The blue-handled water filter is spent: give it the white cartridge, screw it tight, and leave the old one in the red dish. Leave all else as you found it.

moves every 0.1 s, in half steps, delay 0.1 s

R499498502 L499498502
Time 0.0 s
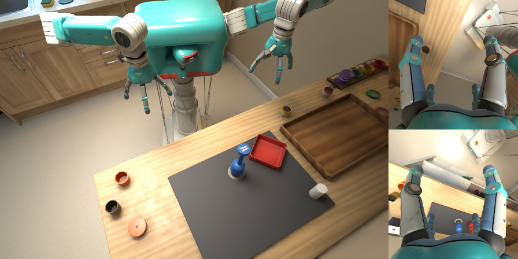C554 R459616374499600500599500510126t500427623i572500623m500572623r428500623e394576405 L568617406500600499400499491126t500573623i573500623m500427623r427500623e613577461

B502500496
B507500484
B513500467
R498498499 L499498497 B518498452
L497498496 B522497442
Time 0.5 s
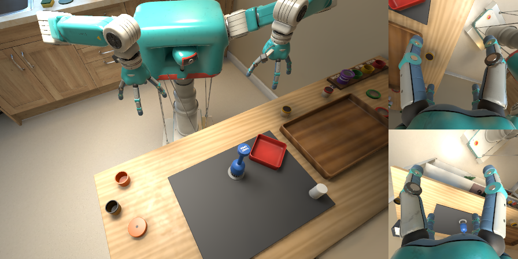C554 R452616372499600500600501504126t500427623i572500623m500572623r428500623e391576406 L563617397499600499400499497126t500573623i573500623m500427623r427500623e612577452

R498498499 B526495437
R497498501 L498498499 B529493440
B529491447
B527490457
R504496502 B523488466
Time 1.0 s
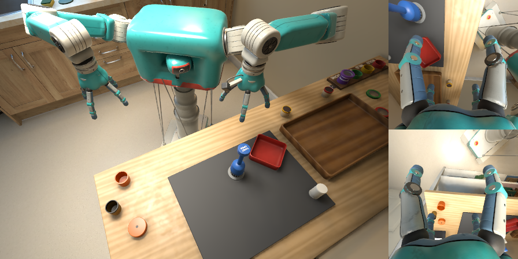C554 R421616369500600501597500475126t500427623i572500623m500572623r428500623e373576419 L535617361499600500403500525126t500573623i573500623m500427623r427500623e598577402

B519486478
L501496503 B515484491
R504498502 L505496503 B509483507
R504496502 L504496505
R506494506
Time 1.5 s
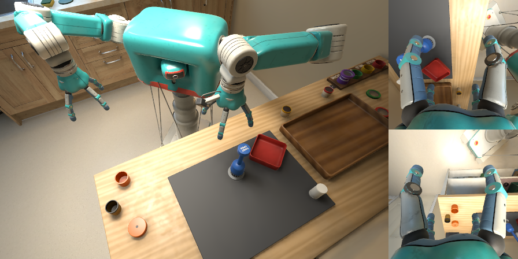C554 R411616366500600501594500467126t500427623i572500623m500572623r428500623e366576423 L523617348500600500406500534126t500573623i573500623m500427623r427500623e587577379

hold
hold
hold
L504498502
hold
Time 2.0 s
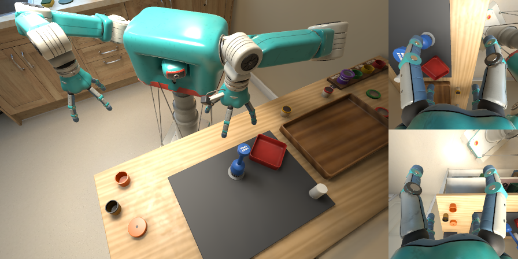C554 R412616366500600501595501468126t500427623i572500623m500572623r428500623e366576421 L525617349499600500406499533126t500573623i573500623m500427623r427500623e588577381

hold
R502498501500518500500t500502500i499500500m500499500r501500500 L504496493500510500500t500498500i498500500m500502500r502500500 B500500500
R501496503500538500500t500510500i490500500m500490500r510500500 L509496484500518500500t500490500i490500500m500510500r510500500
R499496502500560500500t500512500i488500500m500488500r512500500 L511496476500526500500t500488500i488500500m500512500r512500500
R500498500500578500500t500511500i489500500m500489500r511500500e505484507 L514494469500532500500t500489500i489500500m500511500r511500500
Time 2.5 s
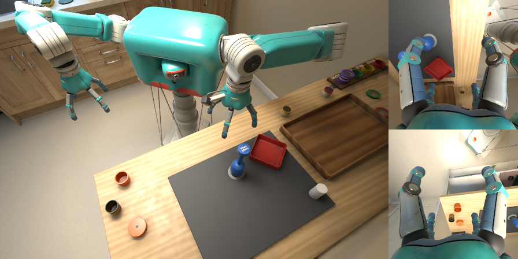C554 R412616366500600501587501450120t500433624i567500624m500567624r433500624e367575421 L526617347499600500409500541120t500567624i567500624m500433624r433500624e588577381

R502498501500594500500t500508499i490500499m500490499r510500499 L515494467500536500500t500492500i489500500m500511500r511500500
R501496503500604500500t500506500i489500500m500489500r511500500 L517494468500536500500t500494500i489500500m500511500r511500500
R501496503500608500500t500505500i489500500m500489500r511500500e508480511 L516494470500534500500t500495500i489500500m500511500r511500500
R499496502500608500500t500505500i489500500m500489500r511500500 L514494469500534500500t500495500i489500500m500511500r511500500
R499496502500608500500t500506500i496500500m500496500r504500500 L514494469498536499500t500494500i489500500m500511500r511500500
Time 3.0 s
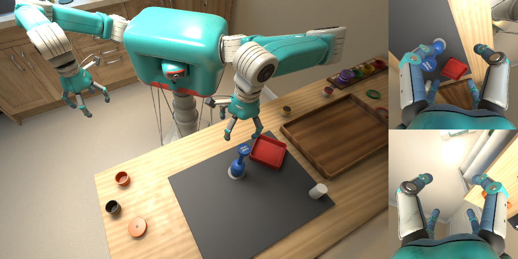C554 R412616366500600501523501403094t500445623i552500623m500552623r448500623e368571423 L529616339499600500425499566094t500555624i552500623m500448623r448500623e587579379

R499498502500606500500t500507500i496500500m500496500r504500500e510478510 L515494467498536499500t500493500i489500500m500511500r511500500
R501498503500598500500t500500501 L515494467500534500500t500492500i488500500m500512500r512500500
R503496504500588500500t500508500i481500497m500481497r519500497 L514494469500534500500t500491500i495500500m500505500r505500500
R502498501500570500500t500501500i498500500m500498500r502500500 L514496471500532500500t500491500i495500500m500505500r505500500
R500498500500550500500t500503499 L512494474500530500500t500492500i498500500m500502500r502500500
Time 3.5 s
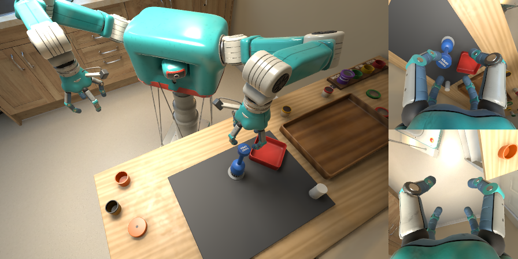C554 R412616366500600501430501428073t500453624i539500623m500539623r461500623e371566426 L534615329500600500453500588067t500544624i537500624m500463624r463500624e585580376

R501498503500526500500t500501500i508500501m500508501r492500501 L510496482500520500500t500490498i481500495m500519495r519500495
R501496503t500502500 L506496494500510500500t500497500i498500500m500502500r502500500
L503496499t500490497i488500496m500512496r512500496e499494502
Lt500499501i507500502m500493502r493500502
Li506500501m500494501r494500501
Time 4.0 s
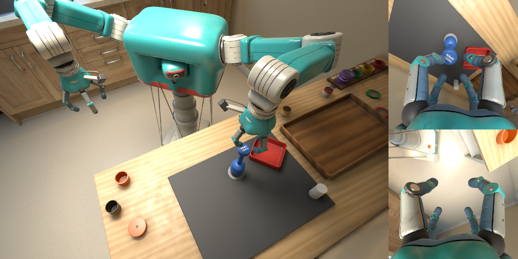C554 R412616366500600501419501441076t500455623i544500623m500544623r456500623e371565426 L535614325500600500465500594045t500532622i527500621m500473621r473500621e584580375

L499498502t500503501
hold
hold
R501496503 L501496503
R500494504 L500494504
hold
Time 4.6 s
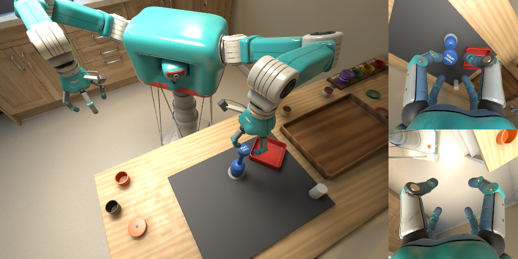C554 R412616366500600501420501441076t500455623i545500623m500545623r455500623e371565426 L535614325500600500465500594054t500534623i534500623m500466623r466500623e584580375

R501496503 L501496503
hold
hold
R507496499498508495500 L493504501
R514496499495516488500 L486514501
R517496498494522481500 L486526501
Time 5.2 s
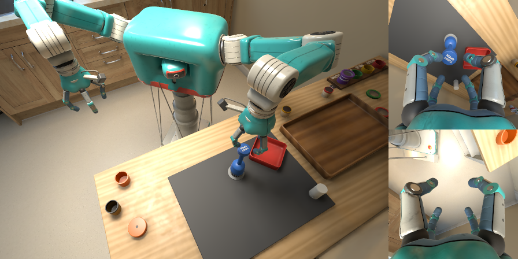C554 R413615366502600500418501442076t500455623i545500623m500545623r455500623e371565426 L535615326500600500465500594055t500534623i534500623m500466623r466500623e584580375

R520494497495526477500e487500511 L490532501
R522494496495526477500 L496532503
R522494496496526478500 L501526503t500496500i496500500m500504500r504500500
R522496496497526476500 L501512503i495500500m500505500r505500500
R522496496500526475500 Lt500496500
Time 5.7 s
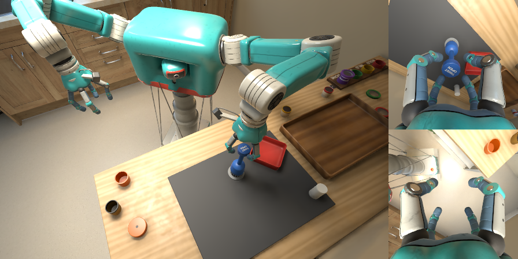C554 R419615365520598493409516462076t500455623i545500623m500545623r455500623e367565429 L532623325500600500465500594054t500533623i533500623m500467623r467500623e584582374

R522496496500526475500 Lt500496500i495500500m500505500r505500500
R522494496500524475500 Lt500496500i495500500m500505500r505500500
R522494496501524473500 Lt500496500i495500500m500505500r505500500
R521496495503524474500 Lt500496500i495500500m500505500r505500500
R522496496503524474500 Lt500496500i495500500m500505500r505500500
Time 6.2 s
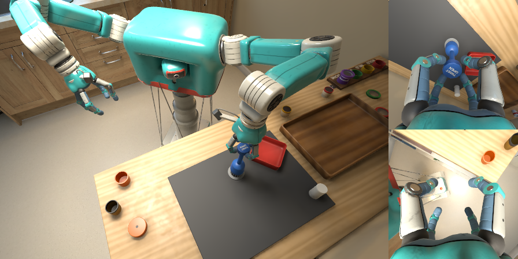C554 R425614363540590486409538484076t500455623i545500623m500545623r455500623e363568431 L532623326500600500465500594040t500527623i526500623m500473623r474500623e584583374

R522496496505522473500 Lt500496500i495500500m500505500r505500500
R522496496505522473500 Lt500496500i500500499m500500499r500500499
R522496496505520473500 Lt500494498i489500496m500511496r511500496
R522496496507520474500e482522499 Lt500479489i468500481m500532481r532500481
R520496497507518474500 Lt500468476i455500462m500545462r545500462
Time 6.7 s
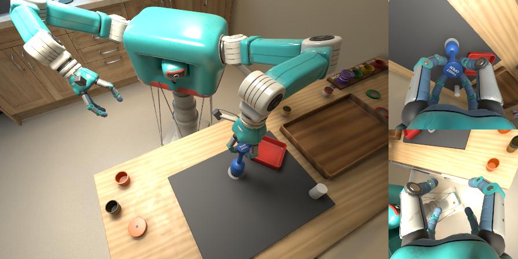C554 R432614361558579480420560505076t500455623i545500623m500545623r455500623e359571432 L532623325500600500465500594034t500523623i523500623m500476623r476500623e584583374

R513496498505512482500 Lt500465472i454500455m500547455r546500455
R506496501502506492500e492514498 Lr546500455
hold
Lt500467474i455500456r545500456
hold
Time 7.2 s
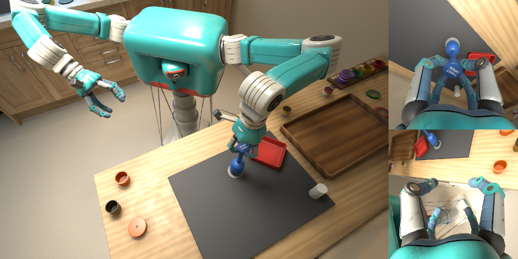C554 R435613360566572477430569515076t500455623i545500623m500545623r455500623e356576431 L532623325500600500465500594029t500520622i521500622m500478622r479500622e584582374

hold
R507498499502504492500 L501478503
R513498498505510482500 L499458502
R518496496509514475500 L499442502501504503500
R522496496511516472500e486534492 L496436503501510507500
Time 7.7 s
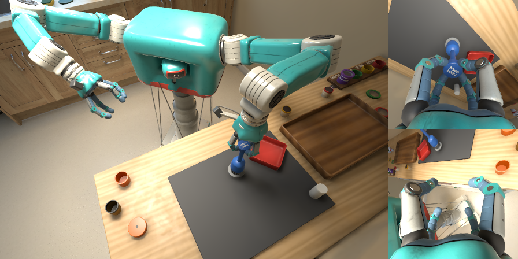C554 R436613360568569477433572518076t500455623i545500623m500545623r455500623e355577431 L532621326500600500465500593029t500520622i521500622m500478622r479500622e584581374

R524496497514516471500 L494446506502518513500
R522496496514516471500 L492460507504526518500
R523496495512516470500 L492472507505528521500
R525498495512514470500 L492480507504528522500e506500506
R524496497514512469500 L491482509503530524500
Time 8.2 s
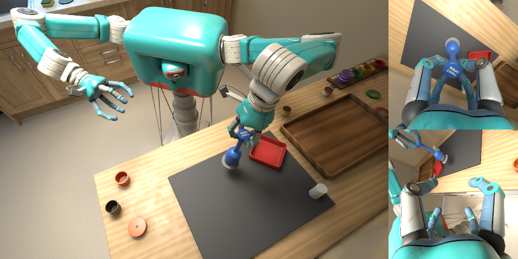C554 R442612358580553472457583535076t500455623i545500623m500545623r455500623e352584429 L530608326489599503480494598029t500520622i521500622m500478622r479500622e583580374

R524496497514510469500e492546485 L491480509503528524500
R524498497514510469500e493552483 L491482509501528523500
R523498495514510469500 L489482508498528524500
R523496495516508470500 L489482508498528524500
R524496497516506470500e501556482 L492482507497526526500
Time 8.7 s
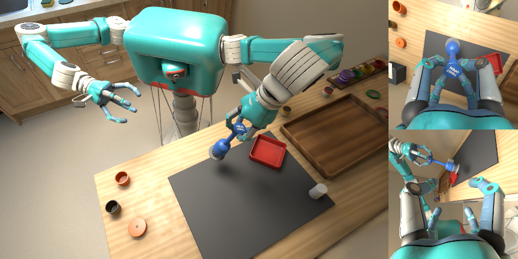C554 R449612356590530468490585551076t500455623i545500623m500545623r455500623e351596426 L527603328468594511512492599029t500520622i521500622m500478622r479500622e585581375

R524498497514506469500 L492482507496526525500
R524498497515504467500 L489480508496526525500
R525498495517502468500 L489482508495524527500
R524498493517502468500e515572481 L492482507494524528500
R525496495517502468500e515576485 L491482509492524527500
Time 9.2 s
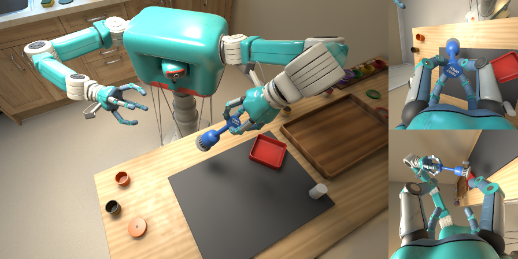C554 R456611355594508468516575564076t500455623i545500623m500545623r455500623e352611421 L523599330450585518536501593029t500520622i521500622m500478622r479500622e587583375

R524496497517500468500 L489482508490524527500
R524498497516498470500 L489480508490522527500
R525498495516498470500 L491482509489520528500
R525496495514498471500 L491484509490520527500e508522498
R522496496513496473500 L491486509491518525500e504544484
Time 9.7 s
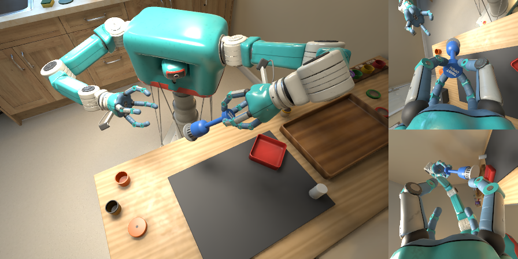C554 R462610353594488467533558575076t500455623i545500623m500545623r455500623e358630417 L521595332436574523552519584029t500520622i521500622m500478622r479500622e589586376

R521498495514494474500e540568494 L490486506489516524500e496562473
R522498496514494474500 L490484506488516526500e492572468
R526498498515492472500 L491480509486518529500i455499456m500546455r545499457e484578466
R524496497514492471500 L491480509486518531500e476578464
R520498497511494476500e531534501 L491482509484516530500e468578467
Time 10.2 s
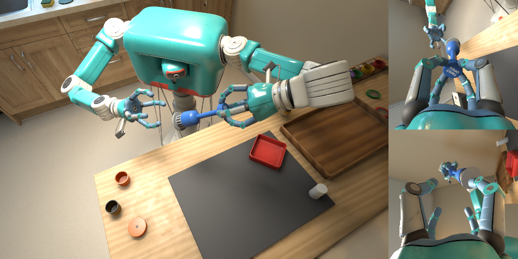C554 R467609351590469469542537583076t500455623i545500623m500545623r455500623e369648415 L517591333425560528558540571029t500520622i521500622m500478622r479500622e587602369

R512496499506496485500e533536502 L491480509484514530500e462572470
R506500501e523530503 L493482508487510525500e461558475
R502498501501500498500e511514501 L497488505494506515500i455499456r545499457e475534484
L500492504498502508500i455499456r545499457e489516494
Li455499456r545499457
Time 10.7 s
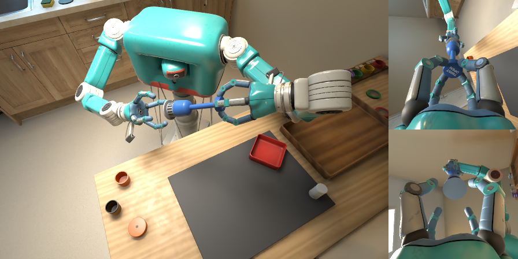C554 R471609350585458470543524587076t500455623i545500623m500545623r455500623e377656416 L515587335416544531553562557029t500520622i521500622m500478622r479500622e579619362

L499494502i455499456r545499457
L499496502i455499456r545499457
Li455499456r545499457
Li455499456r545499457
Li455499456r545499457
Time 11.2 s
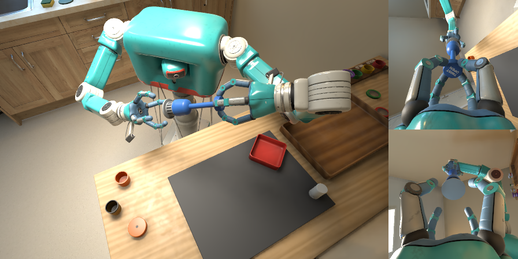C554 R471609351585458470543524587076t500455623i545500623m500545623r455500623e377656416 L515587335415543531553563557029t500520622i521500622m500478622r479500622e578619362

Li455499456r545498457
R505494498500498500500 Li455498456r545498457
R516488495498492499500 Li455498456r545498457
R527482492496490498500 Li455498456r545498457
R533478489 Li455498456r545498457
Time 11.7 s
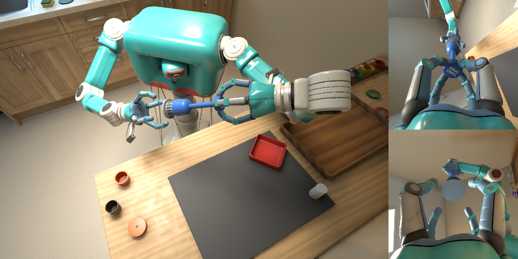C554 R471609350586458471542524588076t500455623i545500623m500545623r455500623e379655414 L515587335415543531553563557029t500520622i521500622m500478622r479500622e578619362

R535478490500498500500 Li455498456r545498457
R534480491 Li455498456r545498457
R526486494 Li455498456r545498457
R513492498 Li455498456r545498457
R502496501 Li455498456r545498457
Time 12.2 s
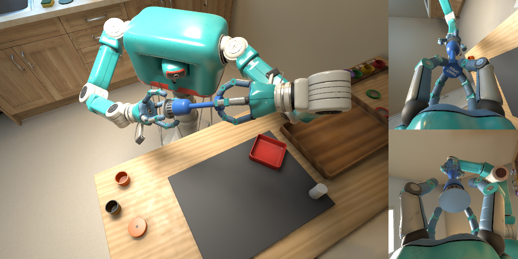C554 R481604347587457475538525589076t500455623i545500623m500545623r455500623e386652409 L515587335415543531553563557029t500520622i521500622m500478622r479500622e578619362

Li455498456r545498457
Rt500505500i495500500m500495500r505500500 Li455498456r545498457
Li455498456r545498457
Rt500505500i495500500m500495500r505500500 Li455498456m500546454r545498457
Rt500505500i495500500m500495500r505500500 Li455498456r545498457
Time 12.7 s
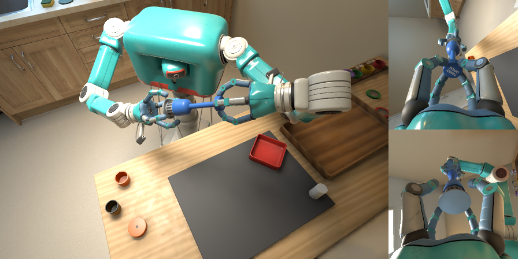C554 R481604347587457475538525589070t500458624i542500623m500542623r458500623e386651409 L515587335415543531553563557029t500520622i521500622m500478622r479500622e578619362

Rt500505500i495500500m500495500r505500500 Li455498456r545498457
Rt500506500i495500500m500495500r505500500 Li455498456r545498457
Rt500506500i495500500m500495500r505500500 Li455498456r545498457
Rt500506500i494500500m500494500r506500500 Li455498456r545498457
Rt500506500i494500500m500494500r506500500 Li455498456r545498457
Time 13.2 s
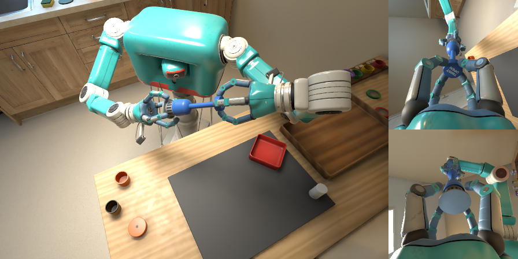C554 R481604347587457475538525589056t500466624i536500623m500536623r464500623e386651409 L515587335415543531553563557029t500520622i521500622m500478622r479500622e578619362

Rt500506500i494500500m500494500r506500500 Lt500467475i455498456r545498457
Rt500506500i494500500m500494500r506500500 Li455498456r545498457
Rt500506500i494500500m500499500r506500500 Li455498456r545498457
Rt500500499i494500500r506500500 Li455498456r545498457
Ri499500499r506500499 Li455498456r545498457
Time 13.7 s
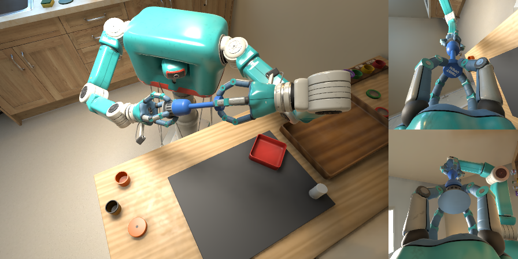C554 R481604347587457475538525589044t500473624i528500624m500531624r473500624e386651409 L515587335415543531553563557029t500520622i521500622m500478622r479500622e578619362

Rt500516493i480500491m500476490r519500491 Li455498456r545498457
Rt500531484i462500475m500458475r537500475 Li455498456r545498457
Rt500539471i452500455m500450456r546500455 Li455498456r545498458
Rt500535474i454500458m500452459r545500458 Li455498456r545498458
Rt500533475m500452459r544500460 Li455498456m500546453r545498457
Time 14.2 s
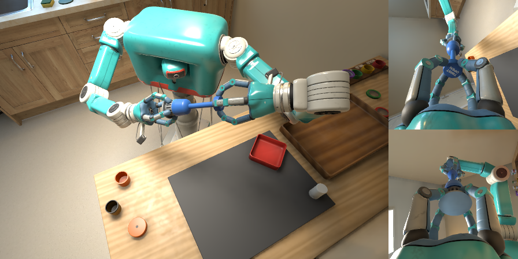C554 R481603347587457475538525589035t500479622i524500622m500527622r478500621e387651409 L514587335415543531553563557029t500520622i521500622m500478622r479500622e578619361

Rt500532476 Li455498456r545498457
Rm500452458 Li455498456r545498457
Li455498456r545498457
Li455498456r545498457
R496498503493504501500 L504494502505496498500i455498456r545498457
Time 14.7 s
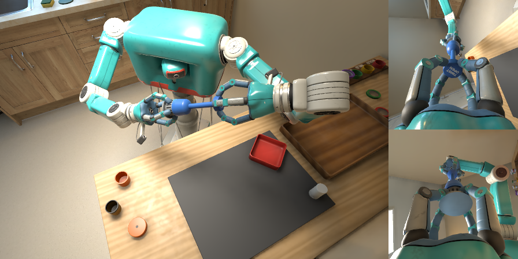C554 R481603347587457476537525589033t500481621i523500621m500527622r479500621e387651409 L514587335415543531553563557029t500520622i521500622m500478622r479500622e578619361

R496498503481512506500 L504494502520490493500i455498456r545498457
R496496503466520513500 L504494500537480486500i455498456r545498457
R495496504448530520500 L504494500554468479500i455498456r545498457
R495496504435536524500 L506494501571460475500i455498456r545498457
R496496507426540528500i454501459r543501461 L506496501582456470500i455498456r545498457
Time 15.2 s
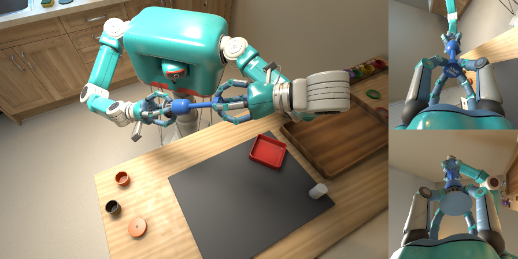C554 R481603347587459474545548575033t500481621i523500621m500527622r479500621e387652409 L514587335416544531549541577029t500520622i521500622m500478622r479500622e580617362

R496496507420544530500 L506496501586454467500i455498455r545498457
R496496507418546529500i454501459r543501461 L506494501586452467500i455498455r545498457
R498496508418544529500i454501458r543501461 L506494501589452466500i455498455r545498457
R498496508418544529500i454501459r543502462 L506496501589452466500i455498455r545498457
R496498507418544529500i454502459r543502462e506520510 L506496501587452465500i455498455r545498457
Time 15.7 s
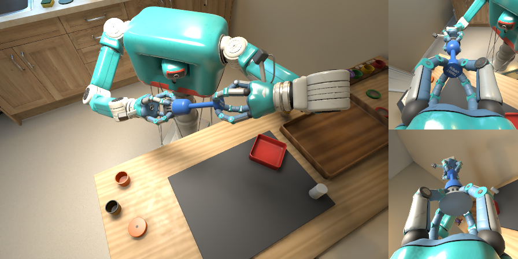C554 R482603348587462469542591504033t500481621i523500621m500527622r479500621e388655411 L514587335416544531513460591029t500520622i521500622m500478622r479500622e585612366

R496498507418544530500i454502459r543502462e508522511 L506496501587452465500i455498455r545498457
R498498508418546530500i454502459r543502462 L506496501588452464500i455498455r545497457
R498498508418546529500i454502459r543502462 L507496499590452465500t500468475i455498455r545497457
R497498505418544529500i454502459r543502462 L506496501589452466500i455498456m500547452r545497457
R497500505418544530500i454502459r543502462 L506496501587452465500i455498456r545497457e512470516
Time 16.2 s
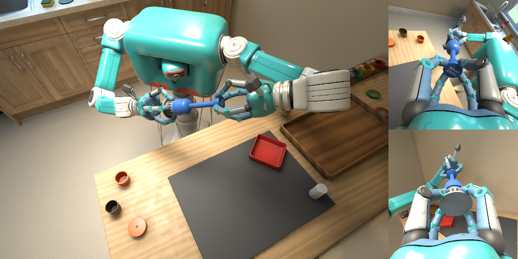C554 R482604349584460464508576435033t500481621i523500621m500527622r479500621e391660413 L515587335416545531467413537029t500520622i521500622m500478622r479500622e589605369

R498500504418544530500i454502459r543502462 L506496501588454464500i455498456r545497457
R496500503418544530500i454502458r543502461 L506494501588454464500i455498456r545497457
R497502501418544529500i454502458m500452457r543502462 L506494501588454464500t500468476i455498456r545497457
R497502501418544529500i454502458r543502462 L508494502588452464500i455498456r545497457
R496500500419546531500i454502458r543502462 L506494501590452465500i455498456r545497457
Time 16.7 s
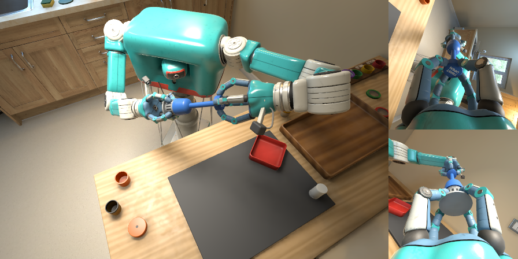C554 R482605349581454463458500409033t500481621i523500621m500527622r479500621e404670418 L515587335417544532445440441029t500520621i521500622m500478622r479500622e590599372

R494500499419546531500t500531476i454502458m500452458r543503462 L506494501589454466500i455498456r545497457
R495502497418544530500i454502458r543503462e528508511 L506494501589454466500i455497456r545497457
R495502497419544531500i454502458r543503462e513502505 L506494501587454465500i455497456r545497457
R493500496420546530500t500531477i454502458r543503462e503500499 L506494501589454466500i455497456r545497457
R493500496419546531500i454503458r543503462e501498498 L504494500590454465500i455497456r545497458
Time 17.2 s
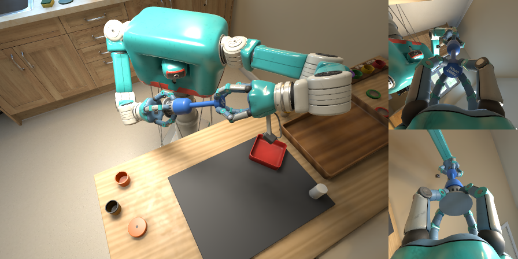C554 R482605349580449467440432458033t500481621i523500621m500527622r479500621e412672420 L515587335416544532475522406029t500521621i521500622m500478622r479500622e592595374

R493500496419544531500i454503458r543503462e496496495 L504494500589456466500i455497456r545497458
R492498498418544530500i454503458r543503462e500494496 L506492501589454466500i455497456r545497458
R492498498418546530500i454503458r543503462e494494494 L506494501589454466500i455497456r545497458
R492498498419546531500i454503458r543503462e494494494 L506494501589454466500i455497455r545497457
R492498498419544531500i454503458r543503462e502496496 L507494499589454466500i455497455r545497457
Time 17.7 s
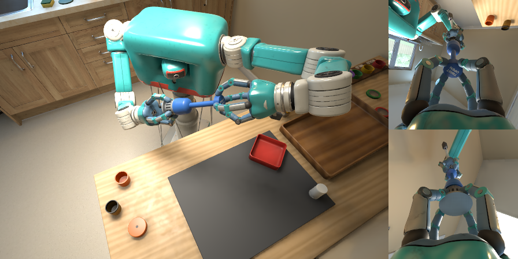C554 R482605348581448473461418541033t500481621i523500621m500527622r479500621e413670419 L515587335416543532525585453029t500521621i521500622m500478622r479500622e592592376

R491496500419544531500i454503458r543503462e502496496 L507492499589454466500i455497456r545497458
R493496501420544530500i454503458r543503463e487494495 L507494499589452466500i455497455r545497457
R490496501419546531500i454503458r543503463 L506494501589452466500i455497455m500546451r545497457
R492496502431538526500i454503458r543503463 L506494501576460473500i455497455r545497457
R494496503455526516500i454503458r543503463 L507494499551472482500i455497455r545497457
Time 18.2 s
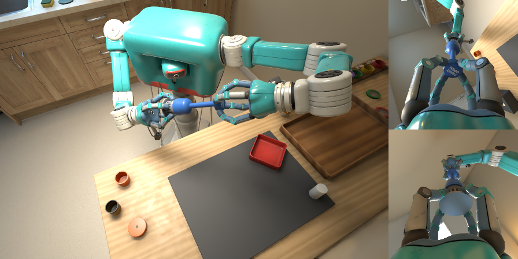C554 R481605347585453476508467594033t500481621i523500621m500527622r479500621e412668417 L515587335416543531553573542029t500521621i521500622m500478622r479500622e592589378

R495498502472516510500i454503458r543503463 L507494499531482489500i455497456r545497458
R495498502477512508500i454503458r543504463 L507494499523488492500i455497455r545497457
R495498502480512507500i454503458r543504463 L507494499520488493500i455497455r545497457
R494498503481512506500t500530478i454503458r543504463 L507494499520488493500i455497455r545497457e501486507
R494496503481512506500i454503458r543504463 L506494501520488493500t500468477i455497456r545497458
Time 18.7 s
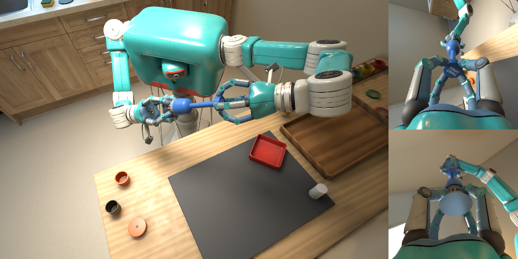C554 R481604347586455476525497597033t500481621i523500621m500527622r479500621e412668417 L515587335416543531551548571029t500521621i521500622m500478622r479500622e592588378

R494496503480512507500i454503458m500452457r543504463 L506492501523488492500i455497456r545497458
R498496504480510507500i454503458m500452456r543504463 L504496500523488492500i455497456r545497458
R498494504480510507500i454503457r543504463 L501496503520488493500i455497456r545497458
R500494504483508507500i454503458m500452457r543504463 L503498504515490492500i455497456r545497458
R501496503i454504457r543504463 L504498502509494496500i455497456r545497458e489470512
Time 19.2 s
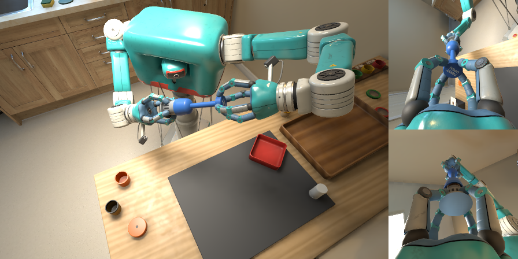C554 R480604347586456475534514593033t500481621i523500621m500527622r479500621e412668417 L516586334415543531546531583029t500521621i521500622m500478622r479500622e590577382

Ri454504457r543504463 Li455497456r545497458
Ri454504457r543504463 Li455497456r545497458
Ri454504458r543504464 Li455497456r545497458
Ri454504458r543504464 Li455497456r545497458
Ri454504458r543504464 Li455497456r545497458
Ri454504458r543504464 Li455497456r545497458
Rt500530479i454504458r543504464 Li455497456r545497458
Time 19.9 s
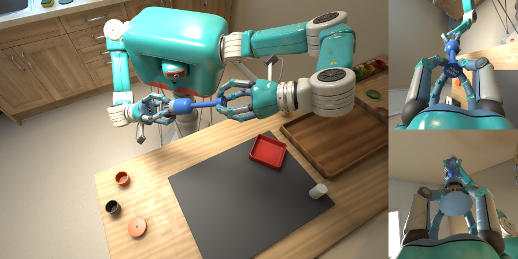C554 R480604347587456476536520591033t500481621i523500621m500527622r479500621e412668417 L516586334415543531544525586029t500521621i521500622m500478622r479500622e589573384

Ri454504458r543505464 L501498503i455497456r545497458
Ri454504458r543505464 Li455497456r545497458
Ri454504457r543505464 Li455497456r545497458
Ri454504457r543505464 L502496501t500470479i456497459m500545457r544497461
Ri454504457m501452456r543505464 L515490497t500474484i460496468m500541465r540496469
Rt500529479i454504457r543505464 L530482491498500499500t500478488i464496474m500537472r536495476
Ri454504457m501452457r543505464 L544478485495500497500t500481490i467495478m500535476r533495479
Ri454504457m501452457r543505464 L548480483492502493500t500482491i469495480m500533478r530495482
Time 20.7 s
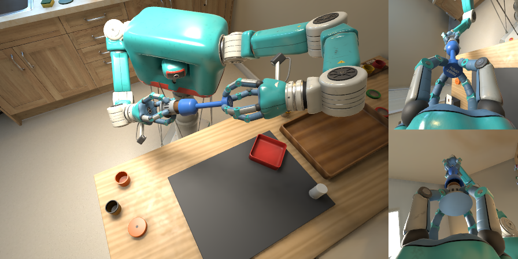C554 R480604347587456476536520591033t500481621i523500621m500527622r479500621e412668417 L520585333415544530544526586030t500521622i521500622m500478622r478500622e589574384

Ri454504457m501452456r543505464 L537500486487506486500t500483492i470495482m500531480r529495483
Ri454504457m501452456r543505464 L519522490479508480500t500484492i472495483m500530481r528495484
Ri454504457m501452456r543505464 L507534495477510476500t500485493i473495484m500529482r527495485
Ri454504457r543505464 L504538497476510473500i473495485m500528483r526495486
Ri454504457r543505464 L502538496476512473500t500486493i474495485r526495486
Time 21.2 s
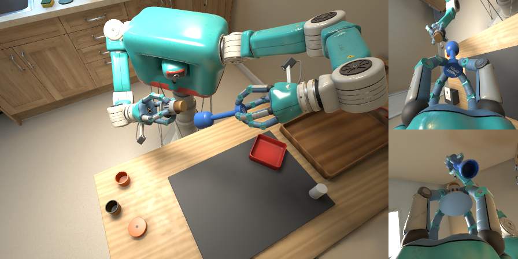C554 R480604347587456476536520591033t500481621i523500621m500527622r479500621e412668417 L527589329426562527554531578030t500522622i522500622m500478622r478500622e587572383

Ri454504457r543505464 L502538496478512474500t500486494i474495486m500527484r525495487
Ri454504457m501452456r543505464 L502540496478512474500i474495486r525495487
Rt500529480i454505457m501452456r543505465 L501538498478514474500i474495486r525495487
Ri454505457m501452456r543505465 L501538498479516472500i475495486r525495487e490488501
Ri454505457m501452456r543506465 L502538496480516473500i475495486r525495487e488486501
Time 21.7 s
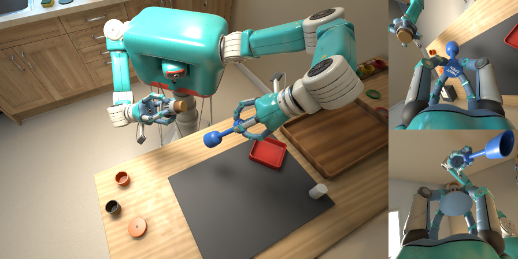C554 R480604347587456476536520591033t500481621i523500621m500527622r479500621e412668417 L528601328447583519571531564031t500522622i522500623m500478623r478500623e585570383

Ri454505457r543506465 L502540496482514474500i475495486r525495487e488488501
Ri454505457m501452456r543506464 L501540498483514473500i475495486r525495487
Ri454505457m501452456r543506464 L501538498483516473500i475495486r525495487
Ri454505457m501452456r543506465 L502538496483518473500i475495486r525495487
Ri454505457m501452456r543506465 L502540496484518471500i475495486r525495487
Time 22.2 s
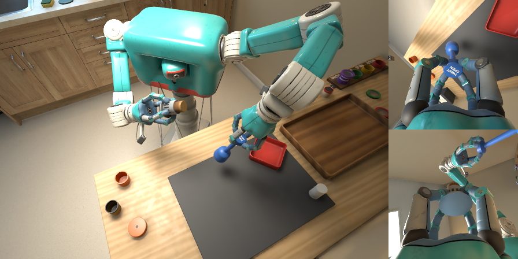C554 R480604347587456476536520591033t500481621i523500621m500527622r479500621e412668417 L529613326472596510585520548031t500522623i522500622m500478623r478500623e582567383

Ri454505457m501452456r543506465 L501540498486516472500i475495486r524495487e489504487
Ri454505457m501452456r543506465 L501536498487516473500i475495486m500526485r524495487
Ri454505457m501452456r543506465 L502534496488514475500i475495486r525495487
Rt500528480i454505457m501452456r543506465 L500522500493510483500i475495486r525495487
Ri454505457m501452456r542506465 L501508503498504492500i475495486r525495487
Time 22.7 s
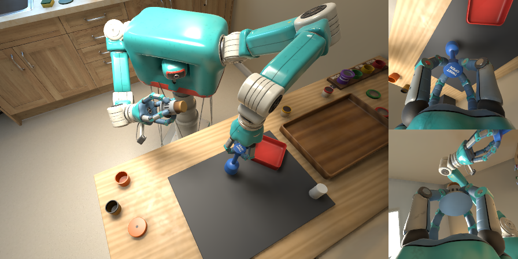C554 R480604347587456476536520591033t500481621i523500621m500527622r479500621e412668417 L530624324498600500594502533031t500522623i522500622m500478623r478500623e578567380

Ri454505457m501452456r542506465 Li475495486r524495487
Rt500528481i454505457m501452456r542506465 L502498501i475495486r524495487
Ri454505457m501452456r542506465 Li475495486r525495487
Ri454505457m501452456r542506465 Li475495486r525495487
Ri454505457m501452456r542506465 L501498503i475495486r525495487
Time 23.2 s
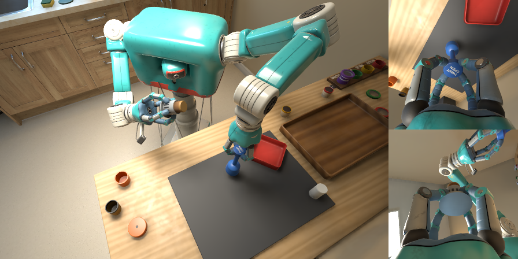C554 R480604347587456476536520591033t500481621i523500621m500527622r479500621e412668417 L530625324500600500595500532031t500522623i522500622m500478623r478500623e577567379

Ri454505457m501452456r542507465 L499508502499500497500i475495486r525495487
Ri454505457m501452456r542507465 L499520502500500496500i475495486r525495487
Ri454505457m501452456r542507466 L499522502500500496500i475495486r525495487
Ri454505457m501452455r542507465 L498520504t500488495i479498490m500522489r520498491
Ri454505457m501452455r542507465 L500510504t500495498i492498497m500509497r508498497
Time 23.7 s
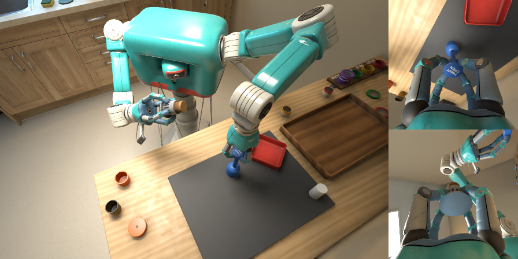C554 R480604347587456476536520591033t500481621i523500621m500527622r479500621e412668417 L530630324503600500595498533031t500522623i522500622m500478623r478500623e576567378

Ri454506457m501452456r542507465 Lt500501500i501500500m500499500r499500500
Ri454506457m501452456r542507465 Lt500502500i502500500m500498500r498500500
Ri454506457m501452456r542507465 Lt500503500i503500500m500498500r497500500
Ri454506457m501452456r542507465 Lt500504500i503500500m500497500r497500500
Ri454506457m501452456r542507466 Lt500508500i508500500m500492500r492500500
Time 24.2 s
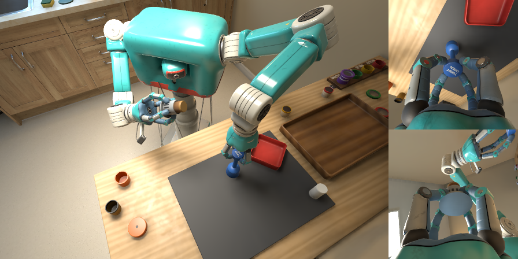C554 R480604347587456476536520591033t500481621i523500621m500527622r479500621e412668417 L530631325503600500595498533037t500525623i525500623m500475623r475500623e576568378

Ri454506457m501452456r542507466 Lm500493500
Ri454506457m501452456r542507466
Ri454506457m501452456r542507466
Rt500527482i454506457m501452456r542507466
Ri454506457m501452456r542507466
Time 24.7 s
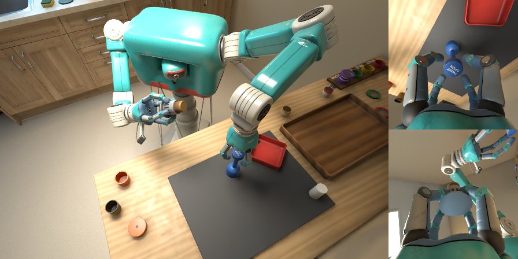C554 R480604347587456476536520591033t500481621i523500621m500527622r479500621e412668417 L530631325503600500595498533051t500532623i532500623m500468623r468500623e576568378

Ri454506457m501452456r542507466
Ri454506457m501452456r542507466
Ri454506457m501452456r542507466
Ri454506457m501452456r542507466 Lm500501500r501500500
Ri454506457m501452456r542507466 L499482502t500496499i493500498m500508498r508500498
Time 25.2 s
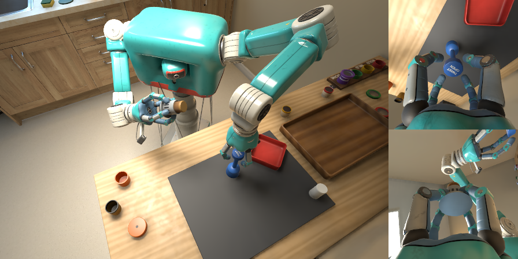C554 R480604347587456476536520591033t500481621i523500621m500527622r479500621e412668417 L530631325503600500595498533051t500532623i532500623m500468623r467500623e576568378

Ri454506457m501452456r542507466 L499466502t500499500i499500500m500501500r501500500
Ri454506457m501452456r542507466 L493452505503500506500t500494498i490500497m500510497r510500497
Ri454506457m501452456r542507466 L485446510506500515500t500501501i502500501m500497501r497500501
Ri454506457m501452456r542507466 L479450514508500523500
Ri454507457m501452456r542507466 L473460517512500529500
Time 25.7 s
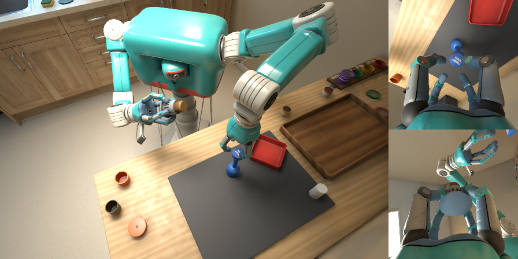C554 R480604347587456476536520591033t500481621i523500621m500527622r479500621e412668417 L528622325497600502595502533041t500528622i526500621m500474622r474500622e576566379

Ri454507457m501452456r542507466 L469468520511500533500
Ri454507457m501452455r542507466 L469472520511500533500r499500500
Ri454507457m501452455r542507466 L469470520511500533500
Ri454507457m501452456r542507466 L469468520512500532500
Ri454507457m501453456r542507466 L469470520514500533500
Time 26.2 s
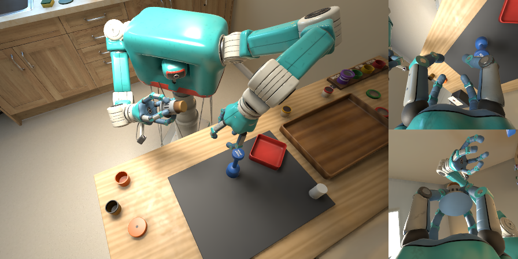C554 R480604347587456476536520591033t500481621i523500621m500527622r479500621e412668417 L518612331466593513590528534049t500531623i531500623m500469623r469500623e580569380

Ri454507457m501453456r542507466 L467470519513500534500
Ri454507457m501452456r542507466 L467470519511500533500
Ri454507457m501453456r542507466 L468470521511500533500
Ri454507457m501453456r542507466 L468470521511500533500
Ri454507457m501453456r542507466 L469472520512500532500e512508504
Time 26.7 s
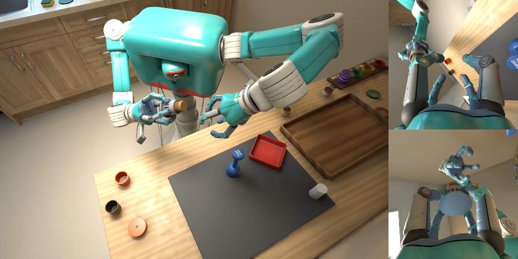C554 R480604348587456476536520591033t500481621i523500621m500527622r479500621e412668417 L508604336439576523577550539049t500531623i531500623m500469623r469500623e584572381

Ri454507457m501453456r542507466 L469470520512500532500
Ri454507457m501453456r542507466 L466470520511500533500
Ri454507457m501453456r542507466 L470474518512498532500
Ri454507457m501453456r542507466 L475476516511498526500
Ri454507457m501453456r542507466 L482482513507500517500
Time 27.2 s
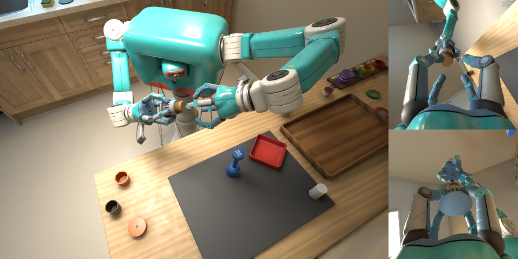C554 R480604347587456476536520591033t500481621i523500621m500527622r479500621e412668417 L499597341420552530560566546049t500531623i531500623m500469623r469500623e587575381

Ri454507457m501453456r542507466 L491490509503500511500
Ri454507457m501453456r542507466 L498496504
Ri454507457m501453456r542507466
Ri454507457m501453456r542507466 L499496502
Ri454507457m501453455r542507466
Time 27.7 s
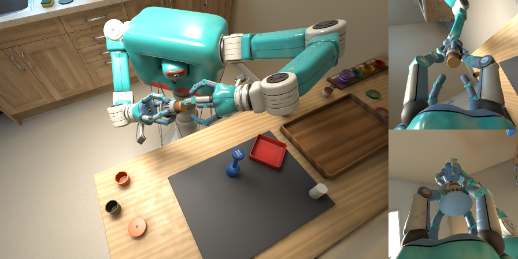C554 R480604347587456476536520591033t500481621i523500621m500527622r479500621e412668417 L497595342417545531555569547049t500531623i531500623m500469623r469500623e588577381

Ri454507457m501453455r542507466
Ri454507457m501453455r542507466
Ri454507457m501453456r542507466 L498500504
Ri454507457m501453456r542507466 L490506506
Ri454507457m501453455r542507466 L482512508
Ri454507457m501453455r542507466 L474514511
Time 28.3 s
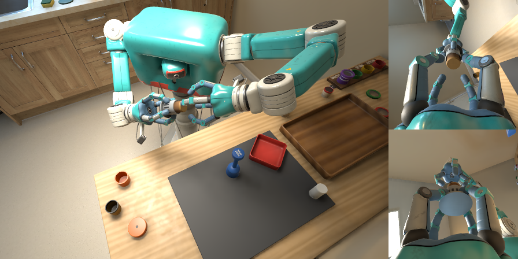C554 R480604348587456476536520591033t500480621i523500621m500527622r479500621e412668417 L496596342417546531555569547049t500531623i531500623m500469623r469500623e588577381

Ri454507457m501453455r542507466 L474512511
Ri454507457m501453455r542507466 L477510513
Ri454507457m501453455r542507466 L484508509
Ri454507457m501453455r542507466
Ri454507457m501453455r542507466
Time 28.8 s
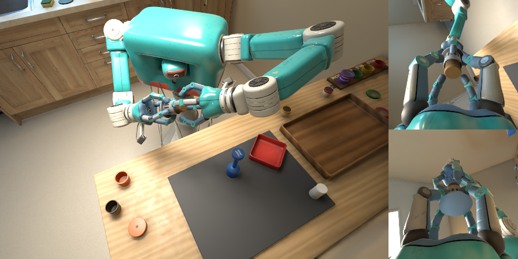C554 R480604348587456476536520591033t500480621i523500621m500527622r479500621e412668417 L490600344417546531555569547049t500531623i531500623m500469623r469500623e586576379

Ri454507457m501453455r542507466 Lt500496500i497500500m500504500r504500500
Ri454507457m501453455r542507466 Lt500495500i495500500m500505500r505500500
Ri454507457m501453455r542507466 Lt500495500m500506500r505500500
Ri454507457m501453455r542507466 Lt500495500i495500500m500506500r505500500
Ri454507457m501453455r542507466 Lt500495500i495500500m500506500r505500500
Ri454507457m501453455r542507466 Lt500495500i495500500m500506500r505500500
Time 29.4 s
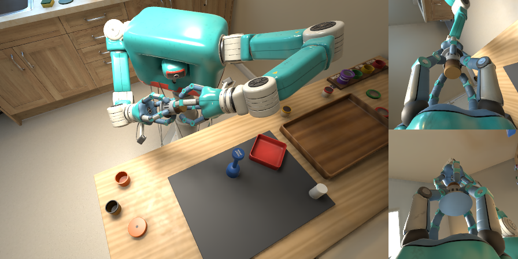C554 R480604347587456476536520591033t500480621i523500621m500527622r479500621e412668417 L490600344417546531555569547038t500525623i526500623m500475623r474500623e586576379

Ri454507457m501453455r542507466 Lt500495500i495500500m500501500r505500500
Ri454507458m501453456r542507467 Lt500495500i495500500r505500500
Ri454507457m501453455r542507466 Lt500495500i495500500m500500499r501500500
Ri454507457m501453455r542507466 Lt500498500i495500500
Ri454507457m501453455r542507466 Lt500495498i493500497m500509497r509500497
Ri454507458m501453456r542507467 Lt500484491i478500487m500526487r526500486
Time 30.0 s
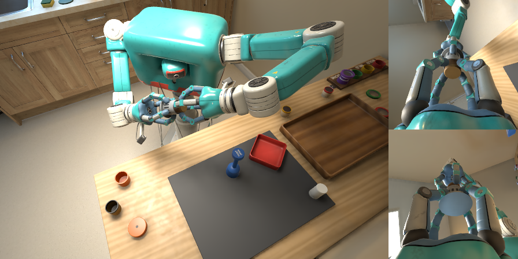C554 R480604347587456476536520591033t500480621i523500621m500527622r479500621e412668417 L490600344417546531555569547027t500518623i519500623m500477623r479500624e586576379

Ri454507457m501453455r542507466 Lt500478486i470500479m500533480r534500478
Ri454507457m501453455r542507466 Lt500479487i471500481r532500479
Ri454507457m501453455r542507466 Lt500480488i472500482m500531481
Ri454507457m501453455r542507466
Ri454507457m501453455r542507466
Ri454507457m501453455r542507466
Ri454507457m501453455r542507466
Ri454507457m501453455r542507466
Ri454507457m501453455r542507466 L502496501
Ri454507457m501453455r542507466
Ri454507457m501453455r542507466 Lt500479487i471499480m499533479r533499478
Ri454507457m501453455r542507466 Li471499481m499532480
Ri454507457m501453455r542507466 Lt500481488i473499482m499531481r532499480
Ri454507457m501453455r542507466 L507492499i473499482m499531481r532499480
Ri454507458m501453456r542507467 L520486493
Ri454507457m501453455r542507467 L533478489t500478486i469499478m499535477r535499475
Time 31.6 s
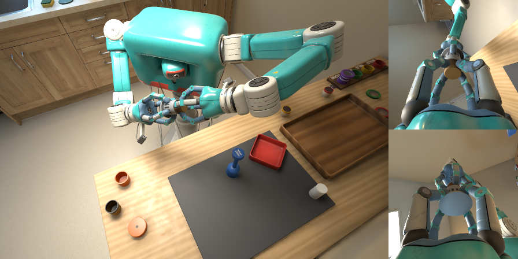C554 R480604348587456476536520591033t500480621i523500621m500527622r479500621e412668417 L491599344417546531555569547025t500516622i517500622m500478623r480500623e586576379

Ri454507457m501453455r542507467 L545472484t500476484i466499475m499538474r538499472
Ri454507456m501453455r542507466 L551468482t500474481i464499470m499540469r540499467
Ri454507457m501453456r542507467 L553468481498500499500i464499470m499540469r540499467
Ri454507457m501453455r542507466 L554476484497500496500i464499471m499540470r540499468
Ri454507457m501453455r542507466 L554490488496500491500t500478486i469499478m499535476r536499474e509496512
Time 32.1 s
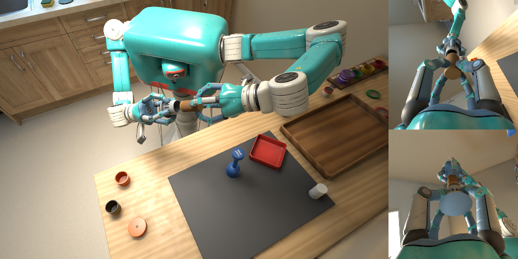C554 R480604347587456476536520591033t500480621i523500621m500527622r479500621e412668417 L502593340417546531556569547024t500516622i517500622m500478623r480500623e588577381

Ri454507457m501453455r542507466 L558508493495500484500t500482489i474499483m498531481r532499479e510496515
Ri454507458m501453456r542507467 L562526499491500475500i474499483m498531481r532499479
Ri454507458m501453456r542507467 L564542503488500471500i473499483m498531481r532499479
Ri454507457m501453455r542507466 L563548505488502468500i473498483m498531481r532498479
Ri454507457m501453456r542507467 L563550505487502466500i473498483m498531481r532498479
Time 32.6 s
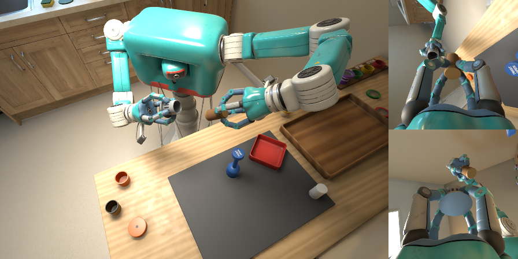C554 R480604347587456476536520591033t500480621i523500621m500527622r479500621e412668417 L519600338428564527568559542024t500516622i517500622m500478623r480500623e592577385

Ri454507457m501453455r542507466 L563552505487500466500t500479487i470498479m498535477r535498475
Ri454507458m501453456r542507467 L563552505487500466500t500481489i473498483m498531481r532498479
Ri454507458m501453456r542507467 L563550505487500466500i473498483m498531481r532498479
Ri454507457m501453455r542507466 L561550506489500467500i473498483m498531481r532498479
Ri454507457m501453456r542507467 L562552507489500467500i473498483m498531481r532498479
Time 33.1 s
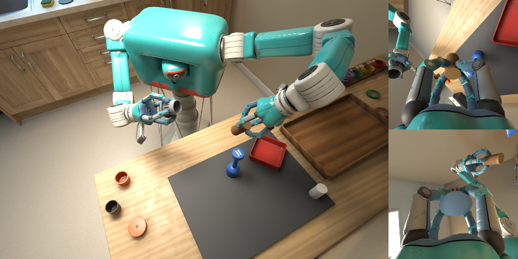C554 R480604348587456476536520591033t500480621i523500621m500527622r479500621e412668417 L537616339453586517585539536024t500516622i517500622m500478623r480500623e598580390

Ri454507457m501453455r542507466 L563552505487500466500i473498483m497531481r532498479
Ri454507458m501453456r542507467 L562550504486500467500i473498483m497531481r532498479
Ri454507458m501453456r542507467 L561550506487502466500i473498483m497531481r532498479
Ri454507457m501453455r542507467 L561552506489502467500i473498483m497531481r532498479
Ri454507457m501453455r542507467 L557548504489500469500i473498483m497531481r532498479
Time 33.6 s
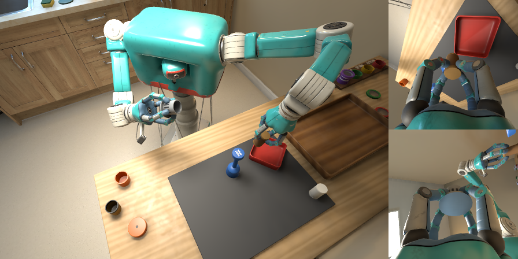C554 R480604348587456476536520591033t500480621i523500621m500527622r479500621e412668417 L553629339479597508593517533024t500516622i517500622m500478623r480500623e603585395

Ri454507457m501453455r542507467 L548540503489500474500t499482489i473498483m497531481r532498479
Ri454507458m501453456r542507467 L534528505492500482500i473498483m497532481r532498479
Ri454507458m501453456r542507467 L519512503496500491500i473498483m497532480r532498478
Ri454507457m501453455r542507467 L508502502i473498483m497532480r532498478
Ri454507457m501453455r542507467 L502500501i474498483m497532480r532498478
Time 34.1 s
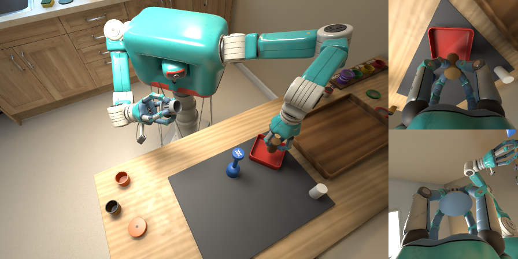C554 R480604348587456476536520591033t500480621i523500621m500527622r479500621e412668417 L564639340499600500595501532024t500516622i517500622m500478623r480500623e606589399

Ri454507457m501453455r542507467 Li474498483m497532480r533498478
Ri454507458m501453456r542507467 Li474498483m497532480r533498478
Ri454507458m501453456r542507467 Li474498483m497532480r533498478
Ri454507457m501453455r542507467 L501498507498500499500i474498483m497532480r533498478
Ri454507457m501453455r542507467 L499500518496500500500t499482490i474497483m497532480r533498478
Ri454507457m501453455r542507467 L499508522493500501500t499482490i474497483m497532480r533498478
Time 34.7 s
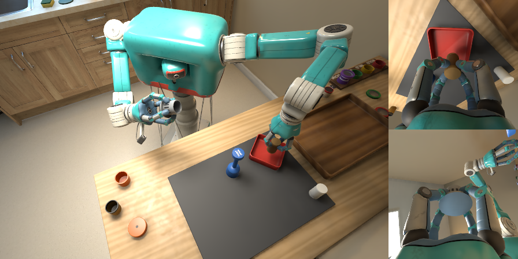C554 R480604347587456476536520591033t500480621i523500621m500527622r479500621e412668417 L564640340500600500595500532024t500516622i517500622m500478623r480500623e607589399

Ri454507458m501453456r542507467 L501526519495500502500t499482490i474497484m497532480r533498478
Ri454507458m501453456r542507467 L502538513t499482490i474497484m497532480r533498478
Ri454507457m501453455r542507467 L502538505499500502500t499482490i474497484m497532480r533498478
Ri454507457m501453455r542507467 L499528502t499482490i474497484m497532480r533498478
Ri454507457m501453455r542507467 L499520502t499482490i474497484m497532480r533498478
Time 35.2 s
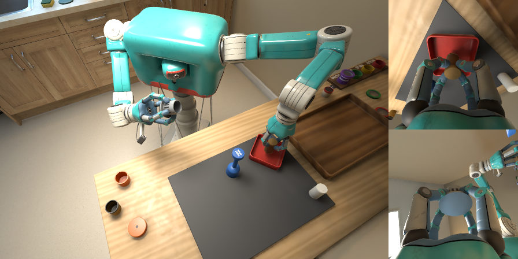C554 R480604347587456476536520591033t500480621i523500621m500527622r479500621e412668417 L564647343499600496595502532025t500516622i517500622m500478623r480500623e609592403

Ri454507458m501453455r542507467 L501514503t500490495i484498492m498519491r520498490
Ri454507458m501453455r542507467 Lt500499500i498500500m500502500r502500500
Ri454507457m501453455r542507467 Lt500501500i501500500m500499500r499500500
Ri454507457m501453455r542507467 L500496500t500502500i502500500m500498500r498500500
Ri454507457m501453455r542507467 Lt500503499i503500499m500497499r497500499
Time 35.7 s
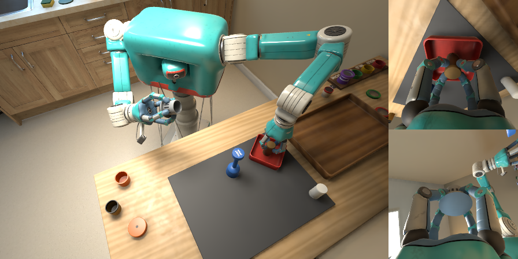C554 R480604348587456476536520591033t500480621i523500621m500527622r479500621e412668417 L564651344499600496595503532028t500518623i519500623m500477624r478500624e609592403

Ri454507458m501453455r542507467 Lt500508499i507500499m500494499r494500499
Ri454507458m501453455r542507467 Lt500510500i509500500m500492499r492500499
Ri454507458m501453456r542507467 Li508500501m500494500r495500500
Ri454507457m501453455r542507467 Lt500505501m500499500
Ri454507457m501453455r542507467
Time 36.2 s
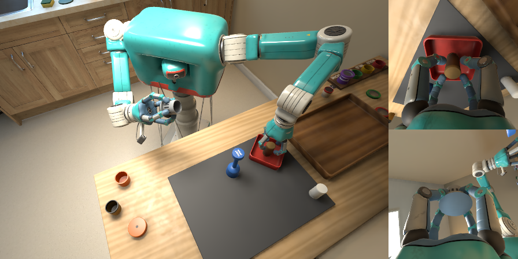C554 R480604348587456476536520591033t500480621i523500621m500527622r479500621e412668417 L564651343498600496595503532043t500526622i526500622m500470623r472500623e609592403

Ri454507457m501453455r542507467
Ri454507458m502453455r542507467 Li501500500
Ri454507458m502453455r542507467
Ri454507458m502453455r542507467
Ri454507457m502453455r542507467
Ri454507457m502453455r542507467 L501490503t500502500i502500500m500498500r498500500
Ri454507458m502453455r542507467 L501472503
Ri454507458m502453455r542507467 L506458494
Ri454507458m502453455r542507467 L516452479
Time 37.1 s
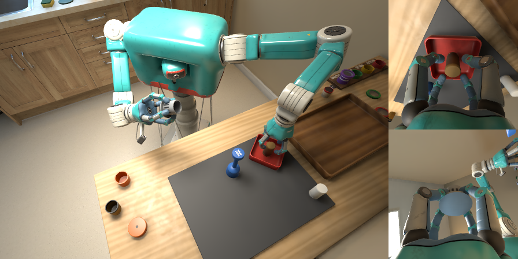C554 R480604347587456476536520591033t500480621i523500621m500527622r479500621e412668417 L564649344498600496595503532048t500531623i531500623m500469623r469500623e609592403

Ri454507457m502453455r542507467 L532460458501500498500
Ri454507457m502453455r542507467 L549478435503500499500
Ri454507458m502453455r542507467 L563492422503500499500
Ri454507458m502453455r542507467 L565496417503500499500e469476456
Ri454507458m502453455r542507467 L566496415
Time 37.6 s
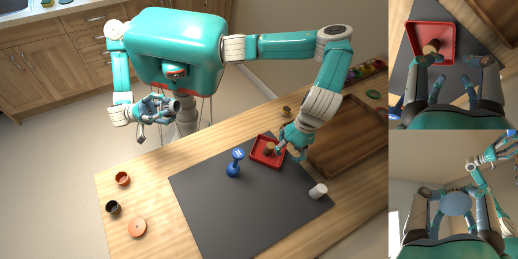C554 R480604348587456476536520591033t500480621i523500621m500527622r479500621e412668417 L575641330499600498595502532050t500531623i531500623m500469623r469500623e606589397

Ri454507457m502453455r542507467 L566494415501500498500
Ri454507457m502453455r542507467 L562498424
Ri454507458m502453455r542507467 L550496436501500498500
Ri454507458m502453455r542507467 L535494456
Ri454507458m502453455r542507467 L522496476
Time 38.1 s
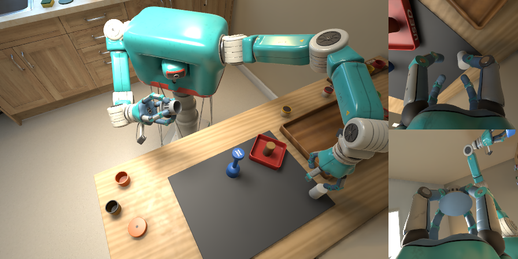C554 R480604347587456476536520591033t500480621i523500621m500527622r479500621e412668417 L591641309499600500595501532050t500531623i531500623m500469623r469500623e594585382

Ri454507457m502453455r542507467 L509496491
Ri454507457m502453455r542507467
Ri454507458m502453455r542507467
Ri454507458m502453455r542507467
Ri454507458m502453455r542507467 L502498501
Ri454507458m502453455r542507467
Ri454507458m502453455r542507467
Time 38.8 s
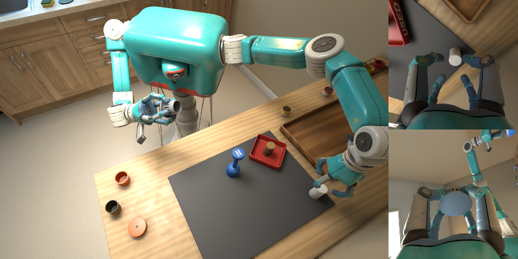C554 R480604347587456476536520591033t500480621i523500621m500527622r479500621e412668417 L594640306500600500595500532050t500531623i531500623m500469623r469500623e591586378

Ri454507458m502453455r542508467 L504502502
Ri454507458m502453455r542508467 L509512500
Ri454507458m502453455r542508467 L513522498
Ri454507458m502453455r542508467 L509532496
Ri454507458m502453455r542508467 L505536498
Ri454507458m502453455r542508467 L502532501
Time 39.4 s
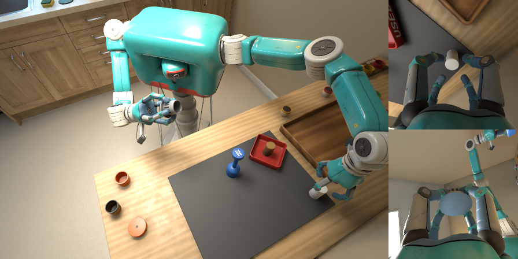C554 R480604348587456476536520591033t500480621i523500621m500527622r479500621e412668417 L596644305500600500595500532050t500531623i531500623m500469623r469500623e591588377

Ri454507458m502453455r542508467 L501522503
Ri454507458m502453455r542508467 L501510503
Ri454507458m502453455r542508467
Ri454507458m502453455r542508467
Ri454507458m502453455r542508467 Lt500495500i495500500m500504500r505500500
Ri454507458m502453455r542508467
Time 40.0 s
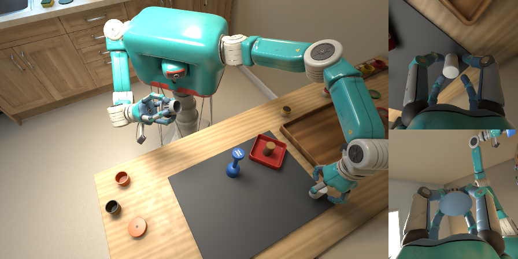C554 R480604347587456476536520591033t500480621i523500621m500527622r479500621e412668417 L596651305500600500595500532050t500531623i531500623m500469623r469500623e592590377

Ri454507458m502453455r542508467 Lt500495500i495500500
Ri454507458m502453455r542508467 Lt500495500i495500500m500504500r505500500
Ri454507458m502453455r542508467 Lt500495500i495500500m500504500r505500500
Ri454507458m502453455r542508467 Lt500495500i495500500r505500500
Ri454507458m502453455r542508467 Lt500495500i495500500m500504500r505500500
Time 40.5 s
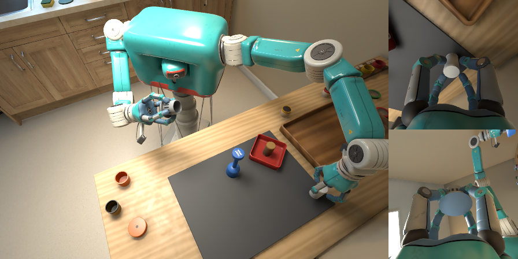C554 R480604347587456476536520591033t500480621i523500621m500527622r479500621e412668417 L596651305500600500595500532037t500524623i525500623m500474623r475500623e592590377

Ri454507458m502453455r542508467 Lt500495500i495500500m500504500r505500500
Ri454507458m502453455r542508467 Lt500495500i495500500m500504500r505500500
Ri454507458m502453455r542508467 Lt500499500i499500500m500500501r501500500
Ri454507458m502453455r541508467 Lt500490495i484500492m500515493r516500492
Ri454507458m502453455r541508467 Lt500479487i469500480m500531482r531500480
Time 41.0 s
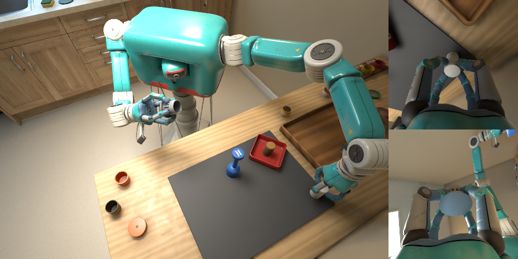C554 R480604348587456476536520591033t500480621i523500621m500527622r479500621e412668417 L596651305500600500595500532030t500519624i521500624m500476623r479500624e592590377

Ri454507458m502453455r541508467 Lt500472479i460500467m500540469r540500467
Ri454507457m502453455r541508467 Lt500473481i461500469m500539471r538500469
Ri454507457m502453455r541508467 Lt500475482i462500470r538500470
Ri454507458m502453455r541508467 Lt500475483
Ri454507458m502453455r541508467 Lm500539470
Ri454507458m502453455r541508467
Ri454507458m502453455r541508468
Ri454507458m502453455r541508468 L499488502
Ri454507458m502453455r541508468 L499470502
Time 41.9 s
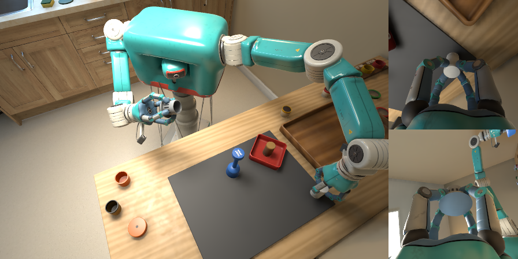C554 R480604347587456476536520591033t500480621i523500621m500527622r479500621e412668417 L596651305500600500595500532025t500516621i519500622m500478622r481500622e592590377

Ri454507457m502453455r541508467 L500450500
Ri454507457m502453455r541508467 L499434502e489478499
Ri454507458m502453455r541508468 L487428507503500504500e487474500
Ri454507458m502453455r541508467 L467430514505500512500
Ri454507458m502453455r541508468 L447436522507498517500
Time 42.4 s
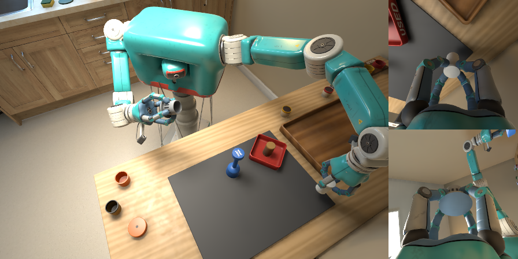C554 R480604347587456476536520591033t500480621i523500621m500527622r479500621e412668417 L595638305499600500595501532025t500516621i519500622m500478622r481500622e590586377

Ri454507458m502453455r541508468 L430442528507498524500t500476483i462499470r537499471
Ri454507458m502453455r541508468 L418444533510500528500i462499470r537499471
Ri454507458m502453455r541508468 L415444536512500529500i462499470r537499471
Ri454507458m502453455r541508468 L413444535512500529500i462499470r538499471
Ri454507458m502453455r541508468 L413446535511500531500t500476484i462498470r538498471
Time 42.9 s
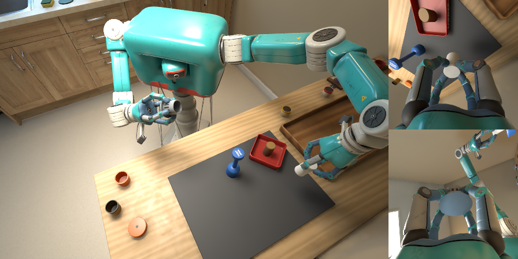C554 R480604347587456476536520591033t500480621i523500621m500527622r479500621e412668417 L575623313477597508592519533025t500516621i519500622m500478622r481500622e590581380

Ri454507458m502453455r541508468 L413448535509500530500i462498470r538498471
Ri454507458m502453455r541508468 L413452535511498531500i462498470r537498471
Ri454507458m502453455r541508468 L410454535511498531500i462498470r537498471e501490507
Ri454507458m502453455r541508468 L408456536511500531500i462498470r537498471e501490507
Ri454507458m502453455r541508468 L407460538511500531500i462498470r537498471e503496506
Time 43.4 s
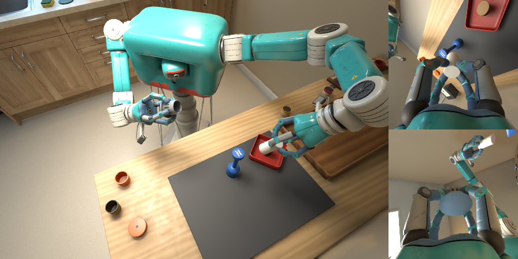C554 R480604347587456476536520591033t500480621i523500621m500527622r479500621e412668417 L550609322451586517584541537025t500516621i519500622m500478622r481500622e591579382

Ri454507458m502453455r541508468 L408464536511500533500i462498470r537498471e504500505
Ri454507458m502453455r541508468 L408466536511500533500i462498470m500539469r537498471
Ri454507458m502453455r541508468 L405468537511500533500i462498470r537498471
Ri454507458m502453455r541508468 L405472537512500532500i462498470r537498471
Ri454507458m502453455r541508468 L407472538511498531500i462498470r537498471
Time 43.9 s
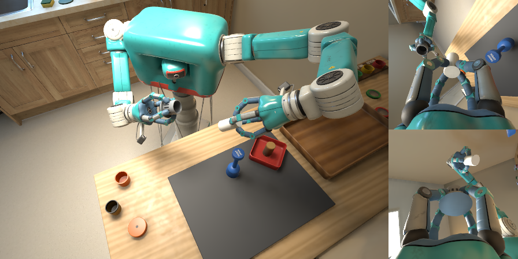C554 R480604347587456476536520591033t500480621i523500621m500527622r479500621e412668417 L526600331430567524570558541025t500516621i519500622m500478622r481500622e591579383

Ri454507458m502453455r541508468 L415474536509498530500i462498470r537498471
Ri454507458m502453455r541508468 L432478529509500525500i462498470r537497471
Ri454507458m502453455r541508468 L453486520507500517500i462497470r537497471
Ri454507458m502453455r541508468 L474492511i462497470r537497471
Ri454507458m502453455r541508468 L490494506500500504500i462497470r537497471
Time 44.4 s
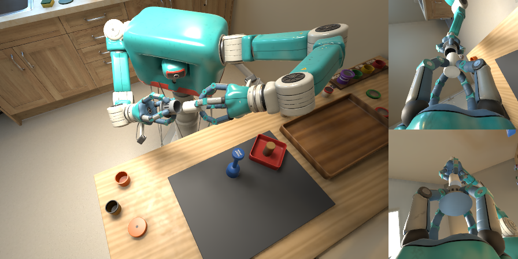C554 R480604347587456476536520591033t500480621i523500621m500527622r479500621e412668417 L503593340415544529553570548025t500516621i519500622m500478622r481500622e591580382

Ri454507458m502453455r541508468 Li462497470r537497471
Ri454507458m502453455r541508468 Li462497470r537497471
Ri454507458m502453455r541508468 Li462497470r537497471
Ri454507458m502453455r541508468 Li462497470r537497471
Ri454507458m502453455r541508468 L496500503i462497470r537497471
Ri454507458m502453455r541508468 L487506507499500497500i462497470r537497471
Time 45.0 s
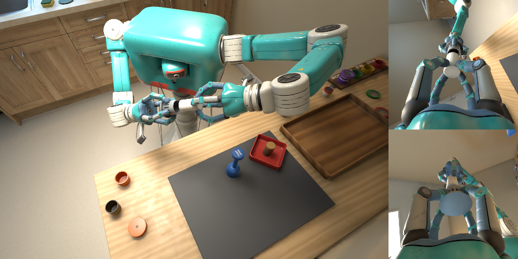C554 R480604348587456476536520591033t500480621i523500621m500527622r479500621e412668417 L501593340414542529551571548025t500516621i519500622m500478622r481500622e591580381

Ri454507458m502453455r541508468 L480510512i462497470r537497471
Ri454507458m502453455r541508468 L477512513t500476485i462497470r537497471
Ri454507458m502453455r541508468 L475512512i462497470r537497471e491492495
Ri454507458m502453455r541508468 L475512512i462497470m500540468r537497471
Ri454507458m502453455r541508468 L473512513i463497471m500539469r537497472
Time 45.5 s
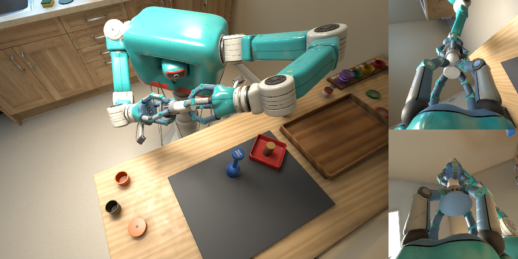C554 R479604347587456475536520591033t500480621i523500621m500527621r479500621e412668417 L496596342415543529552571548024t500516622i518500622m500478622r481500622e589579381

Ri454507459m502453455r541508468 L469514515i463497471m500538471r537497473
R510492503498500499500i454507459m502453455r541508468 L468516517i463497471r537497472
R514490503t500532475i455500460m500453461r543500461 L463518521t500475482m500537474
L462518520
L462520520
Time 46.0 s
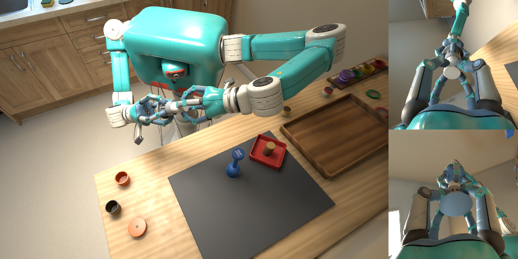C554 R478605347586456475536520591032t500481620i524500621m500527621r479500621e411669418 L490599344414543528551571548024t500516621i518500622m500478621r481500621e588578380

L467518519
L475512516
hold
hold
L481508515
L475510516t500470475i458500460m500543462r543500460
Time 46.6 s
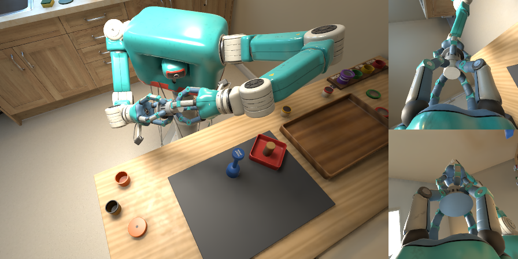C554 R477605347586456475536520591032t500482620i524500621m500527622r479500620e411669418 L487601345414543528551571548024t500515621i518500621m500478621r481500621e587578378

L473512517t500469474i457500458m500544460r544500458
L472514519t500469474i457500457m500545459r544500457
L474512518
hold
L477510517
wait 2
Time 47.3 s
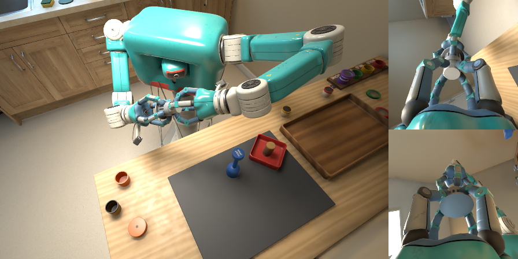C554 R476606347586456475536520591032t500483619i524500621m500528622r480500620e411669418 L486602345414543528551571548023t500515620i518500621m500478621r482500621e586578378

L489504512
L500496509
L509492505
L511490501t500475482i463500471m500538472r537500471
Rt500529478m500451459r542500462 L506492501t500491495i485500493m500516494r515500493
Lt500501500i500500501m500500501r500500501
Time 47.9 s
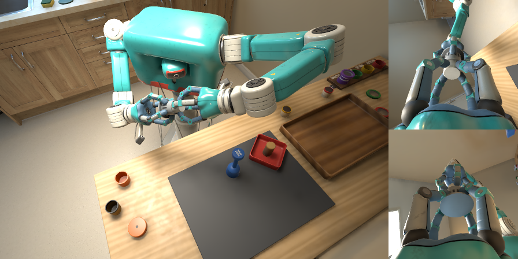C554 R479604347586456476536520591032t500483619i524500621m500528622r480500620e412668417 L489601345415543529552571548024t500515620i518500621m500478621r482500621e587579379

Lt500502500i501500500m500499500r499500500
Lt500502500i502500500m500498500r498500500
Lt500503500i503500499m500497499r497500499
L499498502t500509501i508500500m500493500r493500500
Lt500511502i509500501r492500501
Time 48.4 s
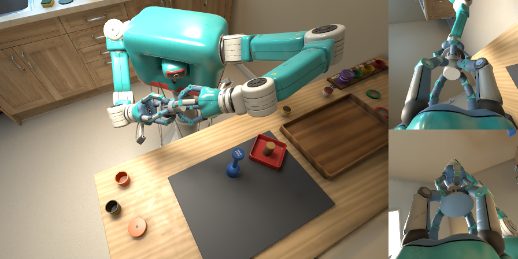C554 R480604347586456476536520591032t500483619i524500621m500528622r480500620e412668417 L489600345415543529552570548031t500519621i521500622m500475622r478500622e587579379

Lt500508502i507500501m500497501
hold
hold
Lt500501500
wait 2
L515490497t500505500i505500500m500495500r495500500
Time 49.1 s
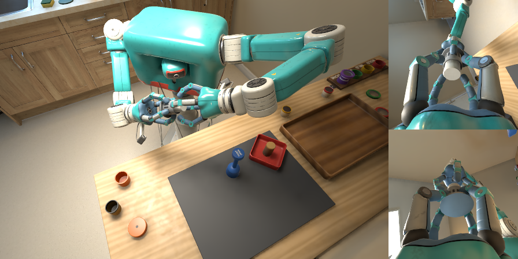C554 R480604347586456476536520591032t500483619i524500621m500528622r480500620e413668417 L489600345415543529552570548046t500530623i530500623m500470623r470500623e587579379

L530482491499500497500
L544480485497500494500m500496500
L551486482496500486500
L547502480492500477500
L540514481488502471500
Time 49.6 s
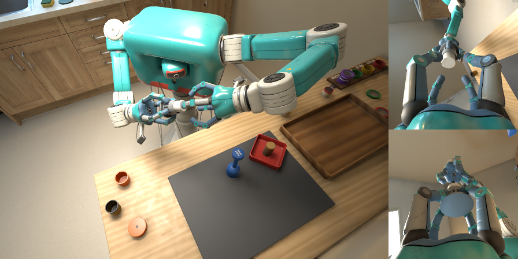C554 R480604347586456476536520591032t500483619i524500621m500528622r480500620e412668417 L499598341418550528557567546055t500534623i534500623m500466623r466500623e589578381

L535520482489502467500
L534522484489500467500
L535522485489500467500e487482502
L535522485487500466500e486480501
L534522484487500466500e485484499
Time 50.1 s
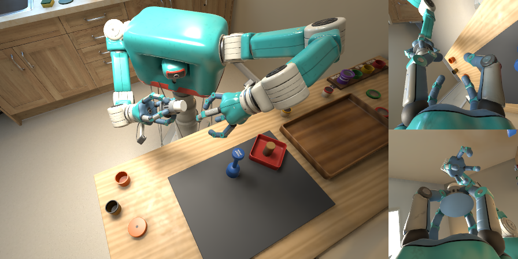C554 R480604347586456476536520591032t500483619i524500621m500528622r480500620e413668417 L509605336438575522576551539055t500534623i534500623m500466623r466500623e586575381

L535522482489500467500e486488497
L535522482489502467500e486488497
L534522484488502468500e486488497
L534522484489500467500
L534524484487500466500
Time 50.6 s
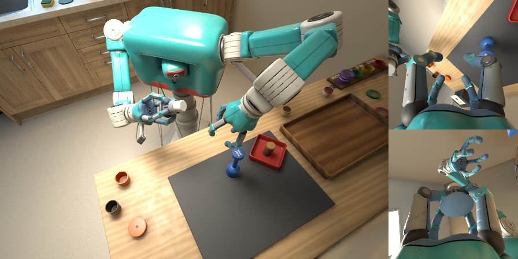C554 R480604348586456476536520591032t500483619i524500621m500528622r480500620e412668417 L519612331464593513589530534055t500534623i534500623m500466623r466500623e583571380

L534522484487500466500
L534522484489500467500
L533520486489500469500
L527518487489502474500
L517512493493502483500
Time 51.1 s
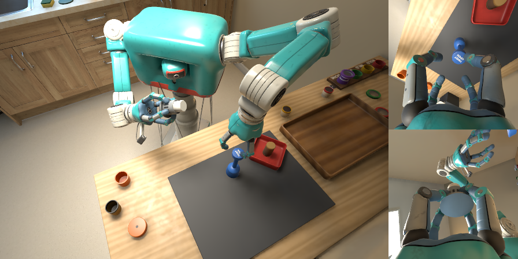C554 R480604347586456476536520591032t500483619i524500621m500528622r480500620e412668417 L528619326494600502594505533055t500534623i534500623m500466623r466500623e579569379

L508504498498500492500
hold
hold
hold
L504508505
L509522505
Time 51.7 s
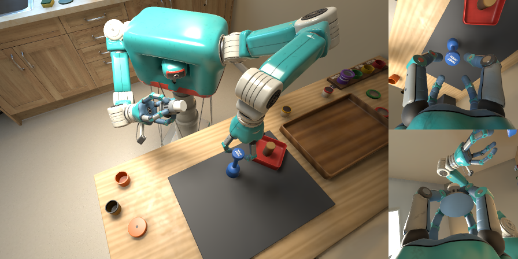C554 R480604347586456476536520591032t500483619i524500621m500528622r480500620e412668417 L530620325500600500595500532055t500534623i534500623m500466623r466500623e578568379

L510534503
L507538504
L503534504
L501526503
L502514501
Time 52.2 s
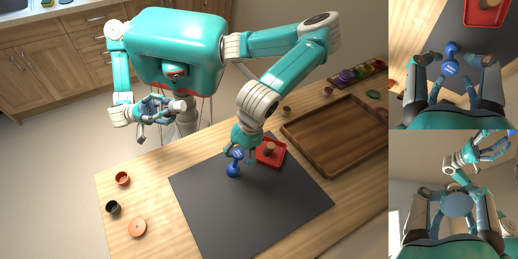C554 R480604347586456476536520591032t500483619i524500621m500528622r480500620e412668417 L532629325500600500595500532055t500534623i534500623m500466623r466500623e580571378

L501504503
hold
Lt500496500i497500500m500504500r504500500
Lt500495500i496500500m500505500
Lt500495500m500505500r504500500
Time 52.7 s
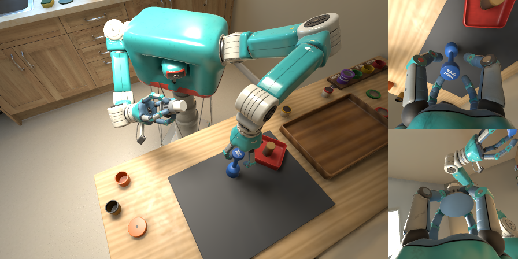C554 R480604347586456476536520591032t500483619i524500621m500528622r480500620e412668417 L532632325500600500595500532055t500534623i534500623m500466623r466500623e581572378

Lt500495500i496500500m500505500r504500500
Lt500495500i496500500m500505500r504500500
Lt500495500i496500500m500505500r504500500
Lt500495500i496500500m500505500r504500500
Lt500495500i496500500m500505500r504500500
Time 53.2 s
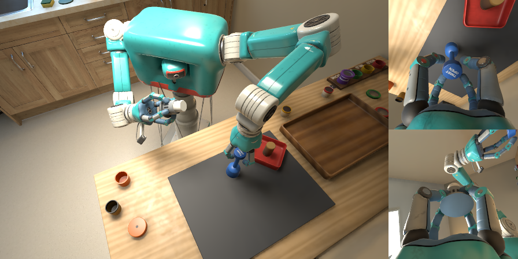C554 R480604347586456476536520591032t500483619i524500621m500528622r480500620e412668417 L532632325500600500595500532039t500526623i528500623m500474623r472500623e581572378

Lt500495500i496500500m500505500r504500500
Lt500501500i496500501m500500499r504500501
Li496500500m500500499r504500500
Lt500498499i499500500m500504499r501500500
Lt500482492i478500489m500525488r522500489
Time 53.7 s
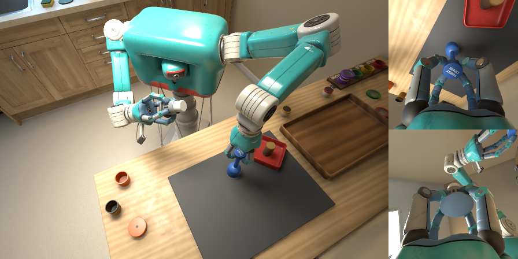C554 R480604347586456476536520591032t500483619i524500621m500528622r480500620e412668417 L532632325500600500595500532036t500524623i524500624m500475623r476500624e581572378

Lt500468480i461500471m500542470r539500471
Lt500462470i454500455m500548453r546500455
Li455500457m500547454r545500456
Lt500464471r545500457
Li456500459m500547455
hold
L500494500
L500478500
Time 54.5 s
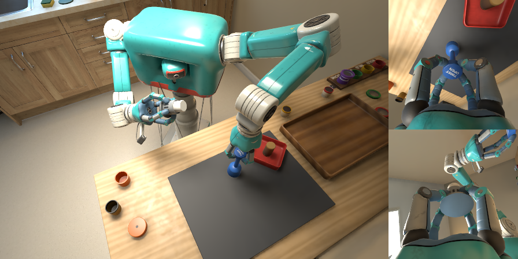C554 R480604347586456476536520591032t500483619i524500621m500528622r480500620e412668417 L532632325500600500595500532030t500520622i522500622m500477622r479500622e581572378

L501462503
L500446504501498503500e494482511
L498436504502496505500
L495436504506492515500
L492446507510486524500
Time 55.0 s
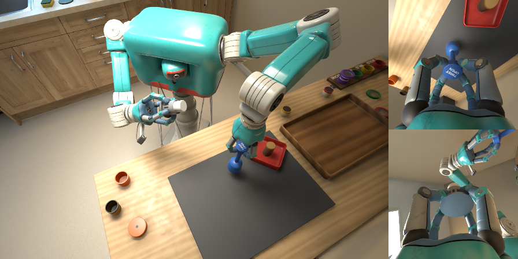C554 R480604347586456476536520591032t500483619i524500621m500528622r480500620e412668417 L532623325498600501594501533030t500520622i522500622m500477622r479500622e580569380

L492454507513482527500
L491458509515482526500
L491460509517484527500
L493460510515484526500
L493460510516484525500
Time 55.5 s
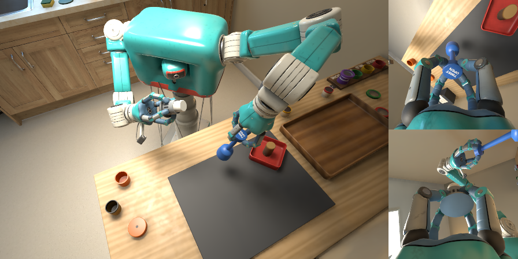C554 R480604347586456476536520591032t500483619i524500621m500528622r480500620e412668417 L529610327476597510587517547030t500520622i522500622m500477622r479500622e582570381

L491460509518484526500
L491460509520484527500
L491460509520484527500
L491462509521486525500
L491462509521486525500
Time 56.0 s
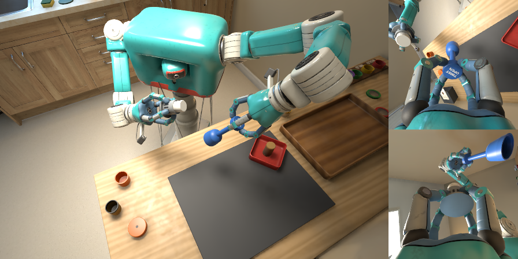C554 R480604347586456476536520591032t500483619i524500621m500528622r480500620e412668417 L525598329449583521571528564030t500520622i522500622m500477622r479500622e584571381

L491460509521486525500
L491460509523488524500
L491462509523488524500m500547454r544499458e504500502
L490464510524488522500e502492505
L490462510523490521500e499486511
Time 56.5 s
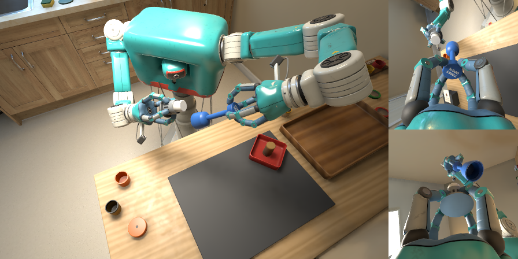C554 R480604347586456476536520591032t500483619i524500621m500528622r480500620e412668417 L522588331429564529556527578030t500520622i522500622m500477622r479500622e585573381

L492466507519492519500e493482508
L495478504513496514500e495486509
L498488504508498507500
hold
hold
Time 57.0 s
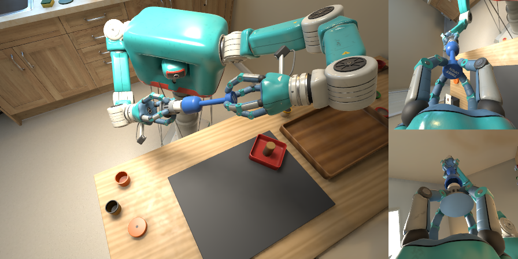C554 R480604347586456476536520591032t500483619i524500621m500528622r480500620e412668417 L520581333419548533548522585030t500520622i522500622m500477622r479500622e584569383

hold
hold
L493504508499498502500
L484510512
L482510513
L480510512
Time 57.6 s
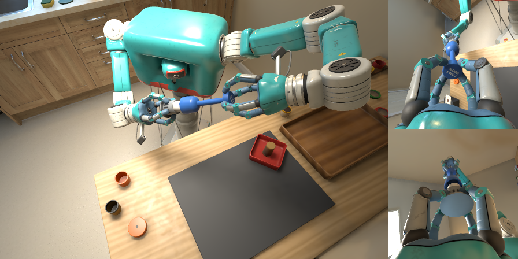C554 R480604347586456476536520591032t500483619i524500621m500528622r480500620e412668417 L518583334418548532547522586030t500520622i522500622m500477622r479500622e585570384

L478510511498500499500
L478510511
L478510511
L481508510i456499460m500547453r544499459
L489504508
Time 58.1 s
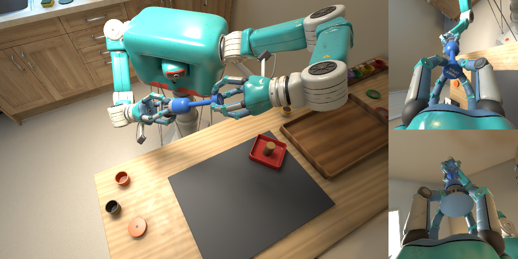C554 R480604347586456476536520591032t500483619i524500621m500528622r480500620e412668417 L512586336418548532547523585030t500520622i522500622m500477622r479500622e586570384

hold
hold
L495500504
R506494501503500499500 L495500504497502501500
R506494501514494496500 L495500504485508506500
R507496499528486490500 L495500504471518512500
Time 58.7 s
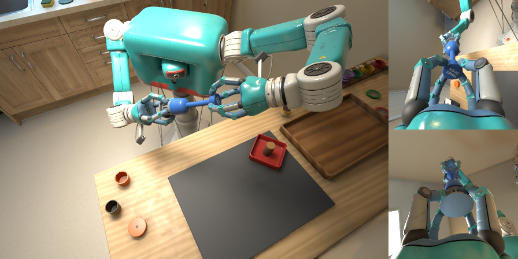C554 R479604348586456476535520591032t500483619i524500621m500528622r480500620e412669417 L511587336418548531547524585030t500520622i522500622m500477622r479500622e586570384

R507496499545476484500e496496495 L495498504454528518500i456499461r544499459e499502497
R508498498558468477500 L495498504439536524500i456499461r544499459
R507498499569460474500 L494498506426544528500i456499461r544499459
R509500500577456471500 L494498506418548530500i456499461r544499459
R509500500580454470500e491500500 L494498506414550533500i456499461r544499459
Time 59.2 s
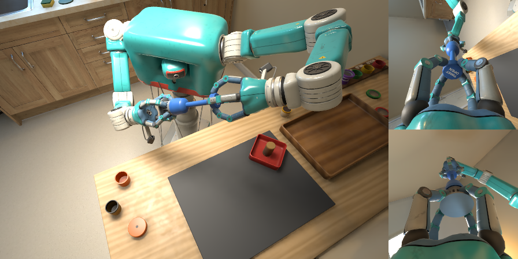C554 R479605347585452478510474596032t500483619i524500621m500528622r480500620e412669417 L511587336418548531557565549030t500520622i522500622m500477622r479500622e587572384

R509500500582454471500e489500499 L494498506414550533500i456499461r544499459
R509498500581454473500e491500500 L496498507416550534500i456499461r544499459
R510498503580454470500e488502501 L496498507416552534500i456499460r544499459
R510500503582454471500 L496498507414552533500i456499460r544499459
R508500502582454471500 L494498506414552533500i456499460m500547452r544499459e504508497
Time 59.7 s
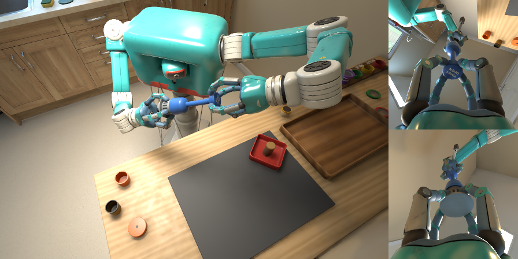C554 R480605348581446477462422549032t500483619i524500621m500528622r480500620e409669417 L511586337417548530536585462029t500520622i522500622m500477622r479500622e589576383

R507498504582454471500m500451458r542500463 L497498505414552533500i456498460r544499459e504508497
R507498504582454471500 L496500507414552533500i456498460r544498459
R507498504582454471500 L496500507416552534500i456498460r544498459
R507498504580454470500 L497500505416552534500i456498460r544498459
R507496504580454470500 L499500506416552534500i456498461r544498460
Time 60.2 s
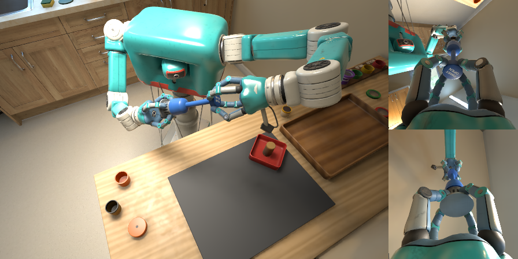C554 R481606348578445471437430466032t500483619i524500621m500528622r480500620e403669418 L511586337417548529485531406029t500520622i522500622m500477622r479500622e590579382

R505496503582454471500 L498498508417552532500i456498461r544498460e500506496
R503496504582456471500e466482491 L496498507415552531500i456498461r544498460e499504497
R503494504580456470500 L496500507414552533500i456498461r544498459e499508493
R503494504580454470500e475482491 L500500504416554534500i456498461r544498459e499512493
R502494501580454470500e476480489 L500500504416554534500i456498461r544498459
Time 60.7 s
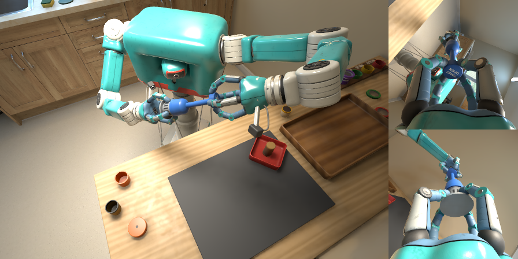C554 R481606349578448465455493411032t500483619i524500621m500528622r480500620e394665416 L511587337417547529447450431029t500520622i522500622m500477622r479500622e591581381

R500494500581456469500e476478489 L497500505416552534500i456498461r544498459
R499492502582456470500e473474490 L497498505416552534500i456498461r544498459
R501492503580454470500e476474489 L498498504416552534500i456498461r544498459
R500492500580454470500e481474490 L498498504414552533500i456498461r544498459
R498492499581454469500e482476490 L499500502414552533500i456498461r544498459
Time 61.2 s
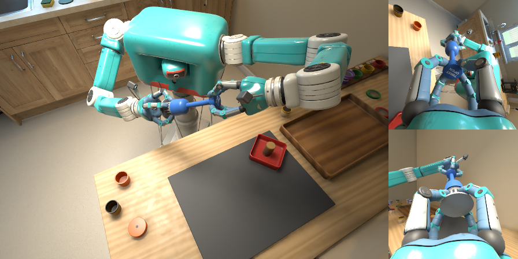C554 R481605350581454463501564423032t500483619i524500621m500528622r480500620e388660413 L511587337417547531456412515029t500520622i522500622m500477622r479500622e591584379

R500492500581454469500e486480492 L498498504416552534500i456498461r544498459
R500494500580454470500e492486493 L498498504416550534500i456498461r544498459
R500494500580454470500e498490495 L499498502416550534500i456498461r544498459
R501494498580454470500e500492496 L499498502416550534500i456498461r544498460
R501494498580454470500e505496496 L499498502414550533500i456498461r544498460
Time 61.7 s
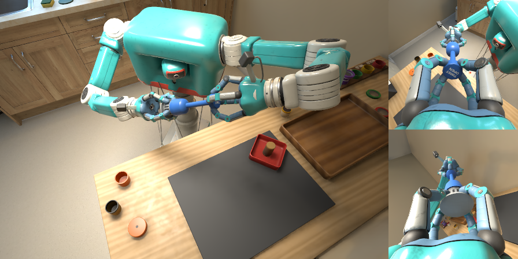C554 R480604350584458466540591487032t500483619i524500621m500528622r480500620e385655412 L511587337418547532498442581029t500520622i522500622m500477622r479500622e591587377

R501494498580454470500 L499496502414550533500i456498461r544498460
R500494500576458473500 L499496502418548533500i456498461r544498460
R501496498556468480500 L499496502441534525500i456498462r544498460
R503498499534480487500 L499496502462522516500i456498461m500547451r544498459
R502496501524486490500 L499496502472516510500i456498461r544498460e497518489
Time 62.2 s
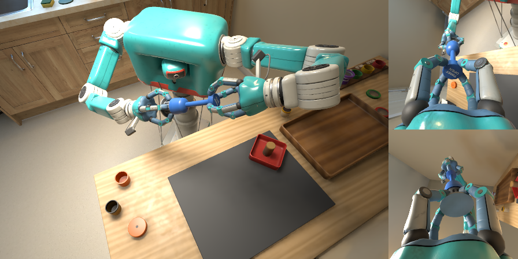C554 R480604349587458473549557567032t500483619i524500621m500528622r480500620e384653410 L511587337418548532546521586029t500520622i522500622m500477622r479500622e590590376

R502498501523488492500 L498496504475514509500i456498461r544498460e495542479
R502498501522488494500 L499498502476514510500i456498462r544498460e490558472
R503498499524486493500 L499498502474514511500i456498462r544498460e481570464
R501496498528484490500 L499496502470516513500i456498462r544498460e468582458
R501496498525486491500e504500500 L499496502473514513500i456498462r544498460e464572462
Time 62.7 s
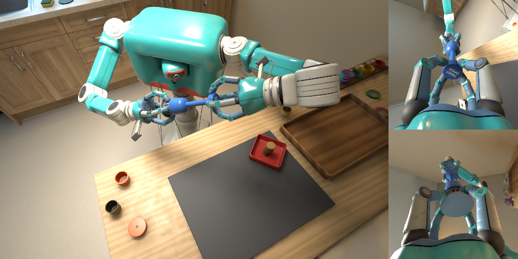C554 R480604349587457474543537583032t500483619i524500621m500528622r480500620e384652410 L511587337419549532555545571029t500520622i522500622m500477622r479500622e588601370

R502498501516492495500t500528480m500450457 L500498500485508508500i456498462r544498460
R501498503508496498500t500526481i457500462m500449456r544500460 L501496503i456498462r544498460
Li456498462r544498460
Li456498462r544498460
Rt500515491i472500483m500464481r530500481 Li456498462r544498460
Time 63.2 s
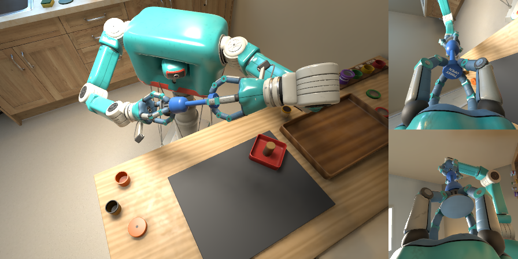C554 R480604348586456475539527588032t500486618i521500621m500531623r478500621e385652410 L511587337419548532556554563029t500520622i522500622m500477622r479500622e583610365

Rt500501499i497500499m500495499r504500499 L499496502494502503500i456498462r544498460
Rt500499500i501500500m500501500r499500500 Li456498462r544498460
Rt500497500i502500500m500501500r498500500 Li456498462m500547450r544498460
Rt500497500i503500500m500501500r497500500 Li456498462r544498460
Rt500490502i507500501m500504500r493500501 Li456498462r544498460
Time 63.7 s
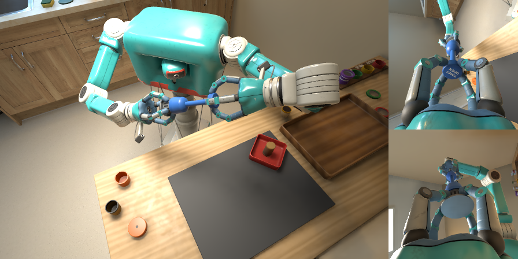C554 R480604348586456475539525589038t500483619i524500621m500535624r476500622e385652410 L511587337418548532557555561029t500520622i522500622m500477622r479500622e583610365

Rt500476504i519500501m500514500r482500501 Li456498462r544498460
Rt500463503i530500500m500520500r476500501 Li456498462r544498460
Rt500474502i522500500m500514499 Li456498462m500547451r544498460
Rt500488500i512500500m500506499 Li456498462r544498460
Ri502500500 Li456498462r544498460
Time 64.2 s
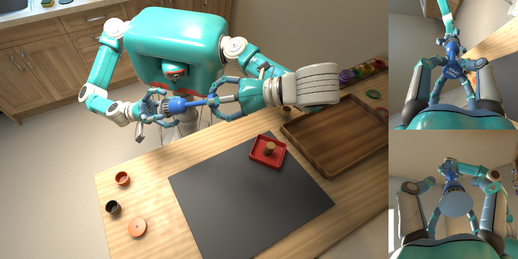C554 R480604348586456475538525589089t500449623i550500623m500551623r453500623e385652410 L510587337418548531556556561029t500520622i522500622m500477622r479500622e583610365

Rm500499500 Li456498462r544498460
Li456498462r544498460
Rr499500500 Li456497462r544498460
Li456497462r544498460
Li456497462r544498460
Li456497462m500547450r544498460
R498500504t500494500i506500500m500506500r493500500 L509492500i456497462r544498460
R489504508 L522484494i456497462r544498460e496496498
R477512513 L531482489504498497500i456497462r544497460e493496496
R463520518i503500500 L533490489509492487500i456497462r544497460
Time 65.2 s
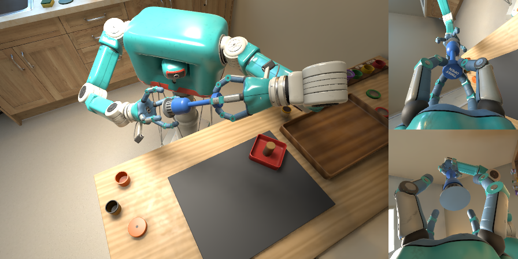C554 R479604349586456475538525589095t500446623i554500623m500554623r446500623e384652410 L513586336418548531556556561029t500520622i522500622m500477622r479500622e583610365

R457524520 L528500490511488479500t500465472i456497462r544497460
R460520519 L519510494513486475500i456497462r544497460
R471514516 L514518496515482472500i456497462r544497460
R484508509 L512520495515480472500i456497462r544497460
R493502505 L509518496514480474500i456497462r544497460
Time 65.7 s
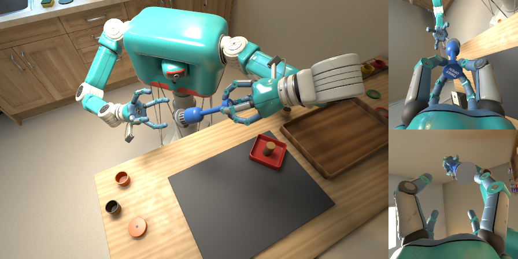C554 R469610353586456475539525589099t500444623i556500623m500556623r443500623e376658417 L519588333425560528558537573029t500520622i522500622m500477622r479500622e583605365

L509518496514480474500i456497462r544497460
L511518497514480474500i456497462r544497460
L511520497512478474500i456497462r544497460
L511520497512478474500i456497462r544497460
L509518496509478475500i456497462r544497460
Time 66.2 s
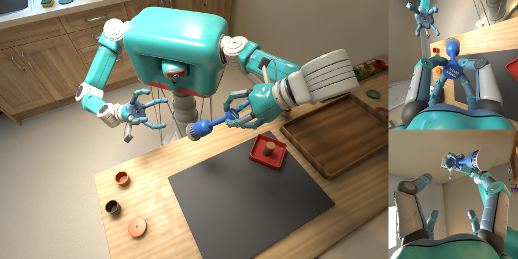C554 R468611353586456475538525589099t500444623i556500623m500556623r443500623e376658418 L522595331438575523546511588029t500520622i522500622m500477622r479500622e583602366

L508518498509476475500i456497462r544497460e509480512
L510520499509474475500i456497462r544497460e511476513
L511518497508474477500i456497462r544497460e508480511
L509520496506474476500i456497462r544497460e503484506
L509520496506474476500i456497462r544497460e502484505
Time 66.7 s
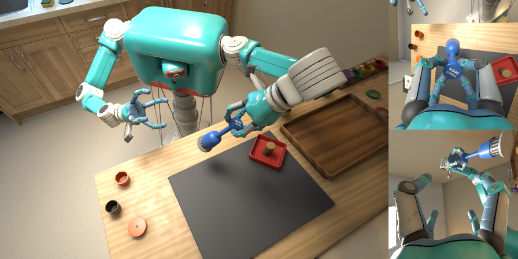C554 R468611353586456475538525589099t500444623i556500623m500556623r443500623e376658418 L525602329453586517525494597029t500520622i522500622m500477622r479500622e585597368

L511518497505474478500i456497462r544497461e502486505
L511518497503472477500i456497462r544497461e502488505
L509520496503472477500i456497462r544497461e500486504
L509520496503472479500i456497463r544497461e502486505
L509518496500472479500i456497463r544497461e502488505
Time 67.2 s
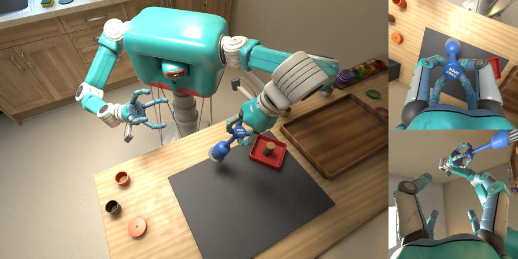C554 R468611353586456475538525589099t500444623i556500623m500556623r443500623e376658418 L528608328469594511498487599029t500520622i522500622m500477622r479500622e585594370

L510520499500472479500i456497463r544497461e501494503
L510520499500470479500i456497462r544497460
L509520496498470478500i456497462r544497460
L509518496495470479500i456497463r544497461
L508518498495472479500i456497463r544497461
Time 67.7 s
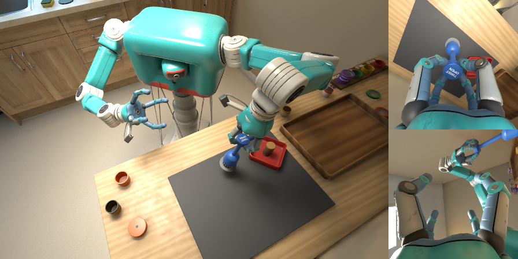C554 R468611353586456475538525589099t500444623i556500623m500556623r443500623e376658418 L531615326486599504468491594029t500520622i522500622m500477622r479500622e585592370

L508518498496472482500i456497463r544497461
L506514497496476486500i456497462r544497460e497492501
L505508498498486492500i456497462m500547449r544497460e500488504
L504500502497494496500i456497462r544497460e502490505
Li456497463r544497461
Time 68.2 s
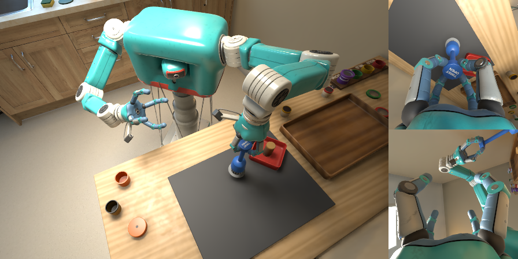C554 R468611353586456475538525589099t500444623i556500623m500556623r443500623e376658418 L533619325499600500449499586029t500520622i522500622m500478622r479500622e584590370

Li456497463r544497461
Li456497463r544497461
Li456497463r544497461
L499502502i456497463r544497461
L499516502502500501500i456497463r544497461
L499524502503500499500i456497463r544497461
L501522503i456497463r544497461
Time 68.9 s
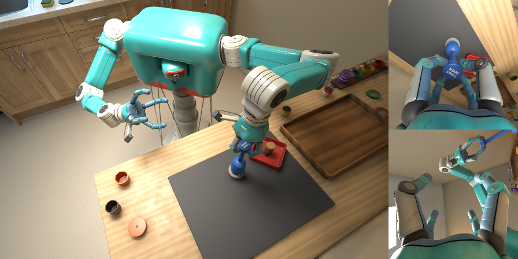C554 R468611353586456475538525589099t500444623i556500623m500556623r443500623e376658418 L533621325499600500449499586029t500520622i522500622m500478622r479500622e584591370

L500516504t500478487i471498483m500534477r529498482
L501506503t500498499i497500499m500504499r504500499
Lt500501500i501500500m500499500r499500500
Lt500502500i502500500m500498500r498500500
Lt500503500i503500500m500497500r497500500
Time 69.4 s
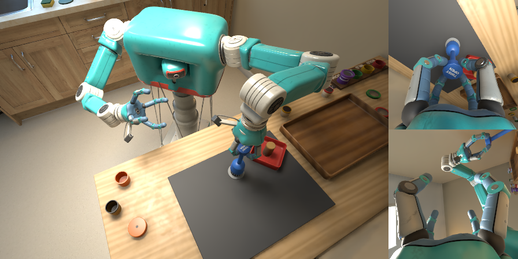C554 R468611353586456475538525589099t500444623i556500623m500556623r443500623e376658418 L533624325499600500449499586033t500522622i524500622m500476623r477500623e585592370

Lt500507500i507500500m500494500r493500500
Lt500509500i508500500m500492500r491500500
Lm500494500r493500500
Lt500504501i504500501
hold
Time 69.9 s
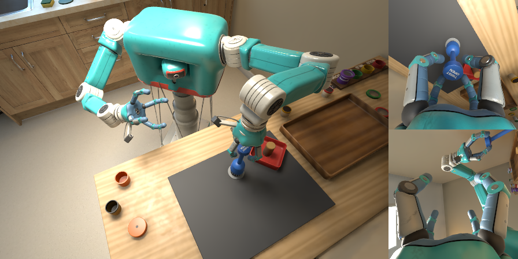C554 R468611353586456475538525589099t500444623i556500623m500556623r443500623e376658418 L533625325499600501449499586050t500531622i531500622m500468623r469500623e585592370

hold
hold
L501480503t500504500i503500500m500497500r497500500
L501458503t500512500i512500500m500488500r488500501
L499432502t500520500i520500500m500480500r480500501e484470500
L499416502t500520500i521500500m500479500r479500500e478452504
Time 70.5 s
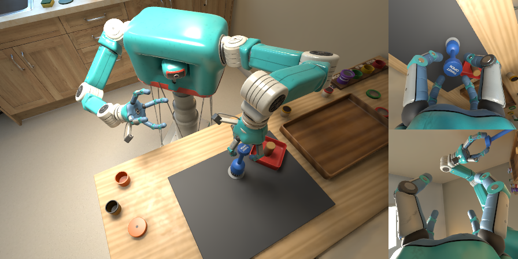C554 R468611353586456475538525589099t500444623i556500623m500556623r443500623e376658418 L533622325499600501449499586055t500534623i534500623m500466623r466500623e584591370

L501416503e477446508
L501432503e481454510
L502456501e486468508
L500478500e493484505
Le498494504
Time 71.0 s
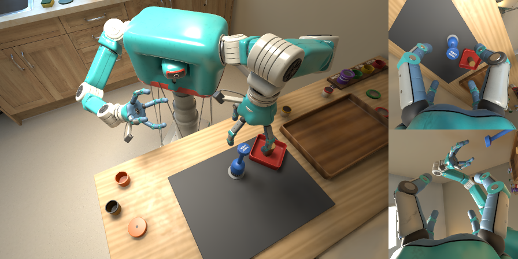C554 R468611353586456475538525589099t500444623i556500623m500556623r443500623e376658418 L533603325499600501449499586099t500556623i556500623m500444623r444500623e579579372

hold
hold
hold
hold
hold
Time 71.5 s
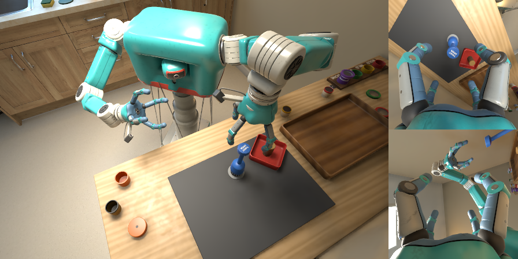C554 R468611353586456475538525589099t500444623i556500623m500556623r443500623e376658418 L533602325499600501449499586099t500556623i556500623m500444623r444500623e579578372

hold
hold
hold
hold
hold
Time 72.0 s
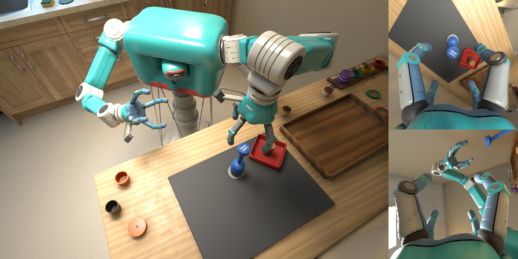C554 R468611353586456475538525589099t500444623i556500623m500556623r443500623e376658418 L533602325499600501449499586099t500556623i556500623m500444623r444500623e579578372

done
